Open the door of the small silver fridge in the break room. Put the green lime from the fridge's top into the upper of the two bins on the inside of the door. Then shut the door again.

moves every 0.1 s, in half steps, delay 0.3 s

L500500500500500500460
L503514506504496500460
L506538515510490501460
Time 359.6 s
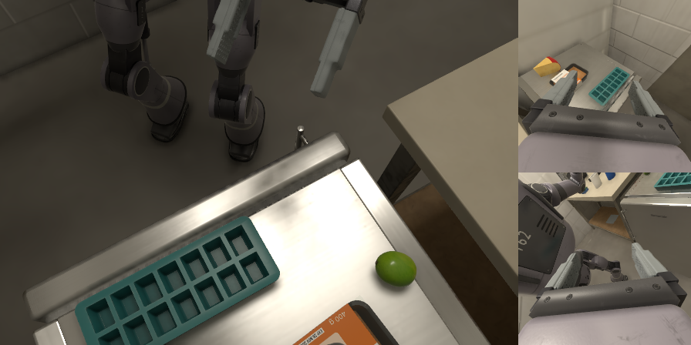C568 R394614371592540501485536408094e328634428 L501593311464543418411510545094e564620384

L511568527518482502500
L516594538526474501500
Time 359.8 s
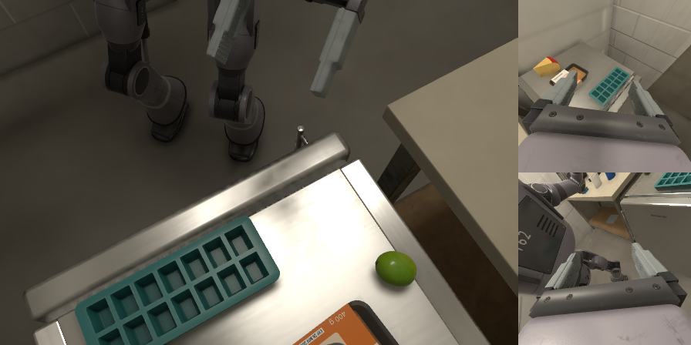C568 R394614371592540501485536408094e328634428 L501593311464544418411510544094e564620384

L517610544530470501475
L519614548530468501500
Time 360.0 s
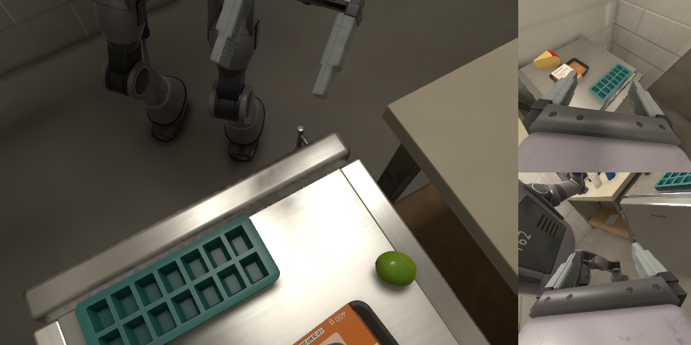C568 R394614371592540501485536408094e328634428 L502598313467547418409507541092e564621386

L519614548532468501500
L519612548532468503500
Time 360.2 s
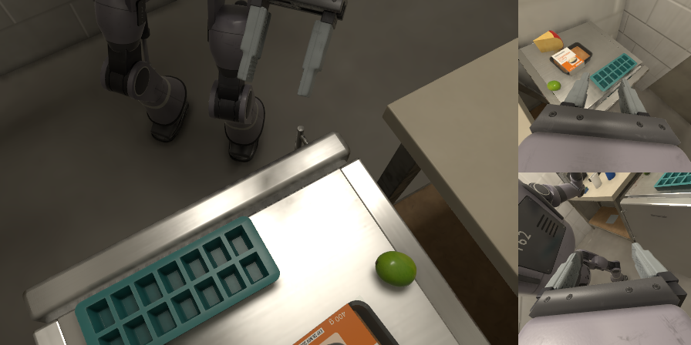C568 R394614371592540501485536408094e328634428 L504609318475555420405503532054e565624389

L519612548532468503500
L519614552532468501500e500522534
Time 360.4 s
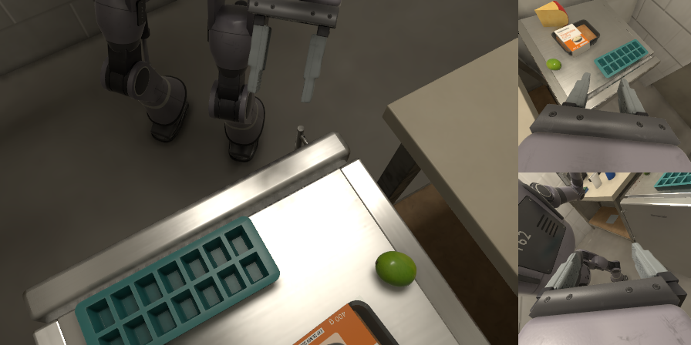C568 R394614371592540501485536408094e328634428 L506621323484564425402500520051e565628393

L517612550530468501500e507508533
L517614552532468501500e513496528
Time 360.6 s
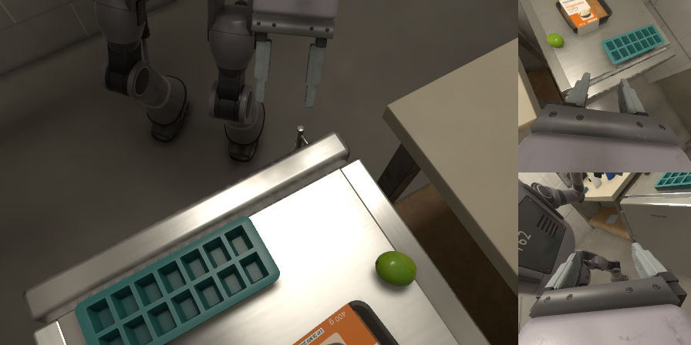C568 R394614371592540501485536408094e328633428 L508633328492572431400497508051e564631396

L517614552532468501500e510498523
L517610552532470501500e506498519
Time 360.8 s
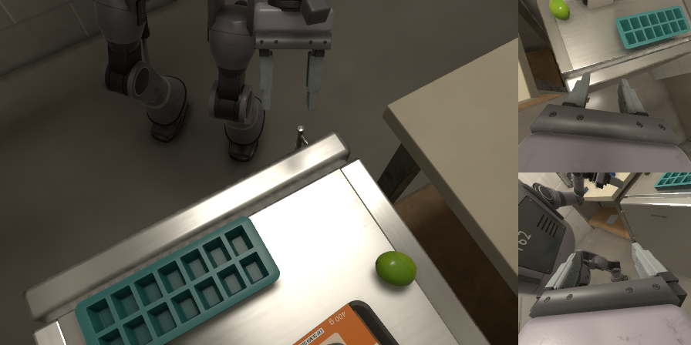C568 R394614371592540501485536408094e328634428 L510645334499579439400496496051e564634400

L515596546528472503500e505498515
L510572535520478502500
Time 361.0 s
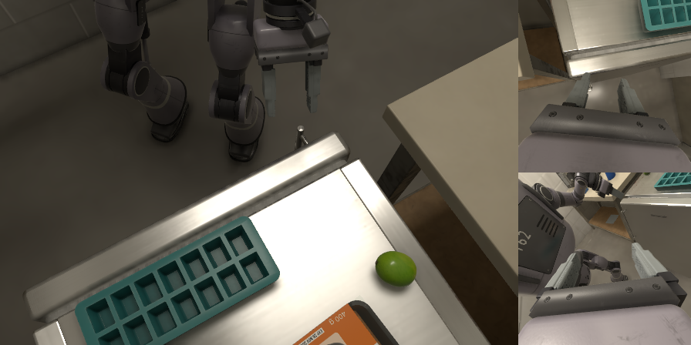C568 R394614371592540501485536408094e328633428 L512657339505586449401496484051e565634404

L506544523512488501500
hold
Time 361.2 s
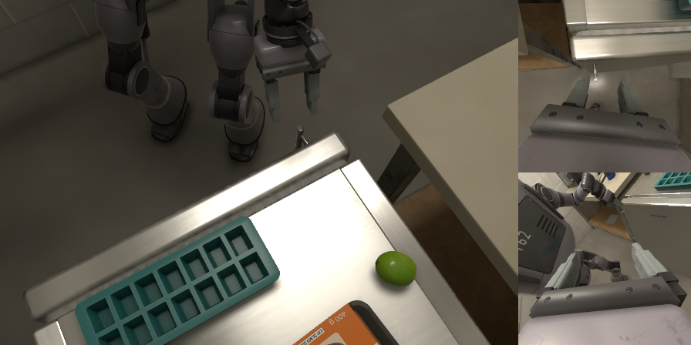C568 R394614371592540501485536408094e328633428 L513669345510591460404498473051e566634406

hold
L500500500
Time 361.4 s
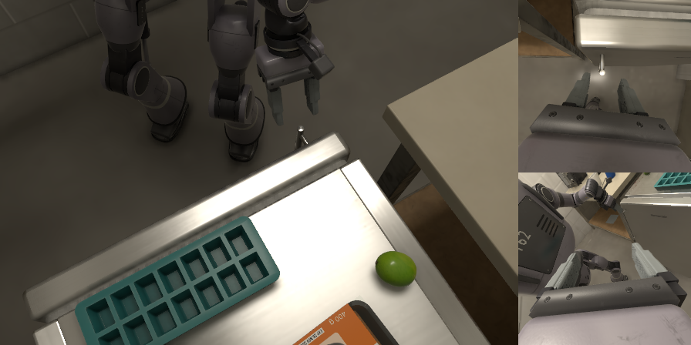C568 R394614371592540501485536408094e328634428 L514676348512593467406500466051e566634407

hold
L500504498500500500496
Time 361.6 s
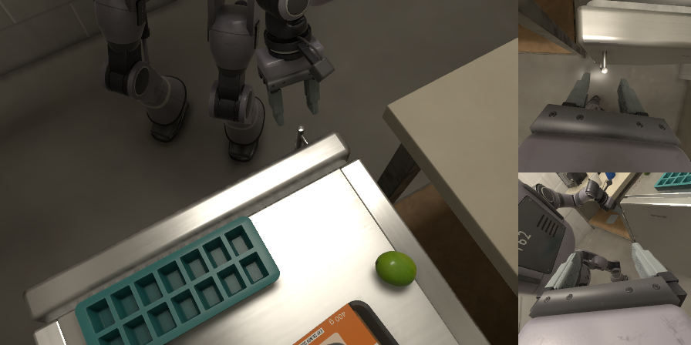C568 R394614371592540501485536408094e328633428 L515676349512594468406500465051e566635408

L503514492
L503532488
L506554483
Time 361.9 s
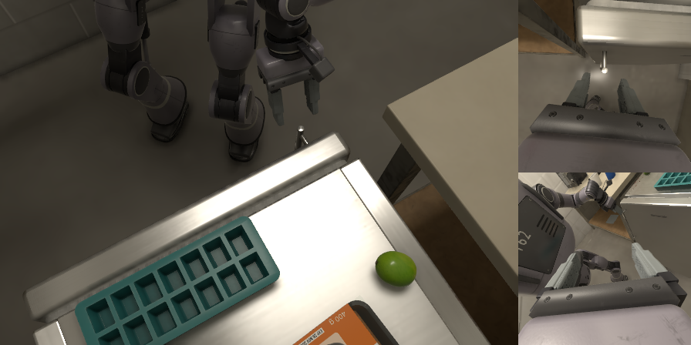C568 R394614371592540501485536408094e328633428 L515677349512594468406500465051e566635408

L508568479
L510568479
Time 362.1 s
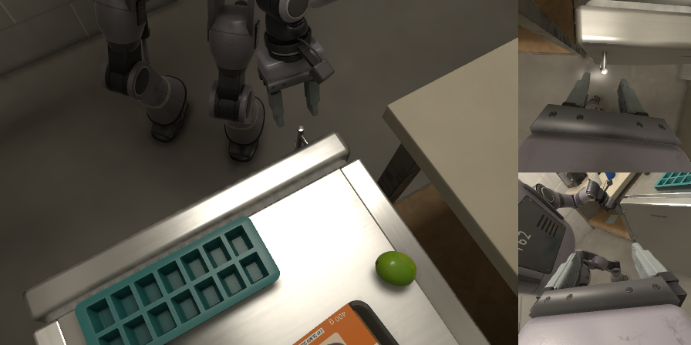C568 R394614371592540501485536408094e328633428 L515678348512594468406500465051e566635408

L508558481500500500500
L505540486
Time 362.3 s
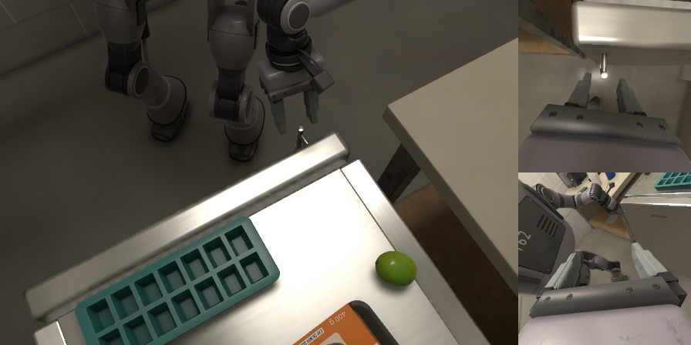C568 R394614371592540501485536408094e328633428 L515683347512594468406500465047e565637409

L503522492
L500510496
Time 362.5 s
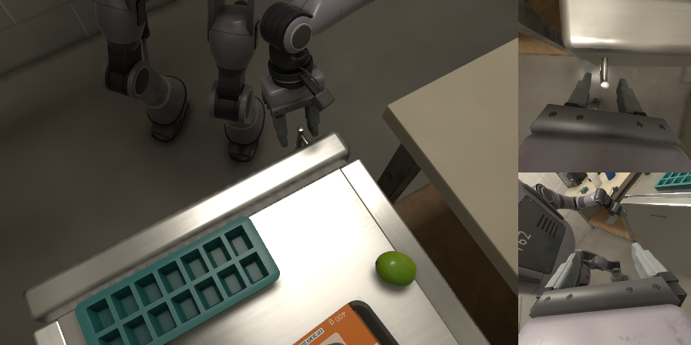C568 R394614371592540501485536408094e328633428 L517691344512594468406500465047e564639410

hold
hold
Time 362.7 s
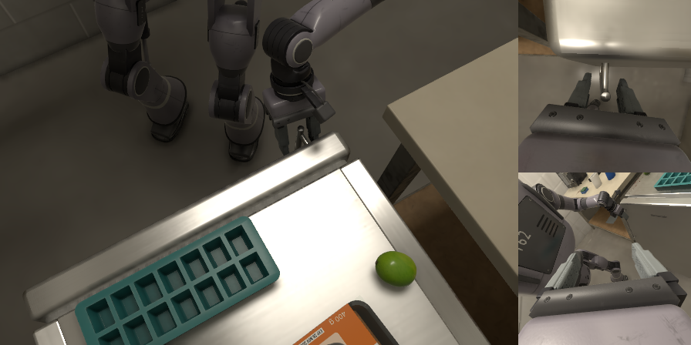C568 R394614371592540501485536408094e328633428 L517696343512594468406500465047e562640410

L500498500500500500460
L500498500500500500460
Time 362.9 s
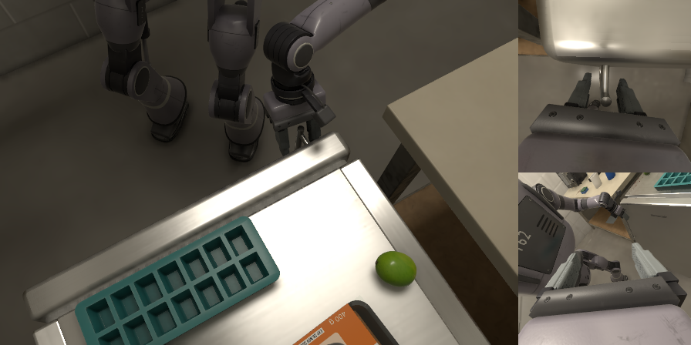C568 R394614371592540501485536408094e328633428 L517697342512594468406500465047e562641410

L500500500500500500460
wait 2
L500500500500500500470
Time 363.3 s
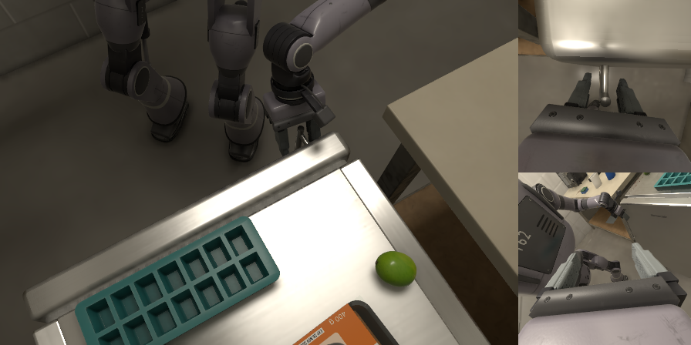C568 R394614371592540501485536408094e328633428 L517697342512594468406500465047e562641410

hold
hold
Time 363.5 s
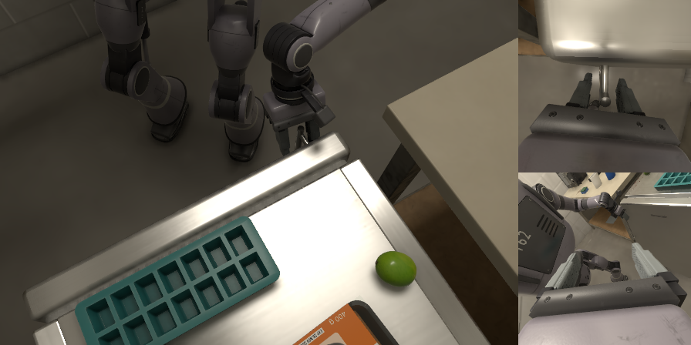C568 R394614371592540501485536408094e328633428 L517697342512594468406500465030e562641410

hold
hold
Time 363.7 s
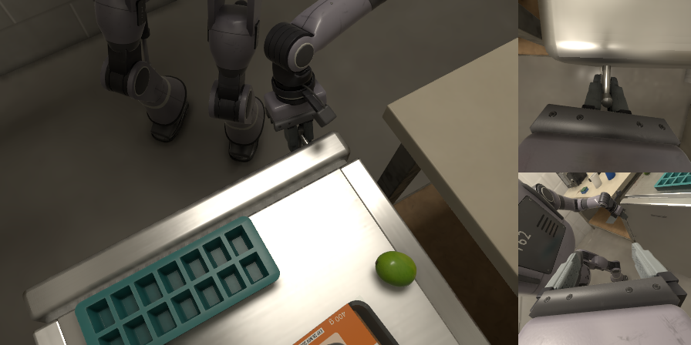C568 R394614371592540501485536408094e328633428 L518697343512594468406500465016e562641410

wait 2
L496500502
L489500507500498500500
L482500518
L473500531500496500500
L461500546500494500500
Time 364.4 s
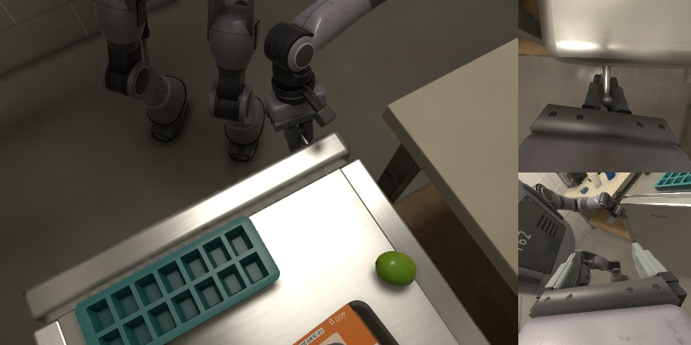C568 R394614371592540501485536408094e328633428 L518697343512594468406500465016e562641410

L445500565500492500500
L439500568500492500500
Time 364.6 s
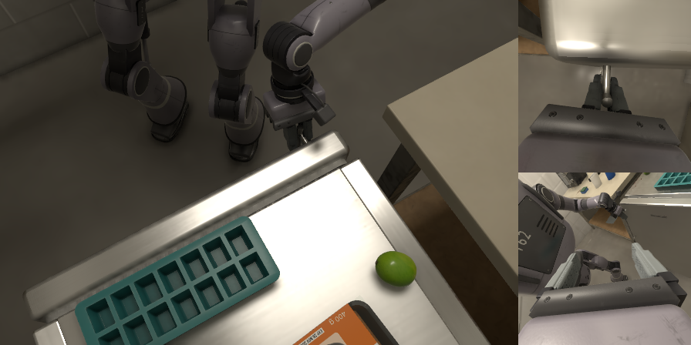C568 R394614371591540501485536408094e328634428 L517697343512594468407500464016e562641410

L442500558500490502500
L442500552502490502500
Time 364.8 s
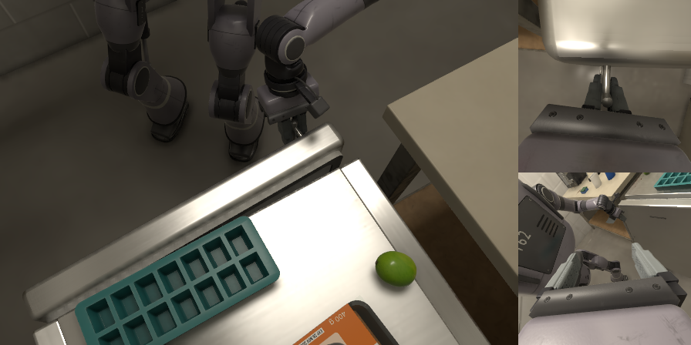C568 R394614371591540501485536408094e328633428 L514697348513594469408500461016e561642411

L440500552500492500500
L438500550500492500500
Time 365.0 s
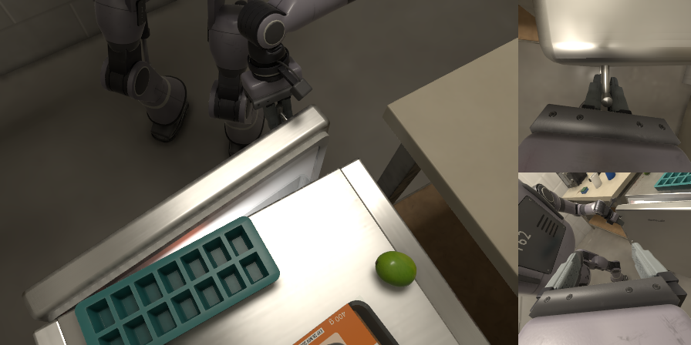C568 R394614371592540501485536408094e328633428 L508697355515594469410500457016e558646414

L441502546500492502500
L437502546502492502500
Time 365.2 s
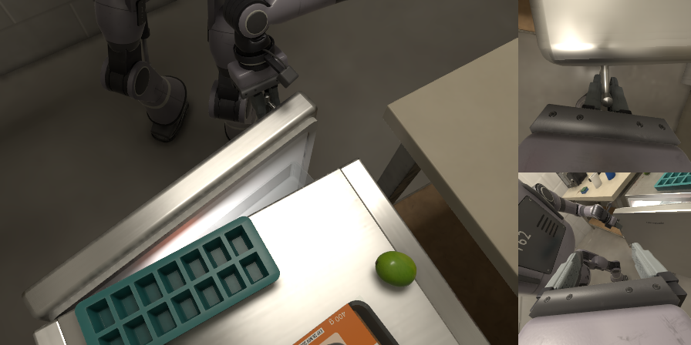C568 R394614372592540501485536408094e328633428 L502697361516594470412500453016e557647412

L435502543500492500500
L438502540500492502500
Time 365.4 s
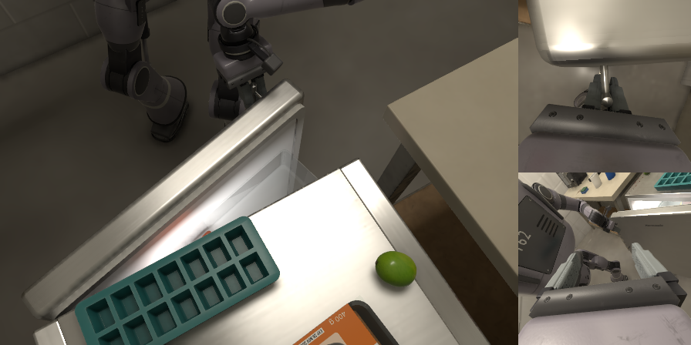C568 R394614371592540501485536408094e328633428 L496697366517594470413500450016e557645403

L451502527500494502500
L464502516500498502500
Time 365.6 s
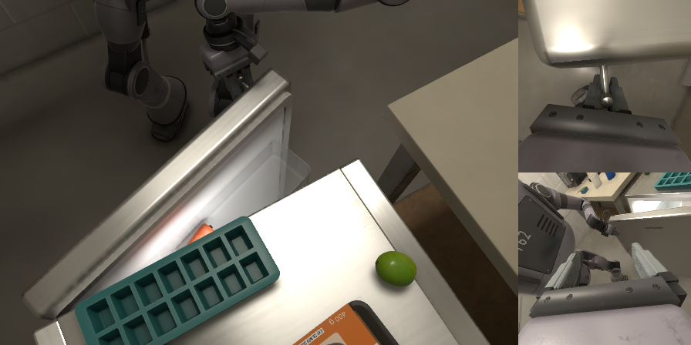C568 R394614371592540501485536408094e328633428 L489697371518594472415500447016e553645396

L479502506
hold
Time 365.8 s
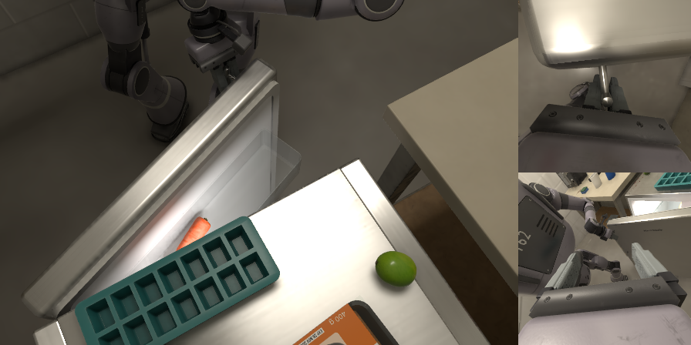C568 R394614371592540501485536408094e328633428 L483697375519594472417500444016e546648391

hold
L500500500500500500500
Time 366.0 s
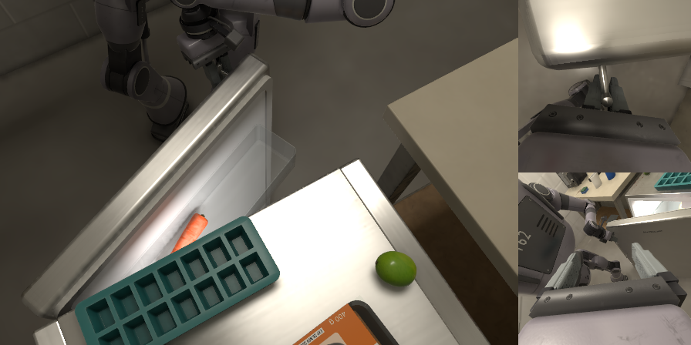C568 R394614372592540501485536408094e328633428 L481697377520594473418500442016e542650389

hold
hold
hold
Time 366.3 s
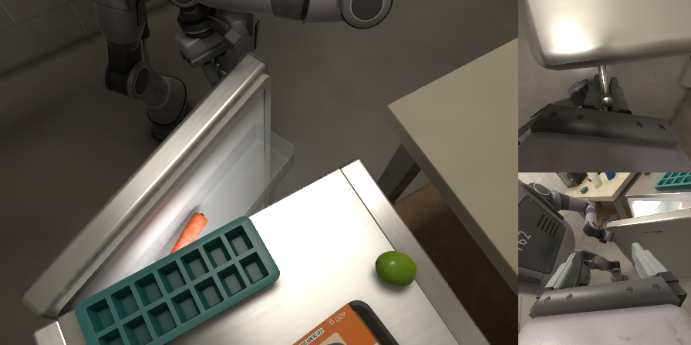C568 R394614372592540501485536408094e328633428 L480697377520594473418500442016e541650389

L500500500500500500531
hold
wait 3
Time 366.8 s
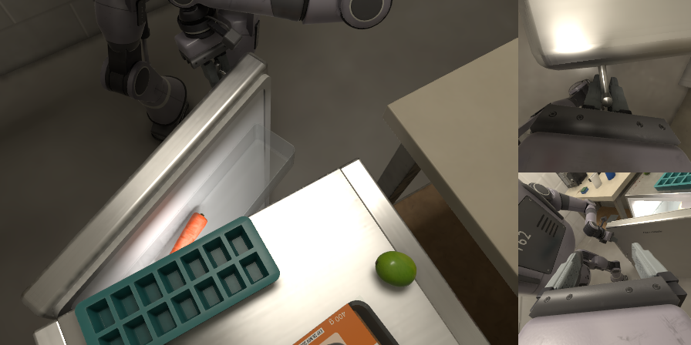C568 R394614371592540501485536408094e328633428 L480697377520594473418501442016e541650389

hold
L500498500
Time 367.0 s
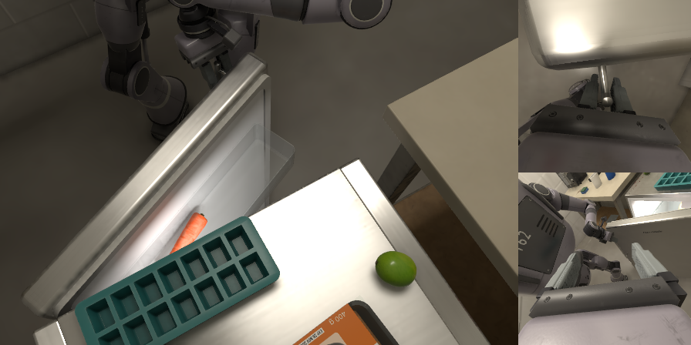C568 R394614371592540501485536408094e328633428 L480697377520594473418501442040e541650389

L496486500498502502500
L494470501e494490477
L491452505e485474450
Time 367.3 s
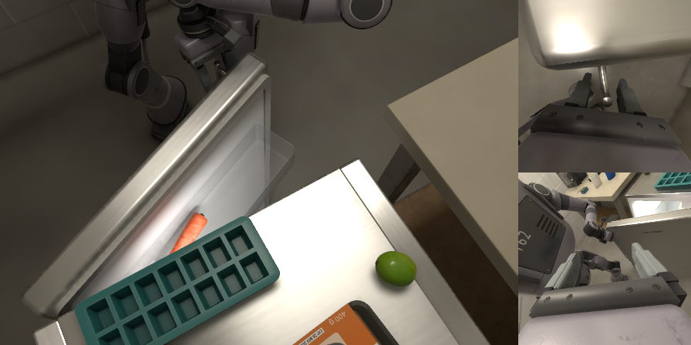C568 R394614371592540501485536408094e328633428 L480697377520594473418501442047e541650389

L489440509e475448411
L489434507e463422392
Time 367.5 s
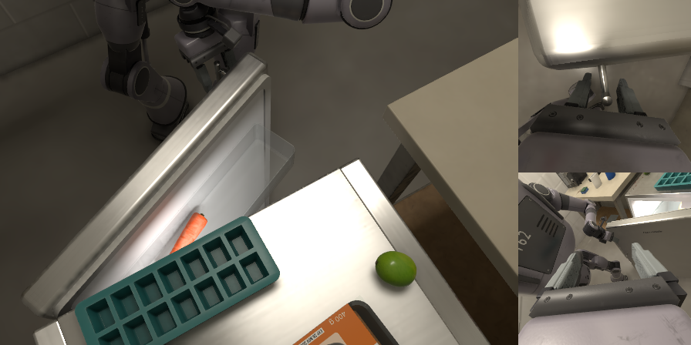C568 R394614371592540501485536408094e328633428 L480695377519594473418500443047e541650389

L486426495e453406391
L480416482e450400406
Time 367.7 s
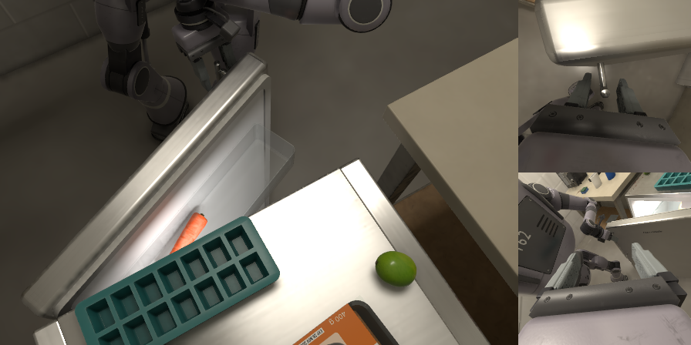C568 R394614371592540501485536408094e328633428 L479691378519594472418499443047e540648384

L475412465e460396423
L483416450500502500538e482388446
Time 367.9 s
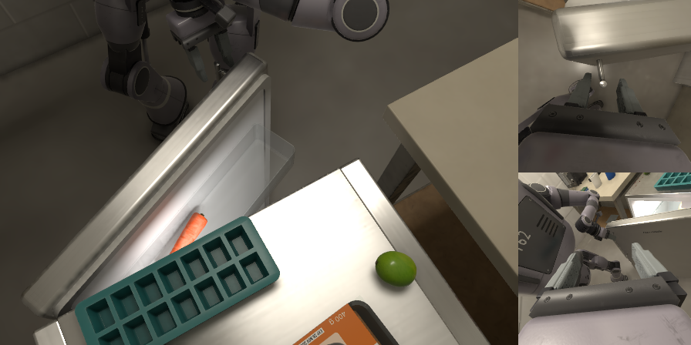C568 R394614371592540501485536408094e328634428 L478684379518594472418499443047e536640373

L515426435498508498500e531380473
L548434429496512498500e578380504
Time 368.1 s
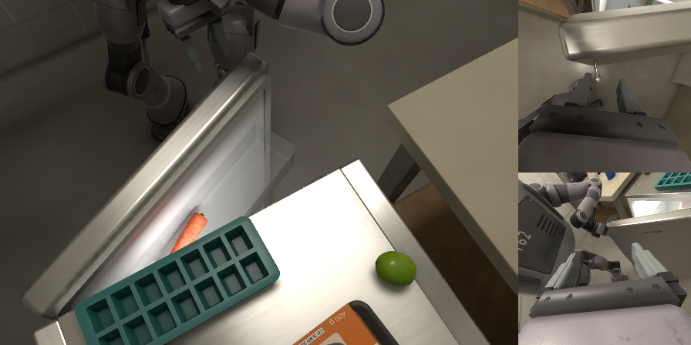C568 R394614371592540501485536408094e328634428 L476675377519594472418499443047e531630362

L568440423494516499500e608410540
L577446422492518499500e616442564
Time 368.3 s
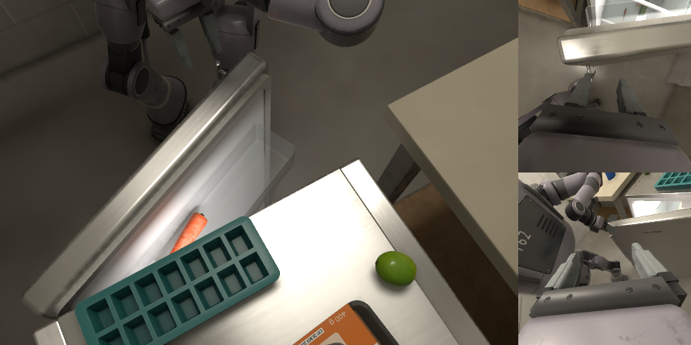C568 R394614371592540501485536408094e328634428 L474666372518594471417499444047e529618356

L581462418492520497500
L583476414492522497500
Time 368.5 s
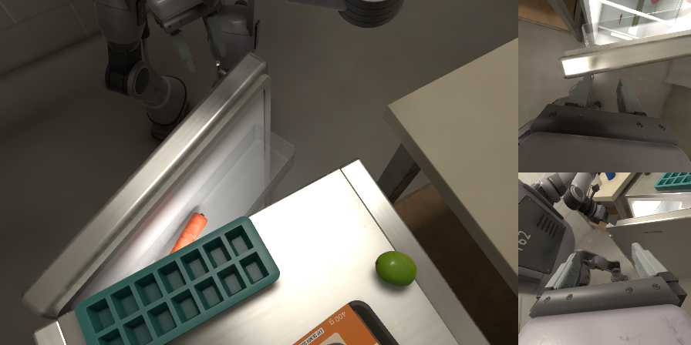C568 R394614371592540501485536408094e328633428 L478659364518593469415499448047e536605356

L588486411490524497500
L590494411488526497500
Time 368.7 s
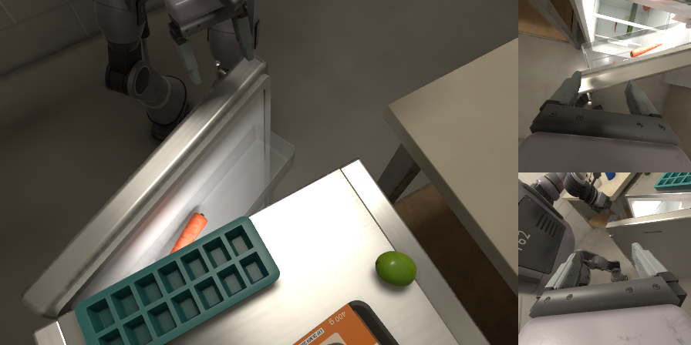C568 R394614371592540501485536408094e328633428 L486653356516593466412498453085e549598363

L590498411488528497500
L588500411488528497500
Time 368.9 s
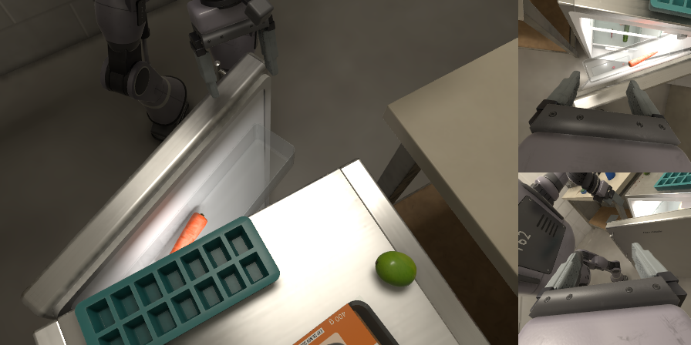C568 R394614371592540501485536408094e328633428 L495650346514592462408497461085e560596372

L588500411488526497500
L588498409488526497500
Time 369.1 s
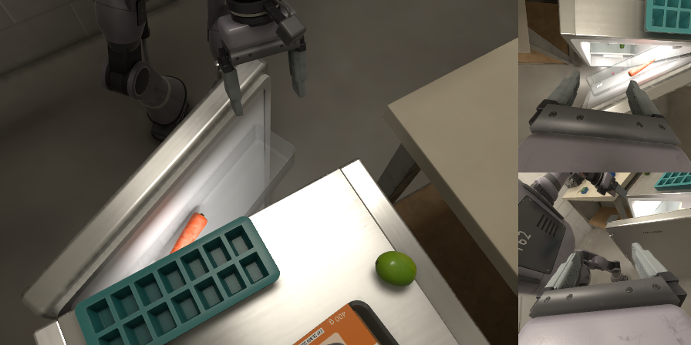C568 R394614371592540501485536408094e328633428 L505649337511590457405497469085e568596382

L588498409490528497500
L588500411490528497500
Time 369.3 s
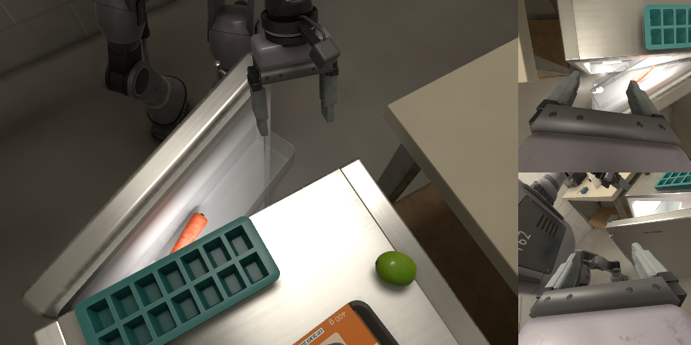C568 R394614371592540501485536408094e328633428 L514649327507588453402496479085e572596390

L588500411488528497500
L581500416490524497500
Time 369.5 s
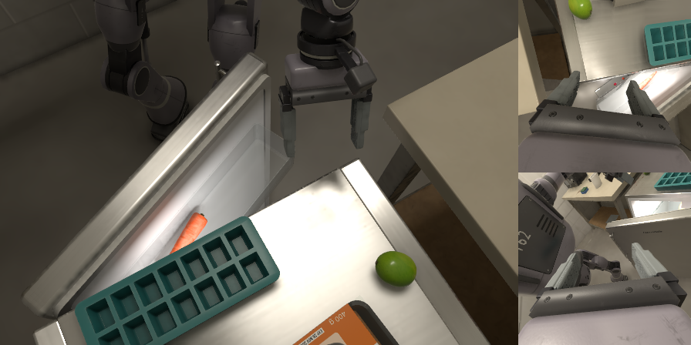C568 R394614371592540501485536408094e328633428 L524649318503586449401497488085e574595395

L563500432492520497500
L541500454494514499500
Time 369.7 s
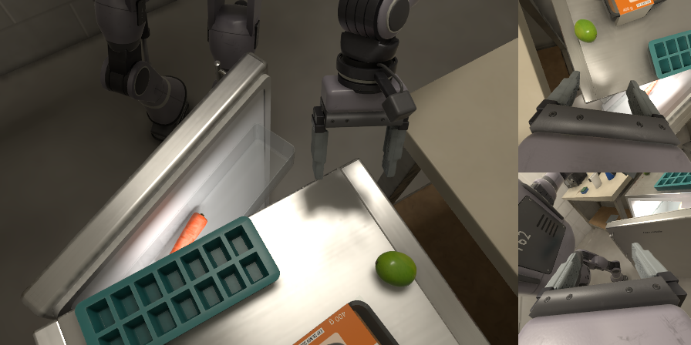C568 R394614371592540501485536408094e328633428 L533649308499584446400497499085e575595397

L516500478496508500500
hold
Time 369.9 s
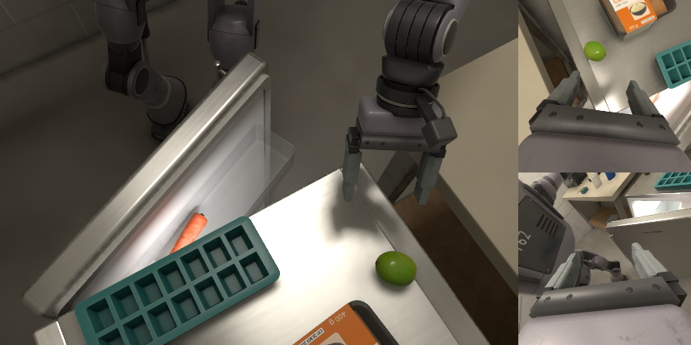C568 R394614371592540501485536408094e328633428 L542649299494582443400499508085e575595396

hold
hold
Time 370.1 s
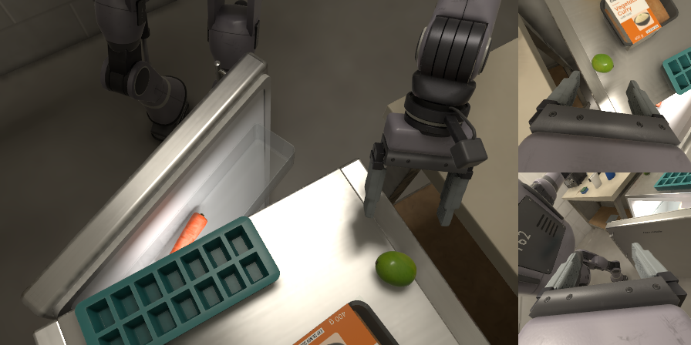C568 R394614371592540501485536408094e328633428 L547649294491580441401499513085e574596395

hold
hold
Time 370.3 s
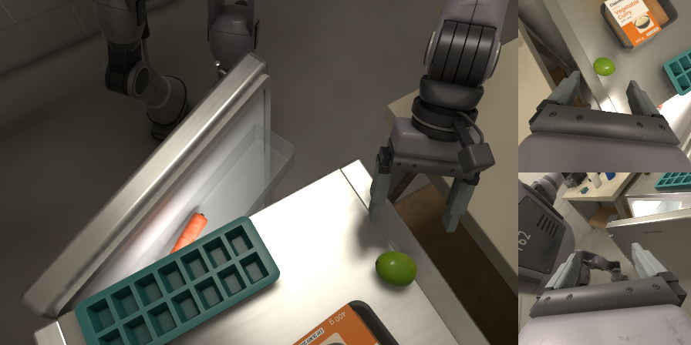C568 R394614371592540501485536408094e328633428 L548649293491580441401499515085e574596394

hold
L498502500
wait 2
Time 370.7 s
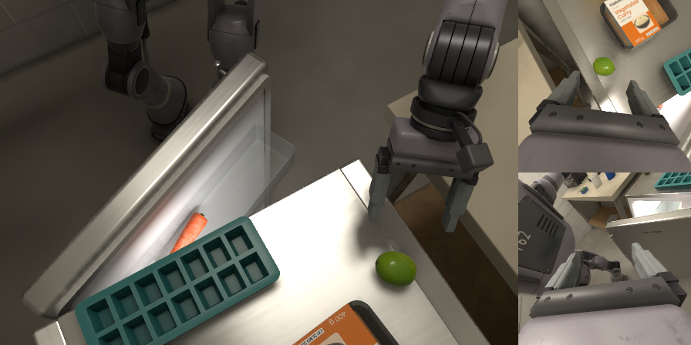C568 R394614371592540501485536408094e328633428 L548649293491580441401500514085e574596394

L500502498
L497514488
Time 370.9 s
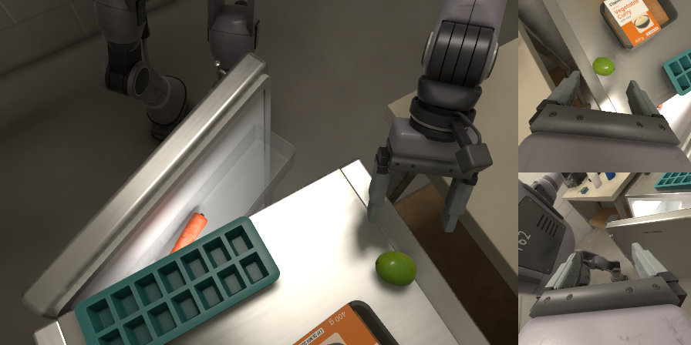C568 R394614371592540501485536408094e328633428 L548649293491580441401499514085e574596394

L495530475
L492550459
L491562447
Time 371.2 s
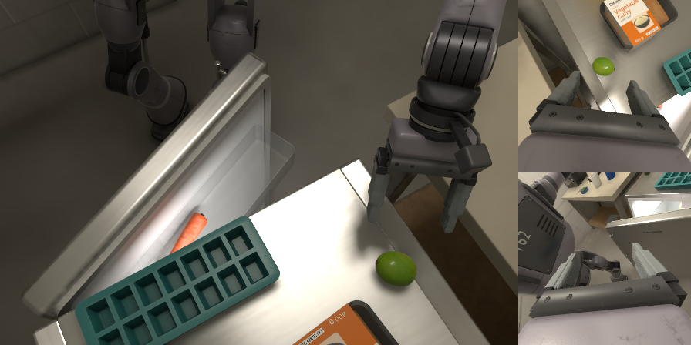C568 R394614371592540501485536408094e328633428 L548649293491580441401499514085e574596394

L493564449
L494556457e469514452
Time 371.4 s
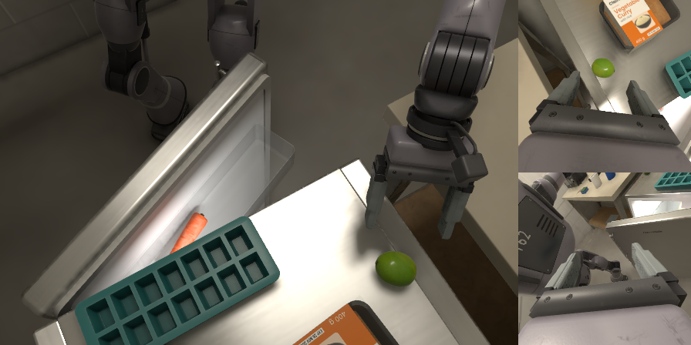C568 R394614371592540501485536408094e328633428 L547652291491580441401499515085e573596391

L495538469
L498520480
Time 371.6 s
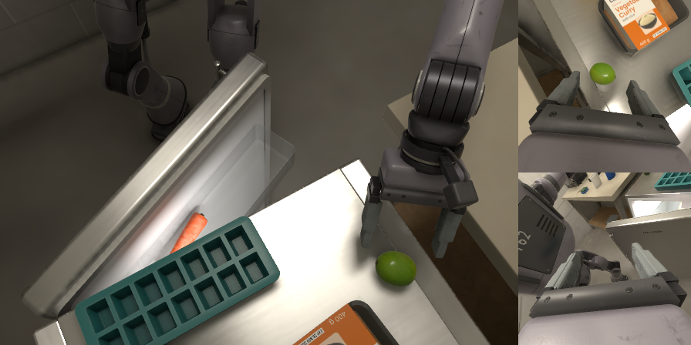C568 R394614371592540501485536408094e328633428 L546659285491580441401499514085e570598386

L499512492
hold
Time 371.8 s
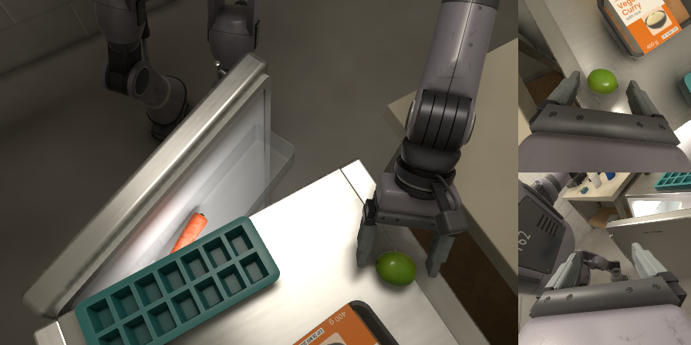C568 R394614371592540501485536408094e328633428 L545665280491580441401499514085e566600380

L500500500
L500500500500500500497
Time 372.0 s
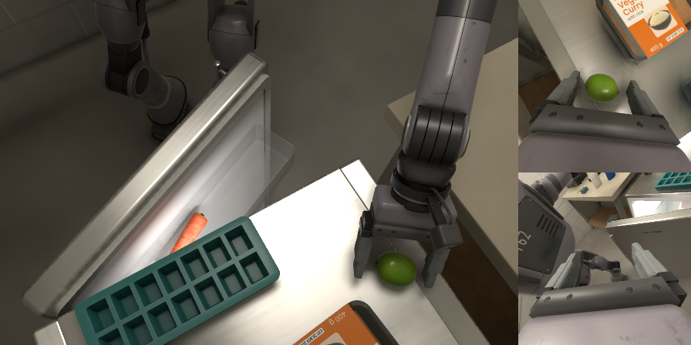C568 R394614371592540501485536408094e328633428 L545668278491580441401499514085e564601378

hold
hold
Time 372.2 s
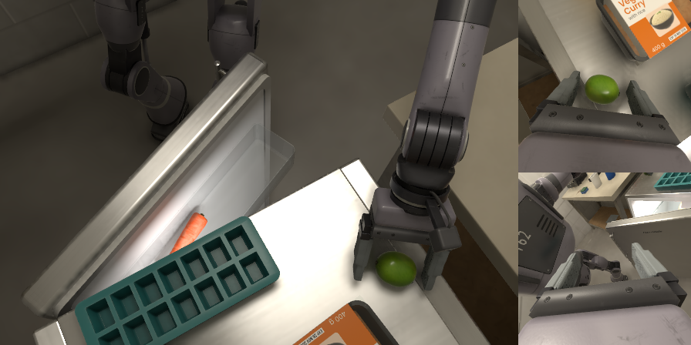C568 R394614371592540501485536408094e328633428 L545668278491580441401499514085e564601378

hold
L500500500500500500497
hold
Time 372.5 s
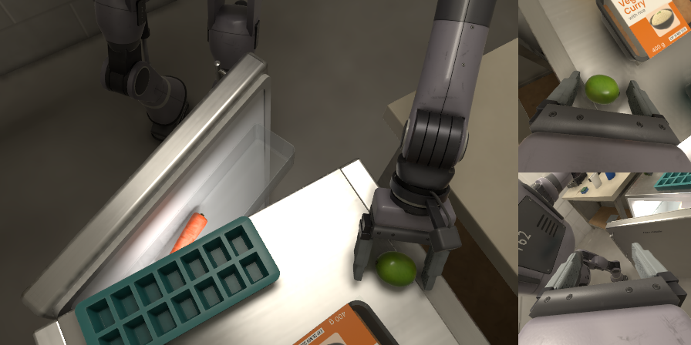C568 R394614371592540501485536408094e328633428 L545668278491580441401499514085e564601378

L500500500500500500497
hold
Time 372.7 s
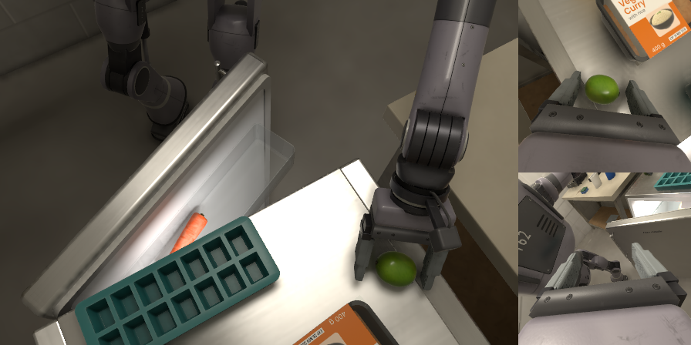C568 R394614371592540501485536408094e328633428 L545668278491580441401499514082e564601378

L500500500500500500497
hold
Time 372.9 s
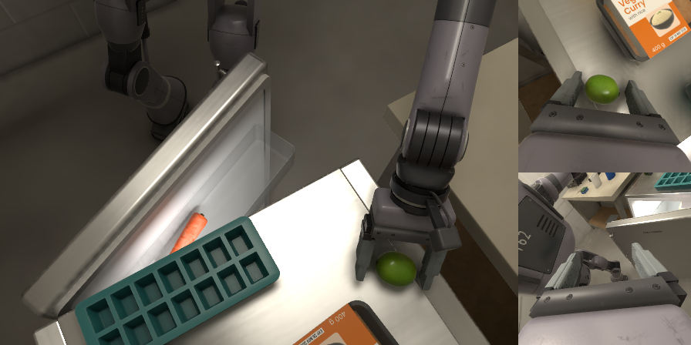C568 R394614371592540501485536408094e328633428 L545668278491580441401499514079e564601377

L500500500500500500497
hold
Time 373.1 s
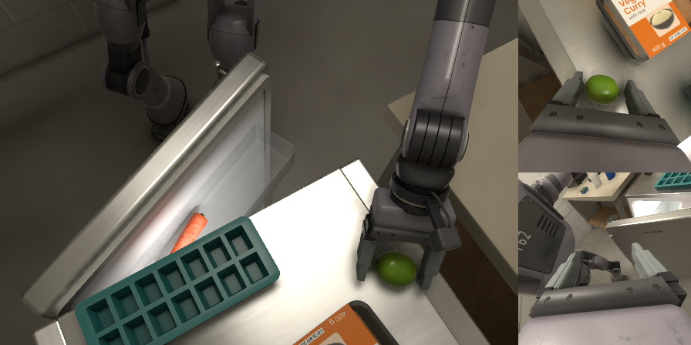C568 R394614371592540501485536408094e328633428 L545668278491580441401499514076e564601377

L500500500500500500497
hold
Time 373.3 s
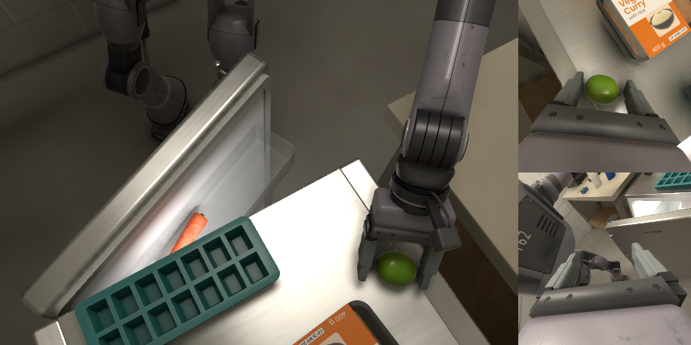C568 R394614371592540501485536408094e328633428 L545668278491580441401499514073e564601377

L500500500500500500497
hold
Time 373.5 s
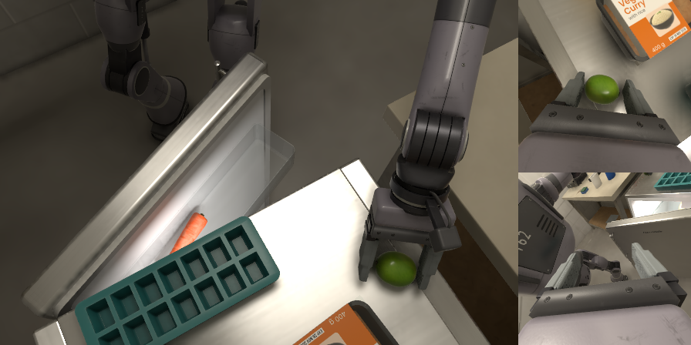C568 R394614371592540501485536408094e328633428 L545668278491580441401499514070e564601377

L500500500500500500497
hold
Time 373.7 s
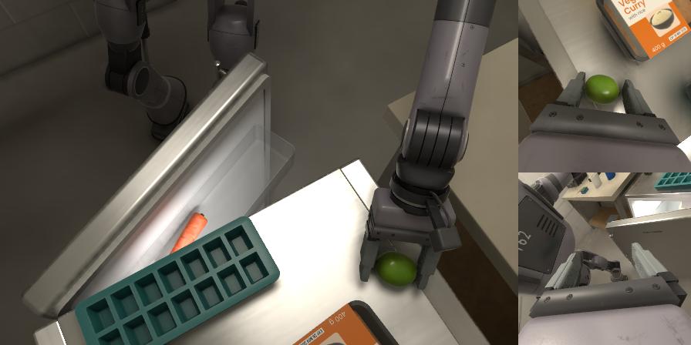C568 R394614371592540501485536408094e328633428 L545668278491580441401499514067e564601377

L500500500500500500497
hold
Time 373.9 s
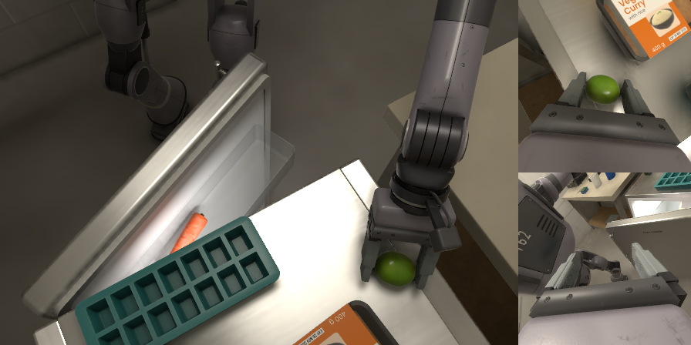C568 R394614371592540501485536408094e328633428 L545668278491580441401499514064e564601377

L500500500500500500497
hold
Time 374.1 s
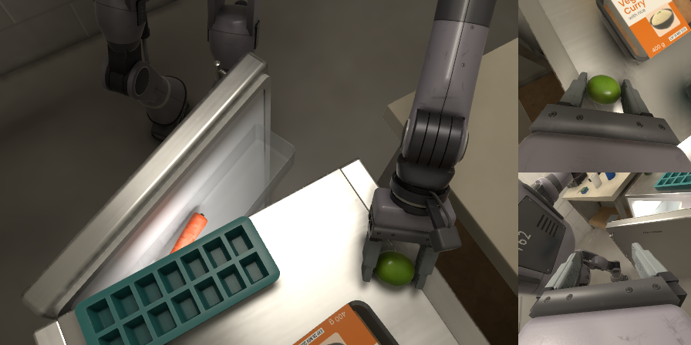C568 R394614371592540501485536408094e328633428 L545668278491580441401499514061e564601377

L500500500500500500497
hold
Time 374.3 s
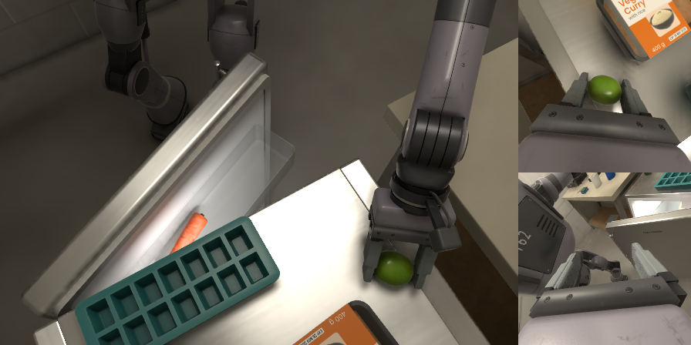C568 R394614371592540501485536408094e328633428 L545668278491580441401499514059e564601377

L500500500500500500497
hold
L500500500500500500497
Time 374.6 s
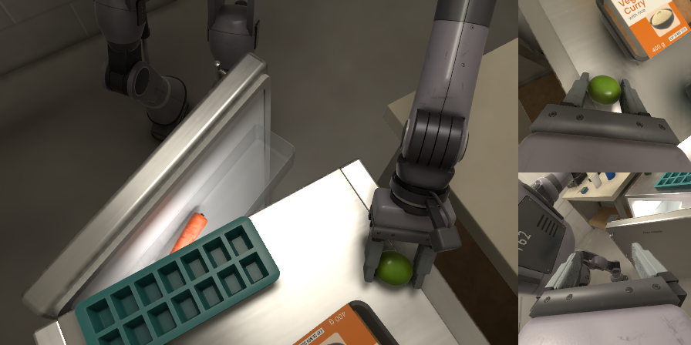C568 R394614371592540501485536408094e328633428 L545668278491580441401499514055e564601377

hold
L500500500500500500497
L502498500
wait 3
L498486502500498500500
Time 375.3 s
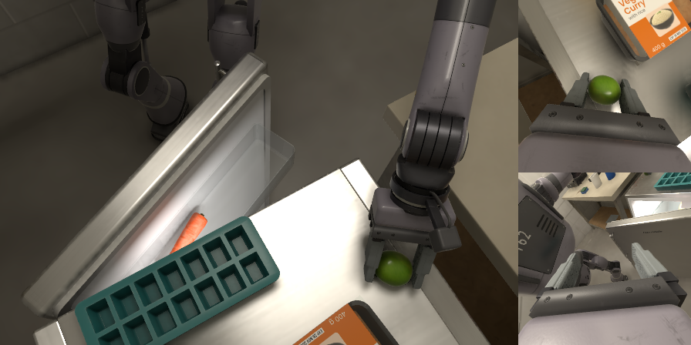C568 R394614371592540501485536408094e328633428 L545668278491580441401499515055e564601378

L493472507502496502500
L488456517506492505500
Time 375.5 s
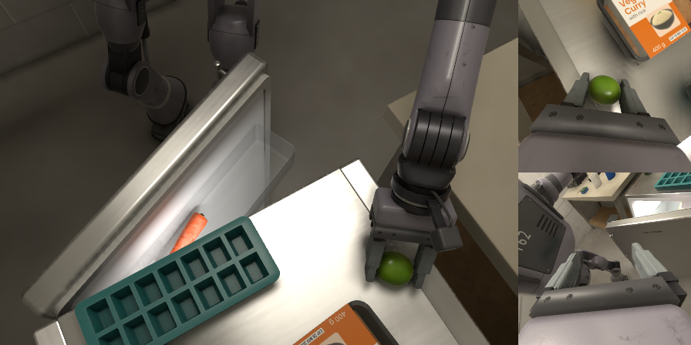C568 R394614371592540501485536408094e328633428 L545668278491580441401499514055e564601378

L479450526507488507500
L465460543513476509500
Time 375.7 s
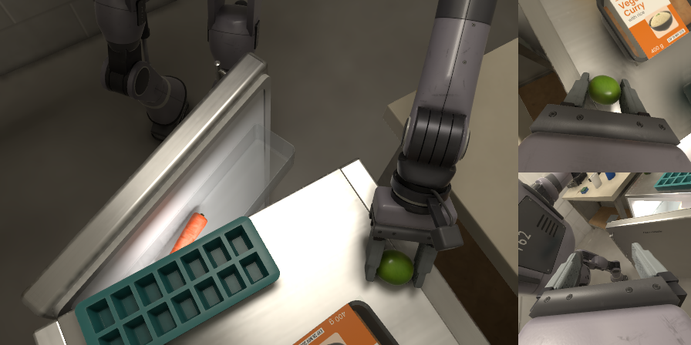C568 R394614371592540501485536408094e328633428 L545666278491580441401499513055e564601378

L452478559520466516500
L442494570526458519500
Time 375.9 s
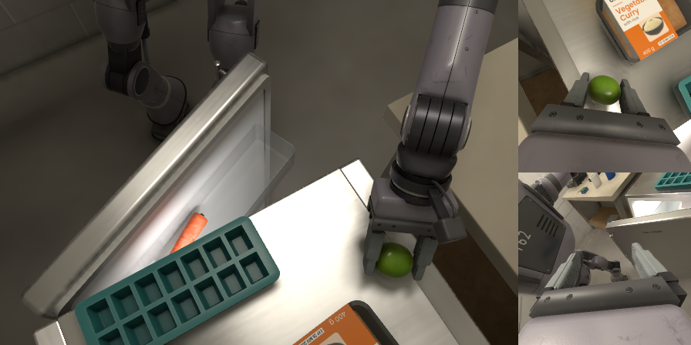C568 R394614371592540501485536408094e328633428 L543661280492581442401497510055e565600379

L438502576528454521500
L436504578528454523500
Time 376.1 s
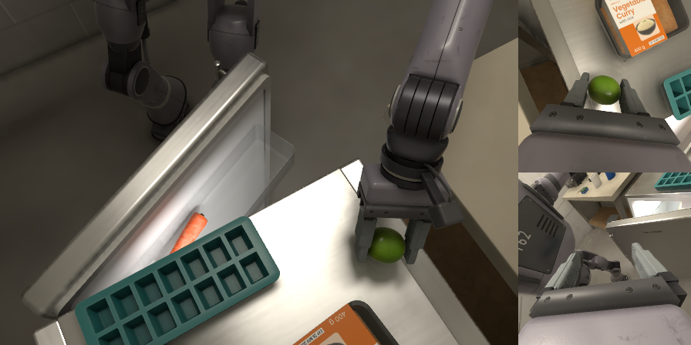C568 R394614371592540501485536408094e328633428 L539658285494584446400492500055e567598381

L435504580528452523500
L433504579528452523500
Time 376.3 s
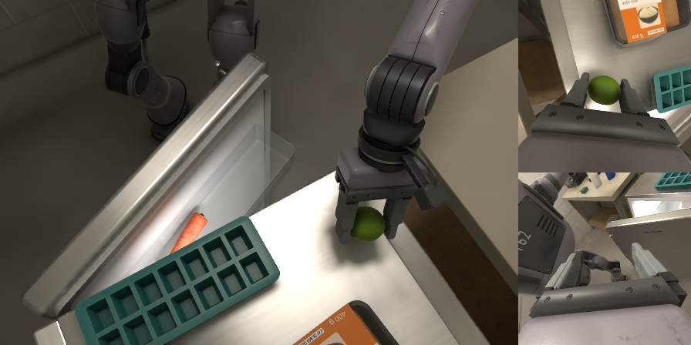C568 R394614371592540501485536408094e328633428 L533657293495589454402486483055e568597382

L429504581530452523500
L431504579530454523500
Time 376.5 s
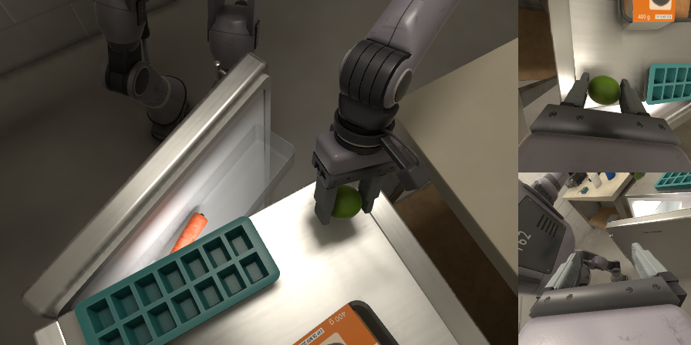C568 R394614371592540501485536408094e328633428 L526657301495592462408481466055e568597382

L431504579530454523500e497496494
L434504577528454523500e498494496
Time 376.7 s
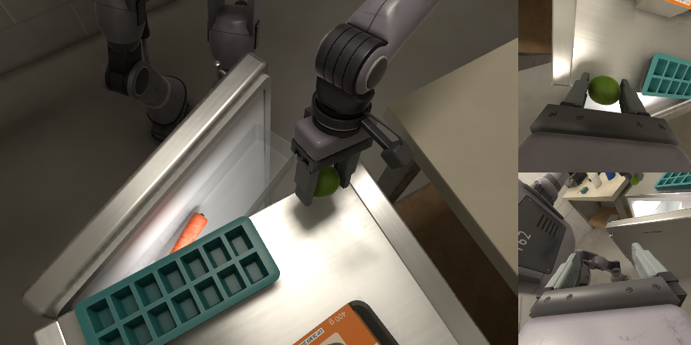C568 R394614371592540501485536408094e328633428 L519658310493595470418478448055e568597382

L434508576526456521500
L445530561520466516500
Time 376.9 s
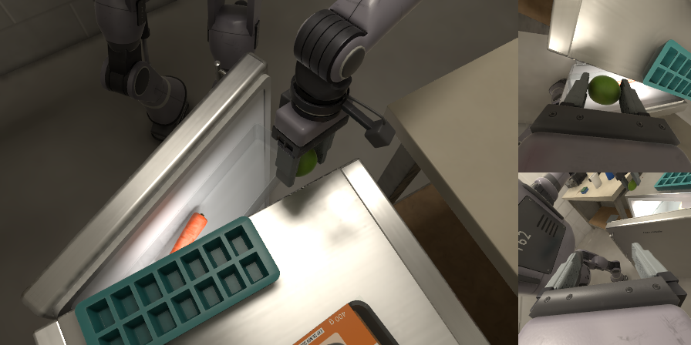C568 R394614371592540501485536408094e328633428 L512658318490597479430478433055e567597382

L459556544517476512500
L475582528509484507500
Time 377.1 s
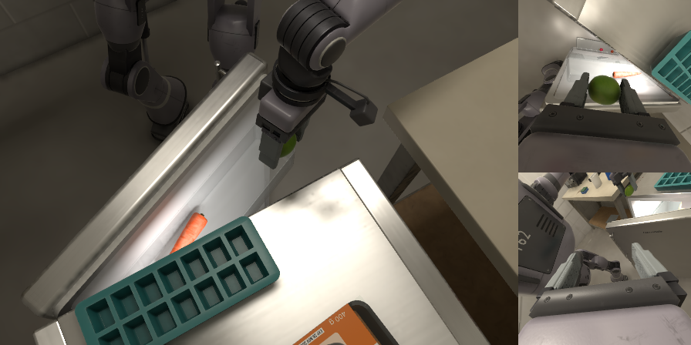C568 R394614371592540501485536408094e328633428 L505658326485598486444480420055e567596381

L486594517504492504500
L491596511502498502500
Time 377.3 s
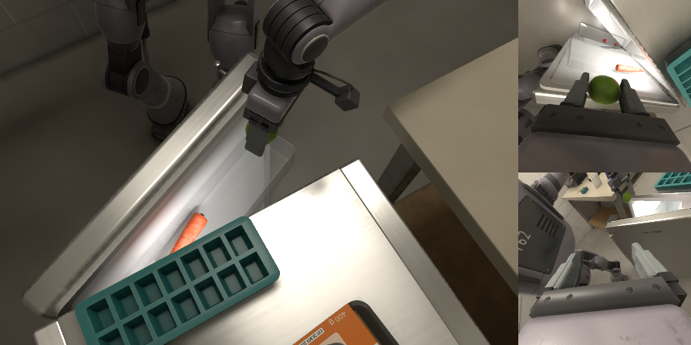C568 R394614371592540501485536408094e328633428 L499662332481598491454483413055e567597381

L493588507
L496568504
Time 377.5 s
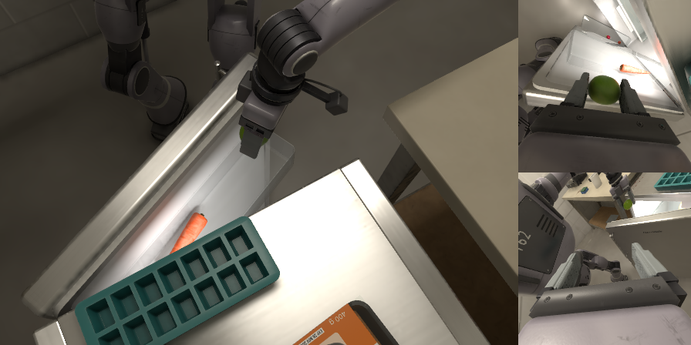C568 R394614371592540501485536408094e328633428 L497672335480598493459485410055e566599380

L498544502
L498520500
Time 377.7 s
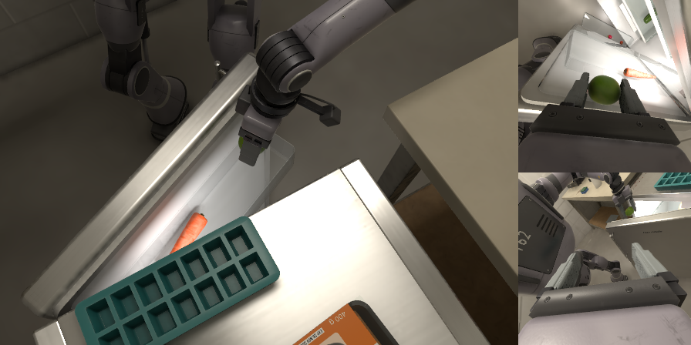C568 R394614371592540501485536408094e328633428 L496682336479598494460485410055e564602378

hold
hold
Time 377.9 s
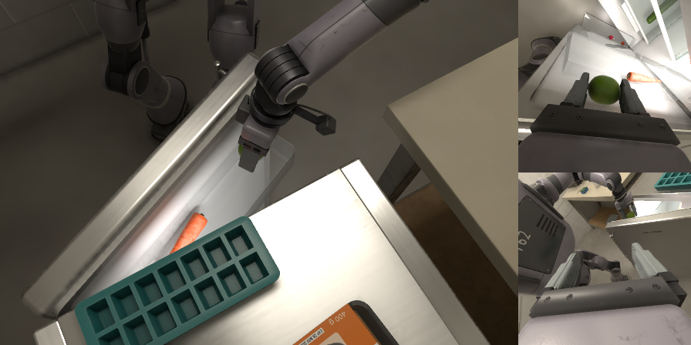C568 R394614371592540501485536408094e328633428 L496688336479598494460485410055e563605377

hold
hold
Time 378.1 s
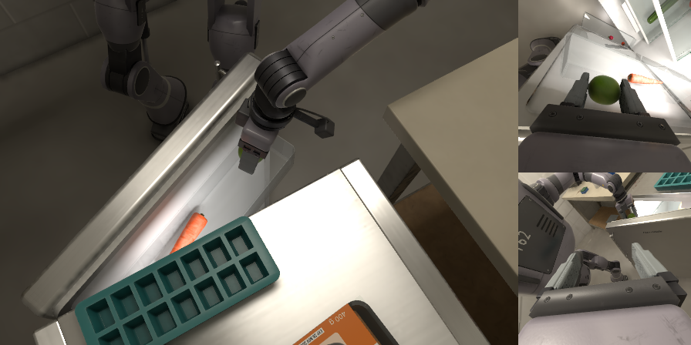C568 R394614371592540501485536408094e328633428 L496690336479598494460485410055e562606376

L500516500e495500493
L498538502e489506489
L498564502
L498582502
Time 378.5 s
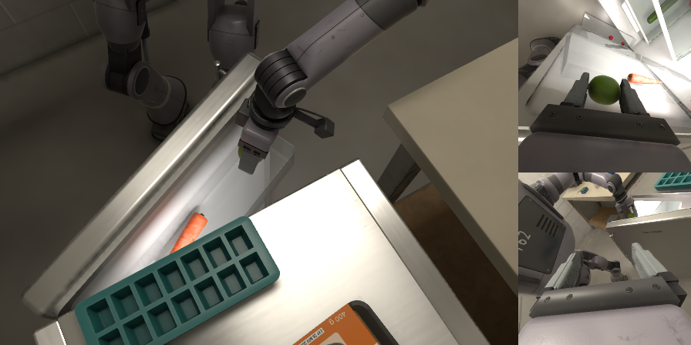C568 R394614371592540501485536408094e328633428 L496690336479598493460485410055e562606376

L500586502
L500582502
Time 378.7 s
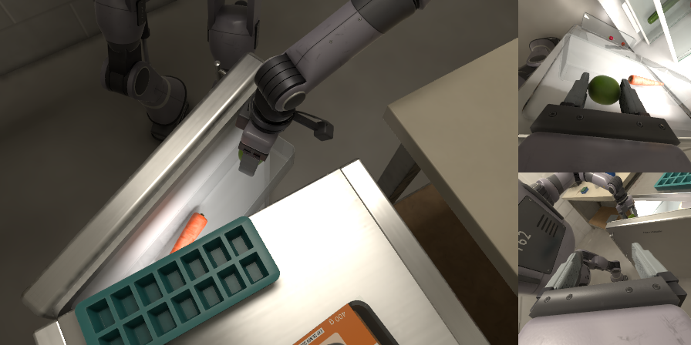C568 R394614371592540501485536408094e328633428 L495694336479598493460485410055e561607375

L500570500
L500552498
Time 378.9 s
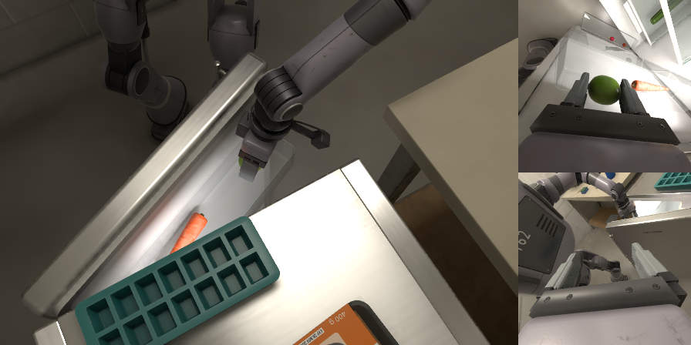C568 R394614371592540501485536408094e328633428 L495702337479598494460485410055e558610373

L500530500
L500516500
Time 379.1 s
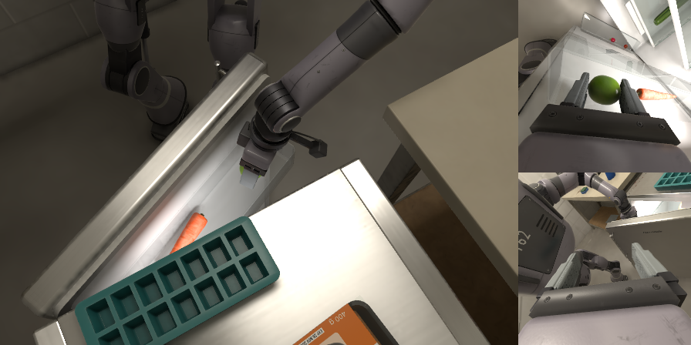C568 R394614371592540501485536408094e328633428 L495711337479598494460486410055e556614372

L500506500
L500502500
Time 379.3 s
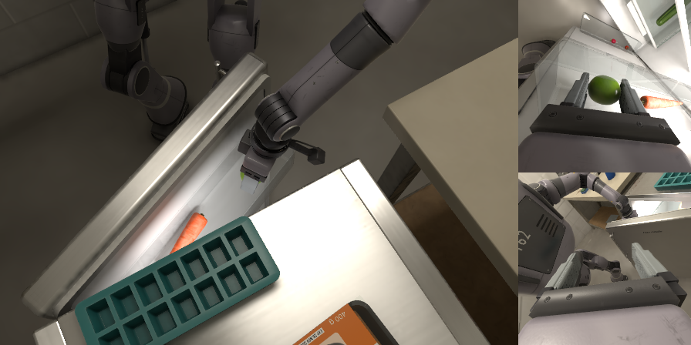C568 R394614371592540501485536408094e328633428 L495717337479598494460485410055e553617371

hold
hold
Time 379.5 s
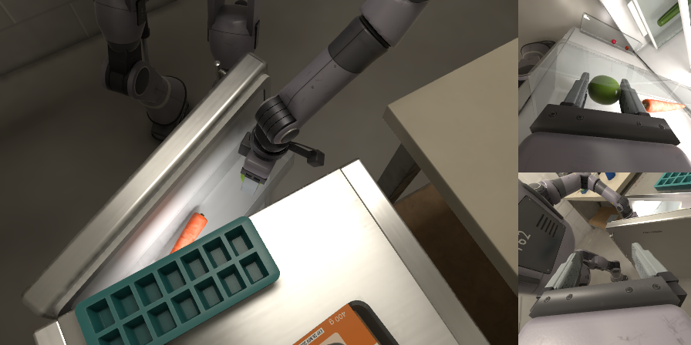C568 R394614371592540501485536408094e328633428 L495719337479598493460485410055e553619371

L500502500500500500516
hold
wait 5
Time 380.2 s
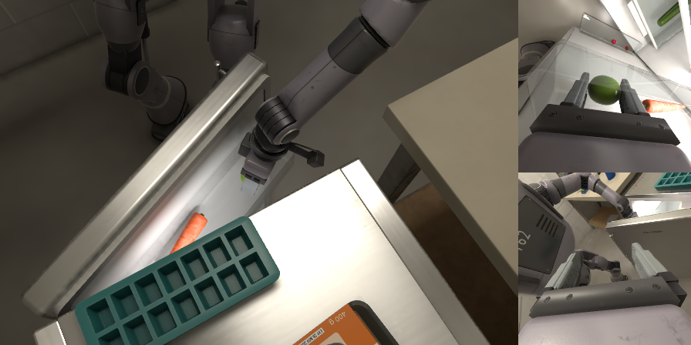C568 R394614371592540501485536408094e328633428 L495719337479598493460485410055e553619371

hold
L500492502
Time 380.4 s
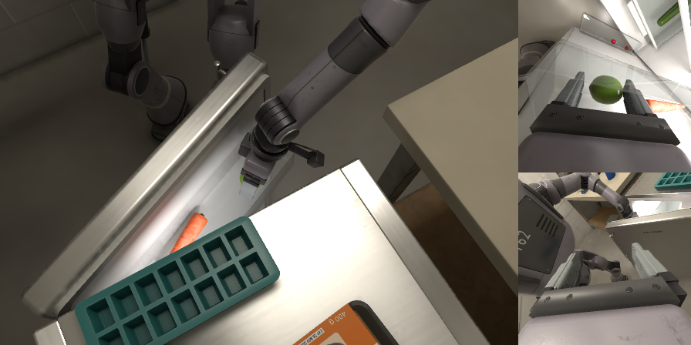C568 R394614371592540501485536408094e328633428 L495719337479598493460485410071e553619371

L500474502
L500446500e520468504
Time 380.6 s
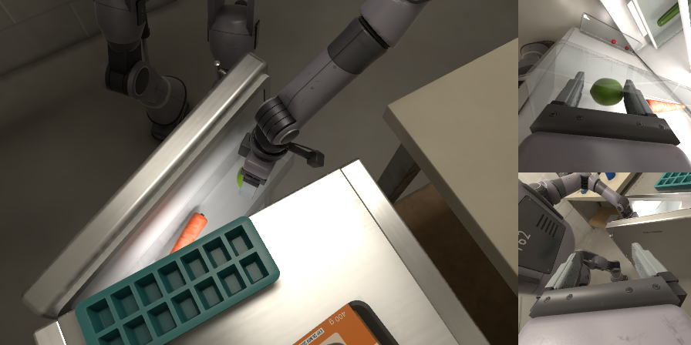C568 R394614371592540501485536408094e328633428 L495719337479598493460485410071e553619371

L500418500
L500402500
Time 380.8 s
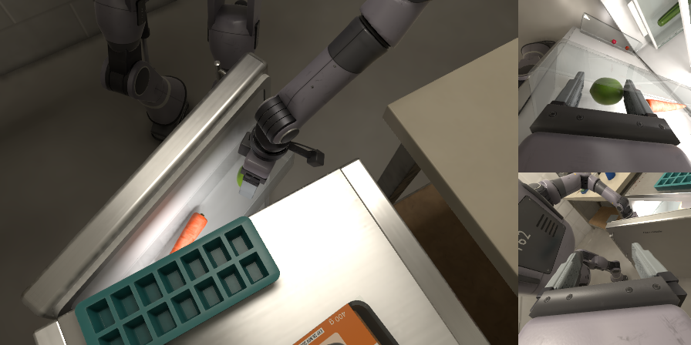C568 R394614371592540501485536408094e328633428 L495718337479598494460485410071e553618371

L500396500
L500396500500500498500
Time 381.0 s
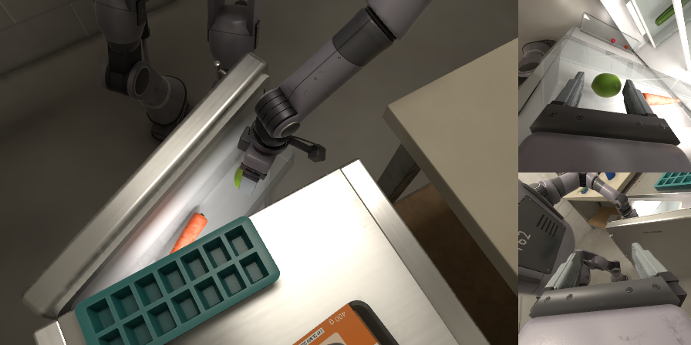C568 R394614371592540501485536408094e328633428 L495712337479598493460485410071e555616371

L500394500498502496500
L502394502497504494500
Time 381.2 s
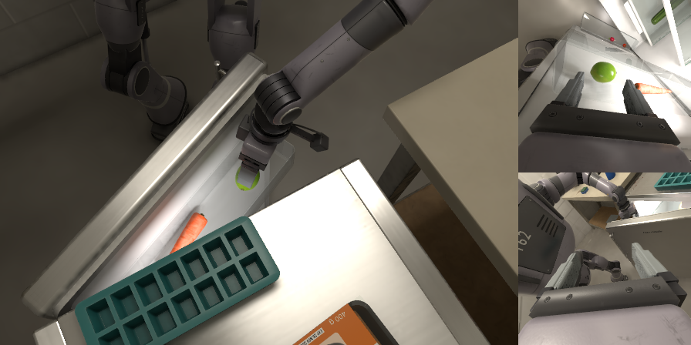C568 R394614371592540501485536408094e328634428 L495701337479598493460485410071e558611373

L502392500497506494500
L491404505495508489503e506468501
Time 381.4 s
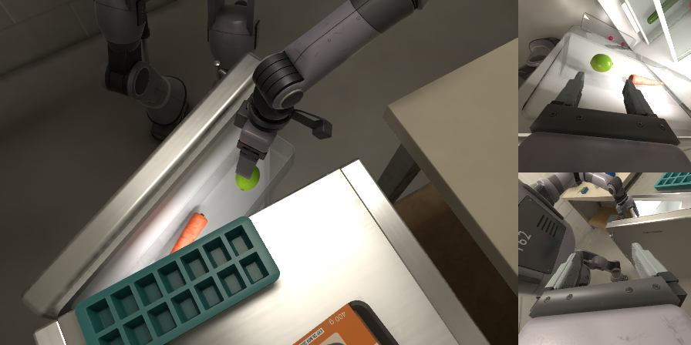C568 R394614371592540501485536408094e328634428 L495689337480598493459485410071e561607375

L474426515492512485500
L451454529486518476500
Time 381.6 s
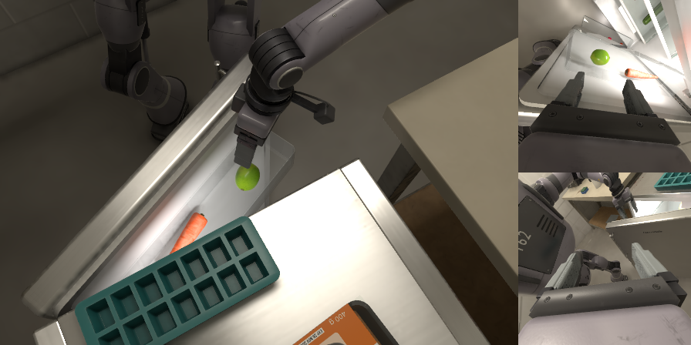C568 R394614371592540501485536408094e328634428 L496678337482598491457485411071e564603377

L429480541483522470500
L414496549481524466500
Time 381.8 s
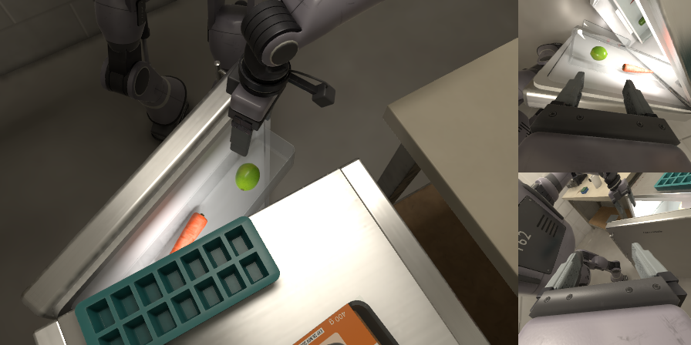C568 R394614371592540501485536408094e328634428 L494668338486598490454484413071e564600378

L410502551479524466500e373506406
L410500553479526466500e348502414
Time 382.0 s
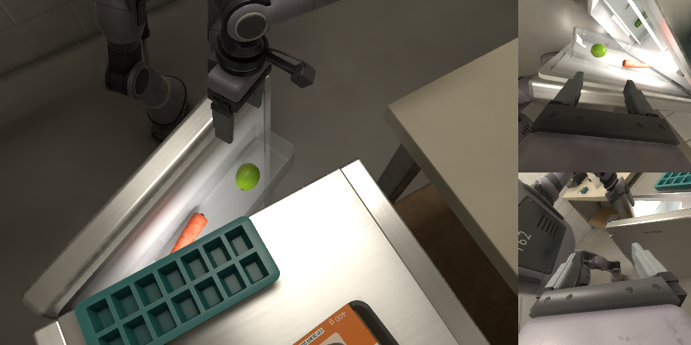C568 R394614371592540501485536408094e328634428 L488664341494599485446484417074e561598374

L412500549479526466500
L425510540481524468500
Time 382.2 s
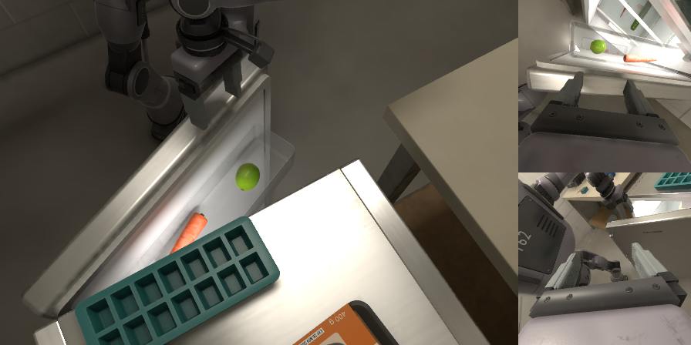C568 R394614371592540501485536408094e328634428 L479664347505597478437486424074e551599365

L449530527485520474500
L477552512490516479500
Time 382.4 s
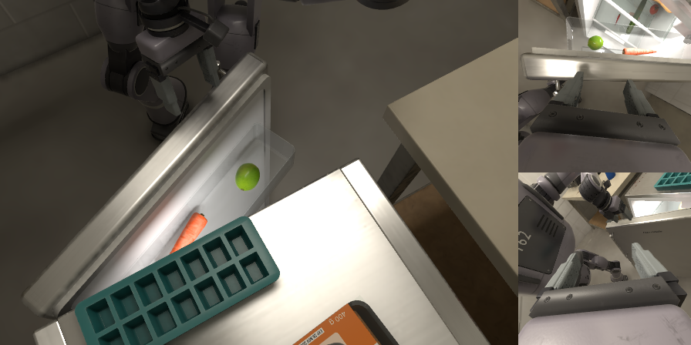C568 R394614371592540501485536408094e328634428 L470664352515594470428489431074e536600355

L500570498492512483500
L509566491493508489500
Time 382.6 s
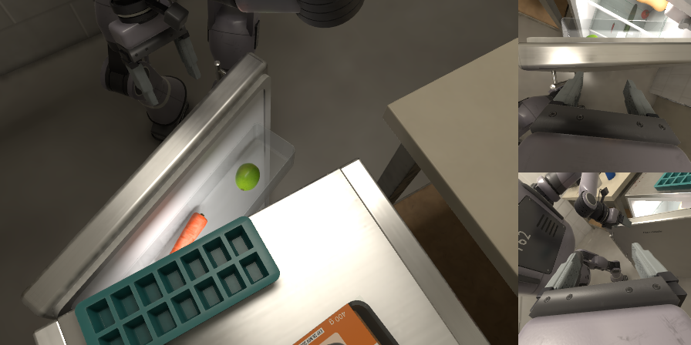C568 R394614371592540501485536408094e328633428 L462665356522590462422493438074e519601350

L509550491495506493500
L506532497498504496500
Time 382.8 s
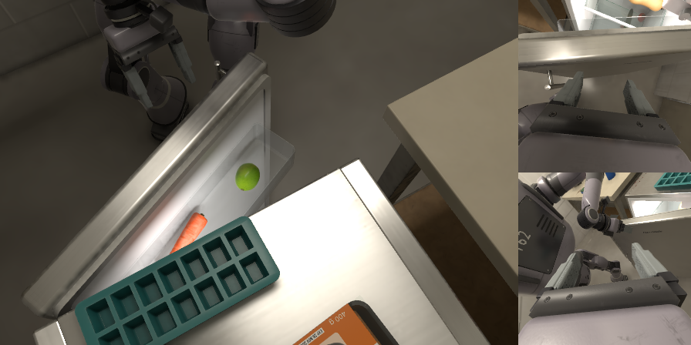C568 R394614371592540501485536408094e328633428 L461672357527587458418497442074e510604349

L502514498500502498500
hold
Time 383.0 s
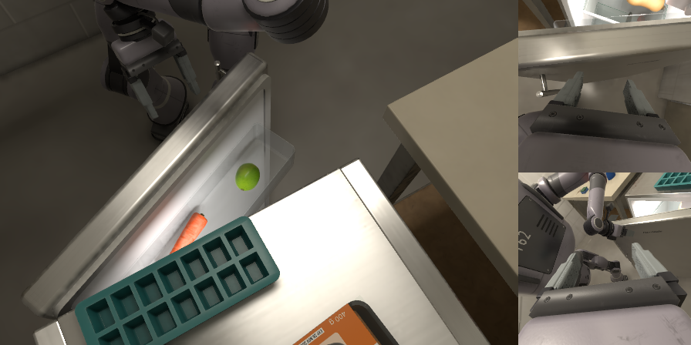C568 R394614371592540501485536408094e328633428 L462678356529584455417498444074e508608350

hold
hold
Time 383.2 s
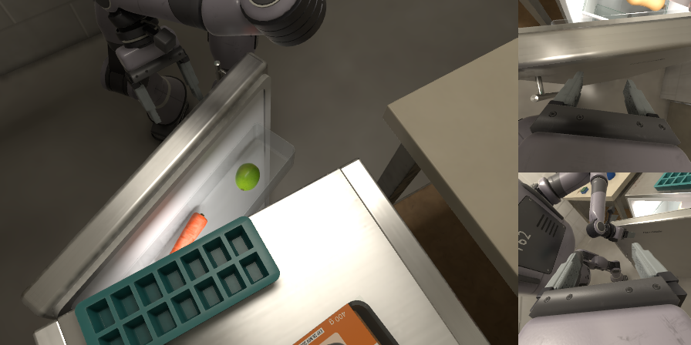C568 R394614371592540501485536408094e328633428 L462681356530584454416500445074e507610350

L511500493
L520500486e520486498
L528500481500502500500
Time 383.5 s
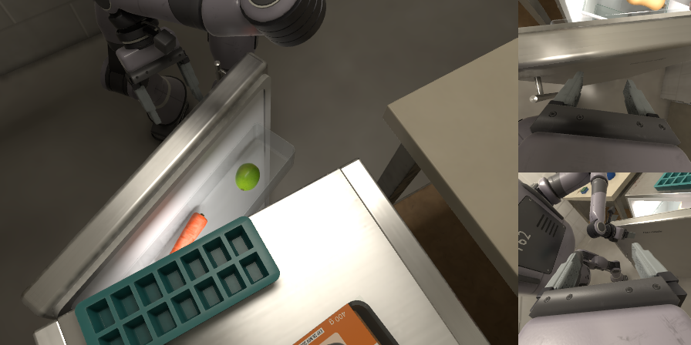C568 R394614371592540501485536408094e328633428 L462681356529584454416500446074e507610350

L535500477500504500500
L548500469500506500500
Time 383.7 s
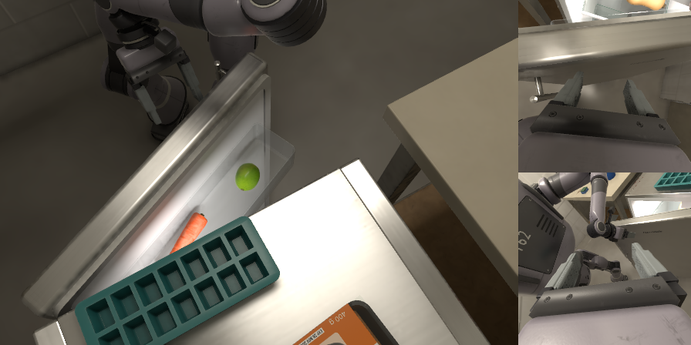C568 R394614371592540501485536408094e328633428 L463681355529584454416499446074e508610350

L556500462500508500500
L565500453500508498500
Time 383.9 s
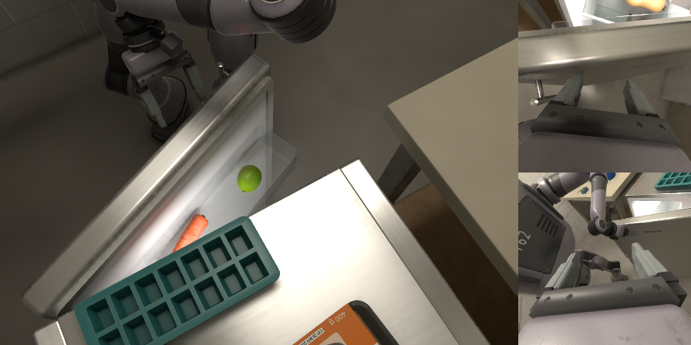C568 R394614371592540501485536408094e328633428 L466681353529584454416499446074e511608350

L568500447500510498500
L566498445500510498500e576468522
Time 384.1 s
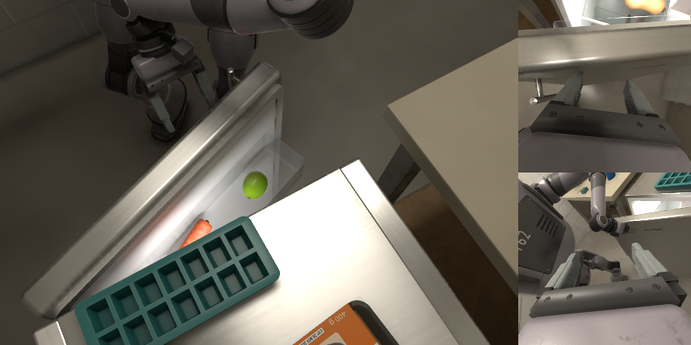C568 R394614371592540501485536408094e328633428 L470681350527584453415499448073e517606350

L560498446500508500500e566474525
L550500449500508500500e556480524
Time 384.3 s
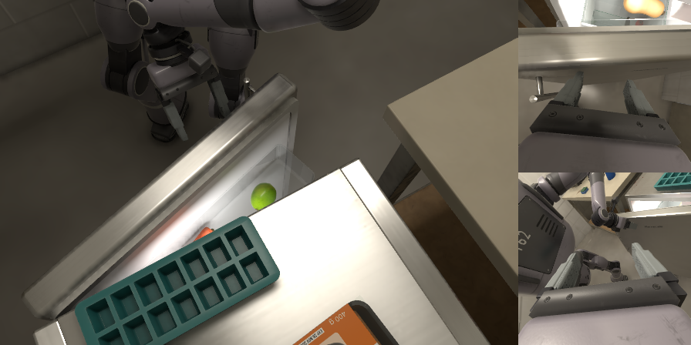C568 R394614371592540501485536408094e328633428 L476681345526584452413499451074e525604351

L541500456500508500500e542484521
L530500463
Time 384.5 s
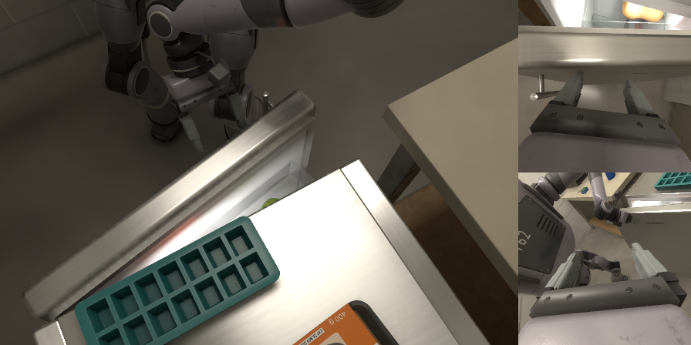C568 R394614371592540501485536408094e328633428 L484681339525584451411499454074e533601354

L525500468500504500500
L519498476
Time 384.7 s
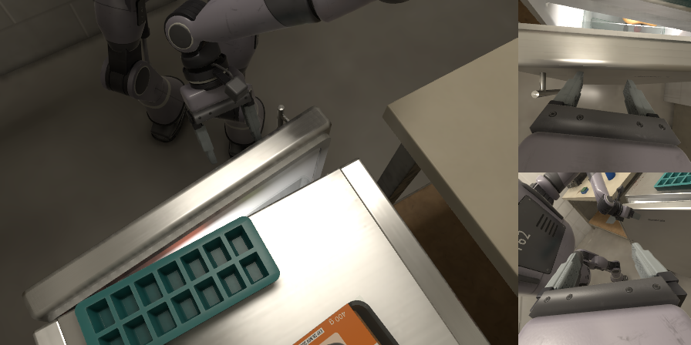C568 R394614371592540501485536408094e328633428 L489681334523584451410499456074e539599357

L514498483500502500500
L507500491
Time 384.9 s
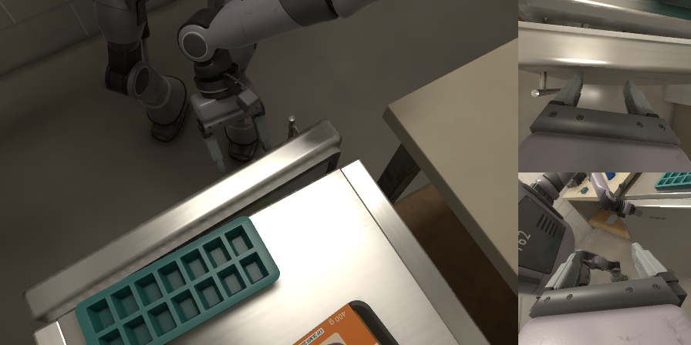C568 R394614371592540501485536408094e328633428 L493681330522584450409499458074e542597358

hold
hold
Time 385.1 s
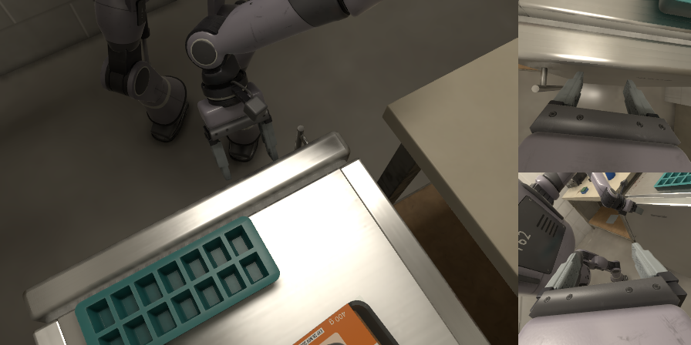C568 R394614371592540501485536408094e328633428 L495681327521584450409499460074e545597360

hold
hold
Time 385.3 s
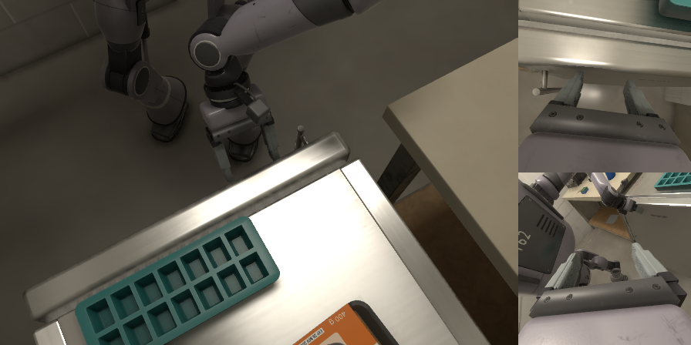C568 R394614372592540501485536408094e328633428 L495681327521584450408499460074e545597360

L497494506
L490488519
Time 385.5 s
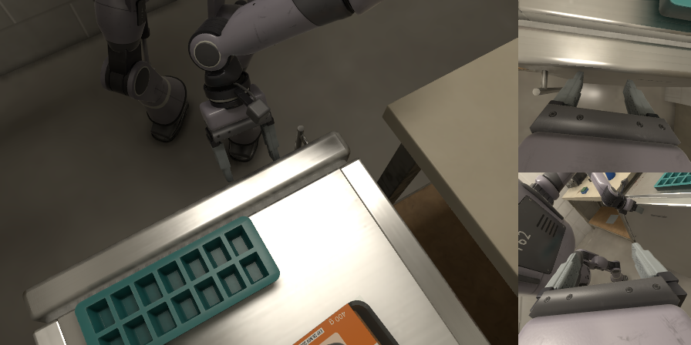C568 R394614372592540501485536408094e328633428 L495681327521584450408499460074e545597360

L475476544
L465466561
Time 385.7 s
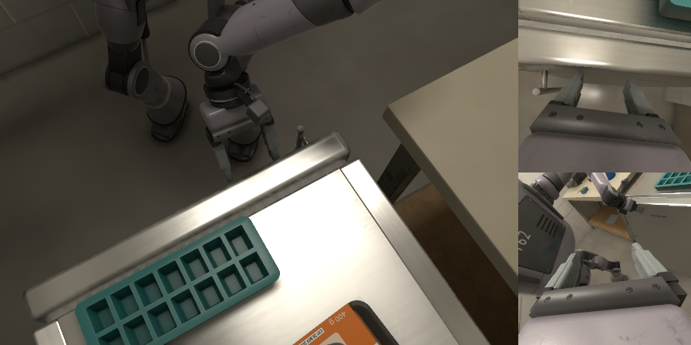C568 R394614372592540501485536408094e328633428 L495681326521584450409499460074e545597360

L461464568e468490481
L463466565
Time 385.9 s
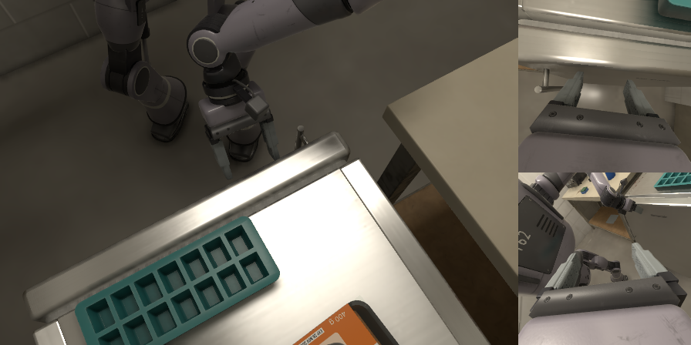C568 R394614371592540501485536408094e328633428 L494680328521584450408499460074e545597360

L472472551
L480480534
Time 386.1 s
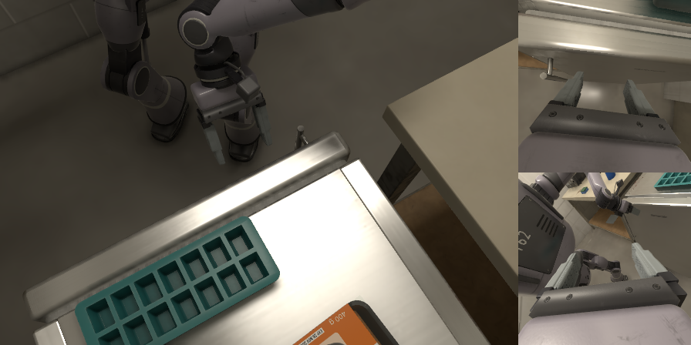C568 R394614371592540501485536408094e328633428 L491676335521584450408499460074e544596359

L490492517
hold
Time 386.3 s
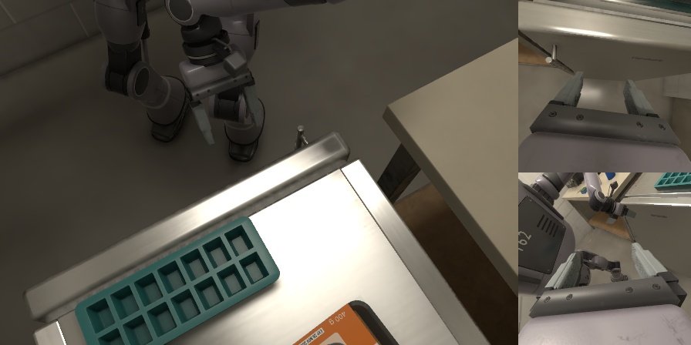C568 R394614371592540501485536408094e328634428 L487673341521584450408499460074e540595357

hold
hold
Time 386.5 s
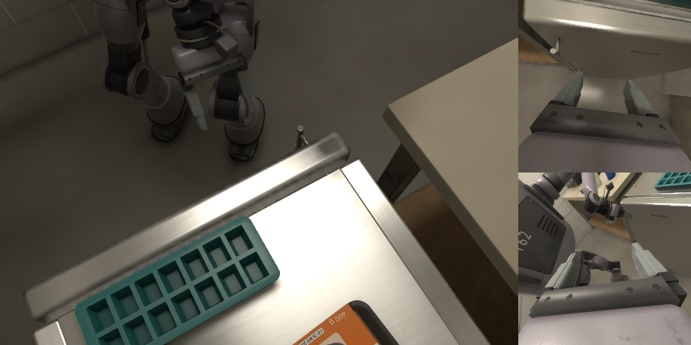C568 R394614371592540501485536408094e328634428 L485670345521584450408499460074e537595356

hold
hold
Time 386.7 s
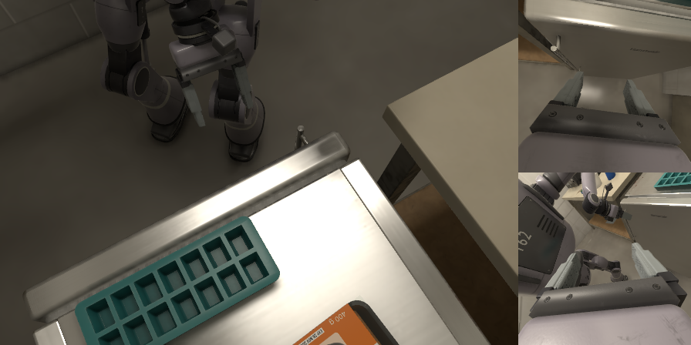C568 R394614371592540501485536408094e328634428 L484670346521584450408499460074e537595355

hold
hold
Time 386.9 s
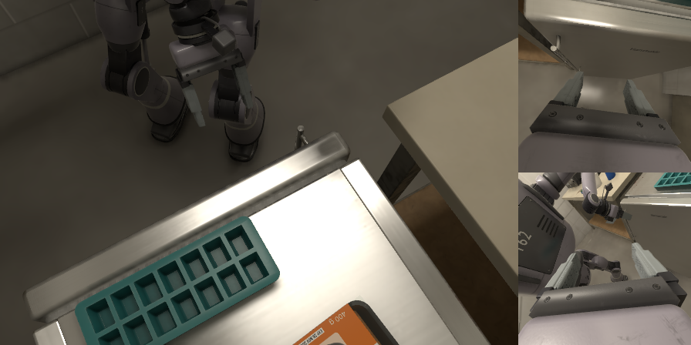C568 R394614371592540501485536408094e328634428 L484670346521584450408499460074e537595355

hold
hold
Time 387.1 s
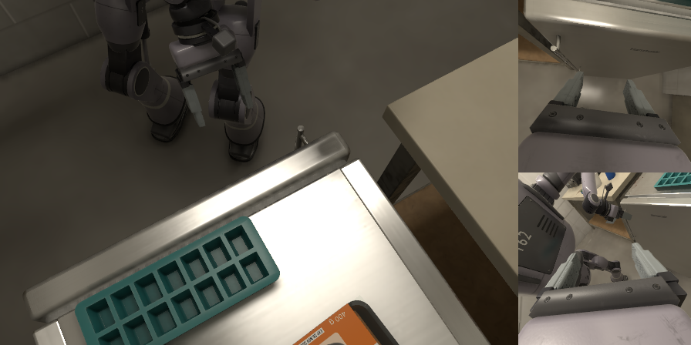C568 R394614371592540501485536408094e328634428 L484670346521584450408499460074e537595355

hold
hold
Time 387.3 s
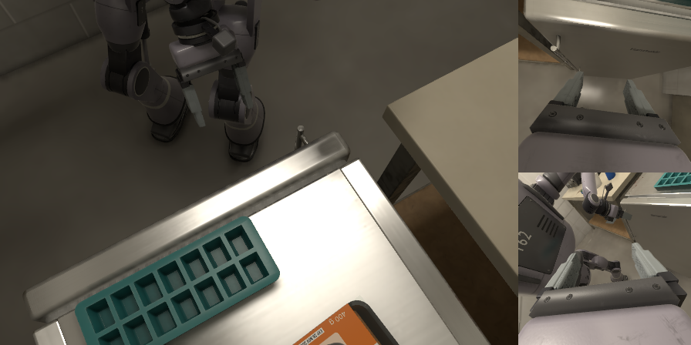C568 R394614371592540501485536408094e328634428 L484670346521584450408499460074e537595355

done
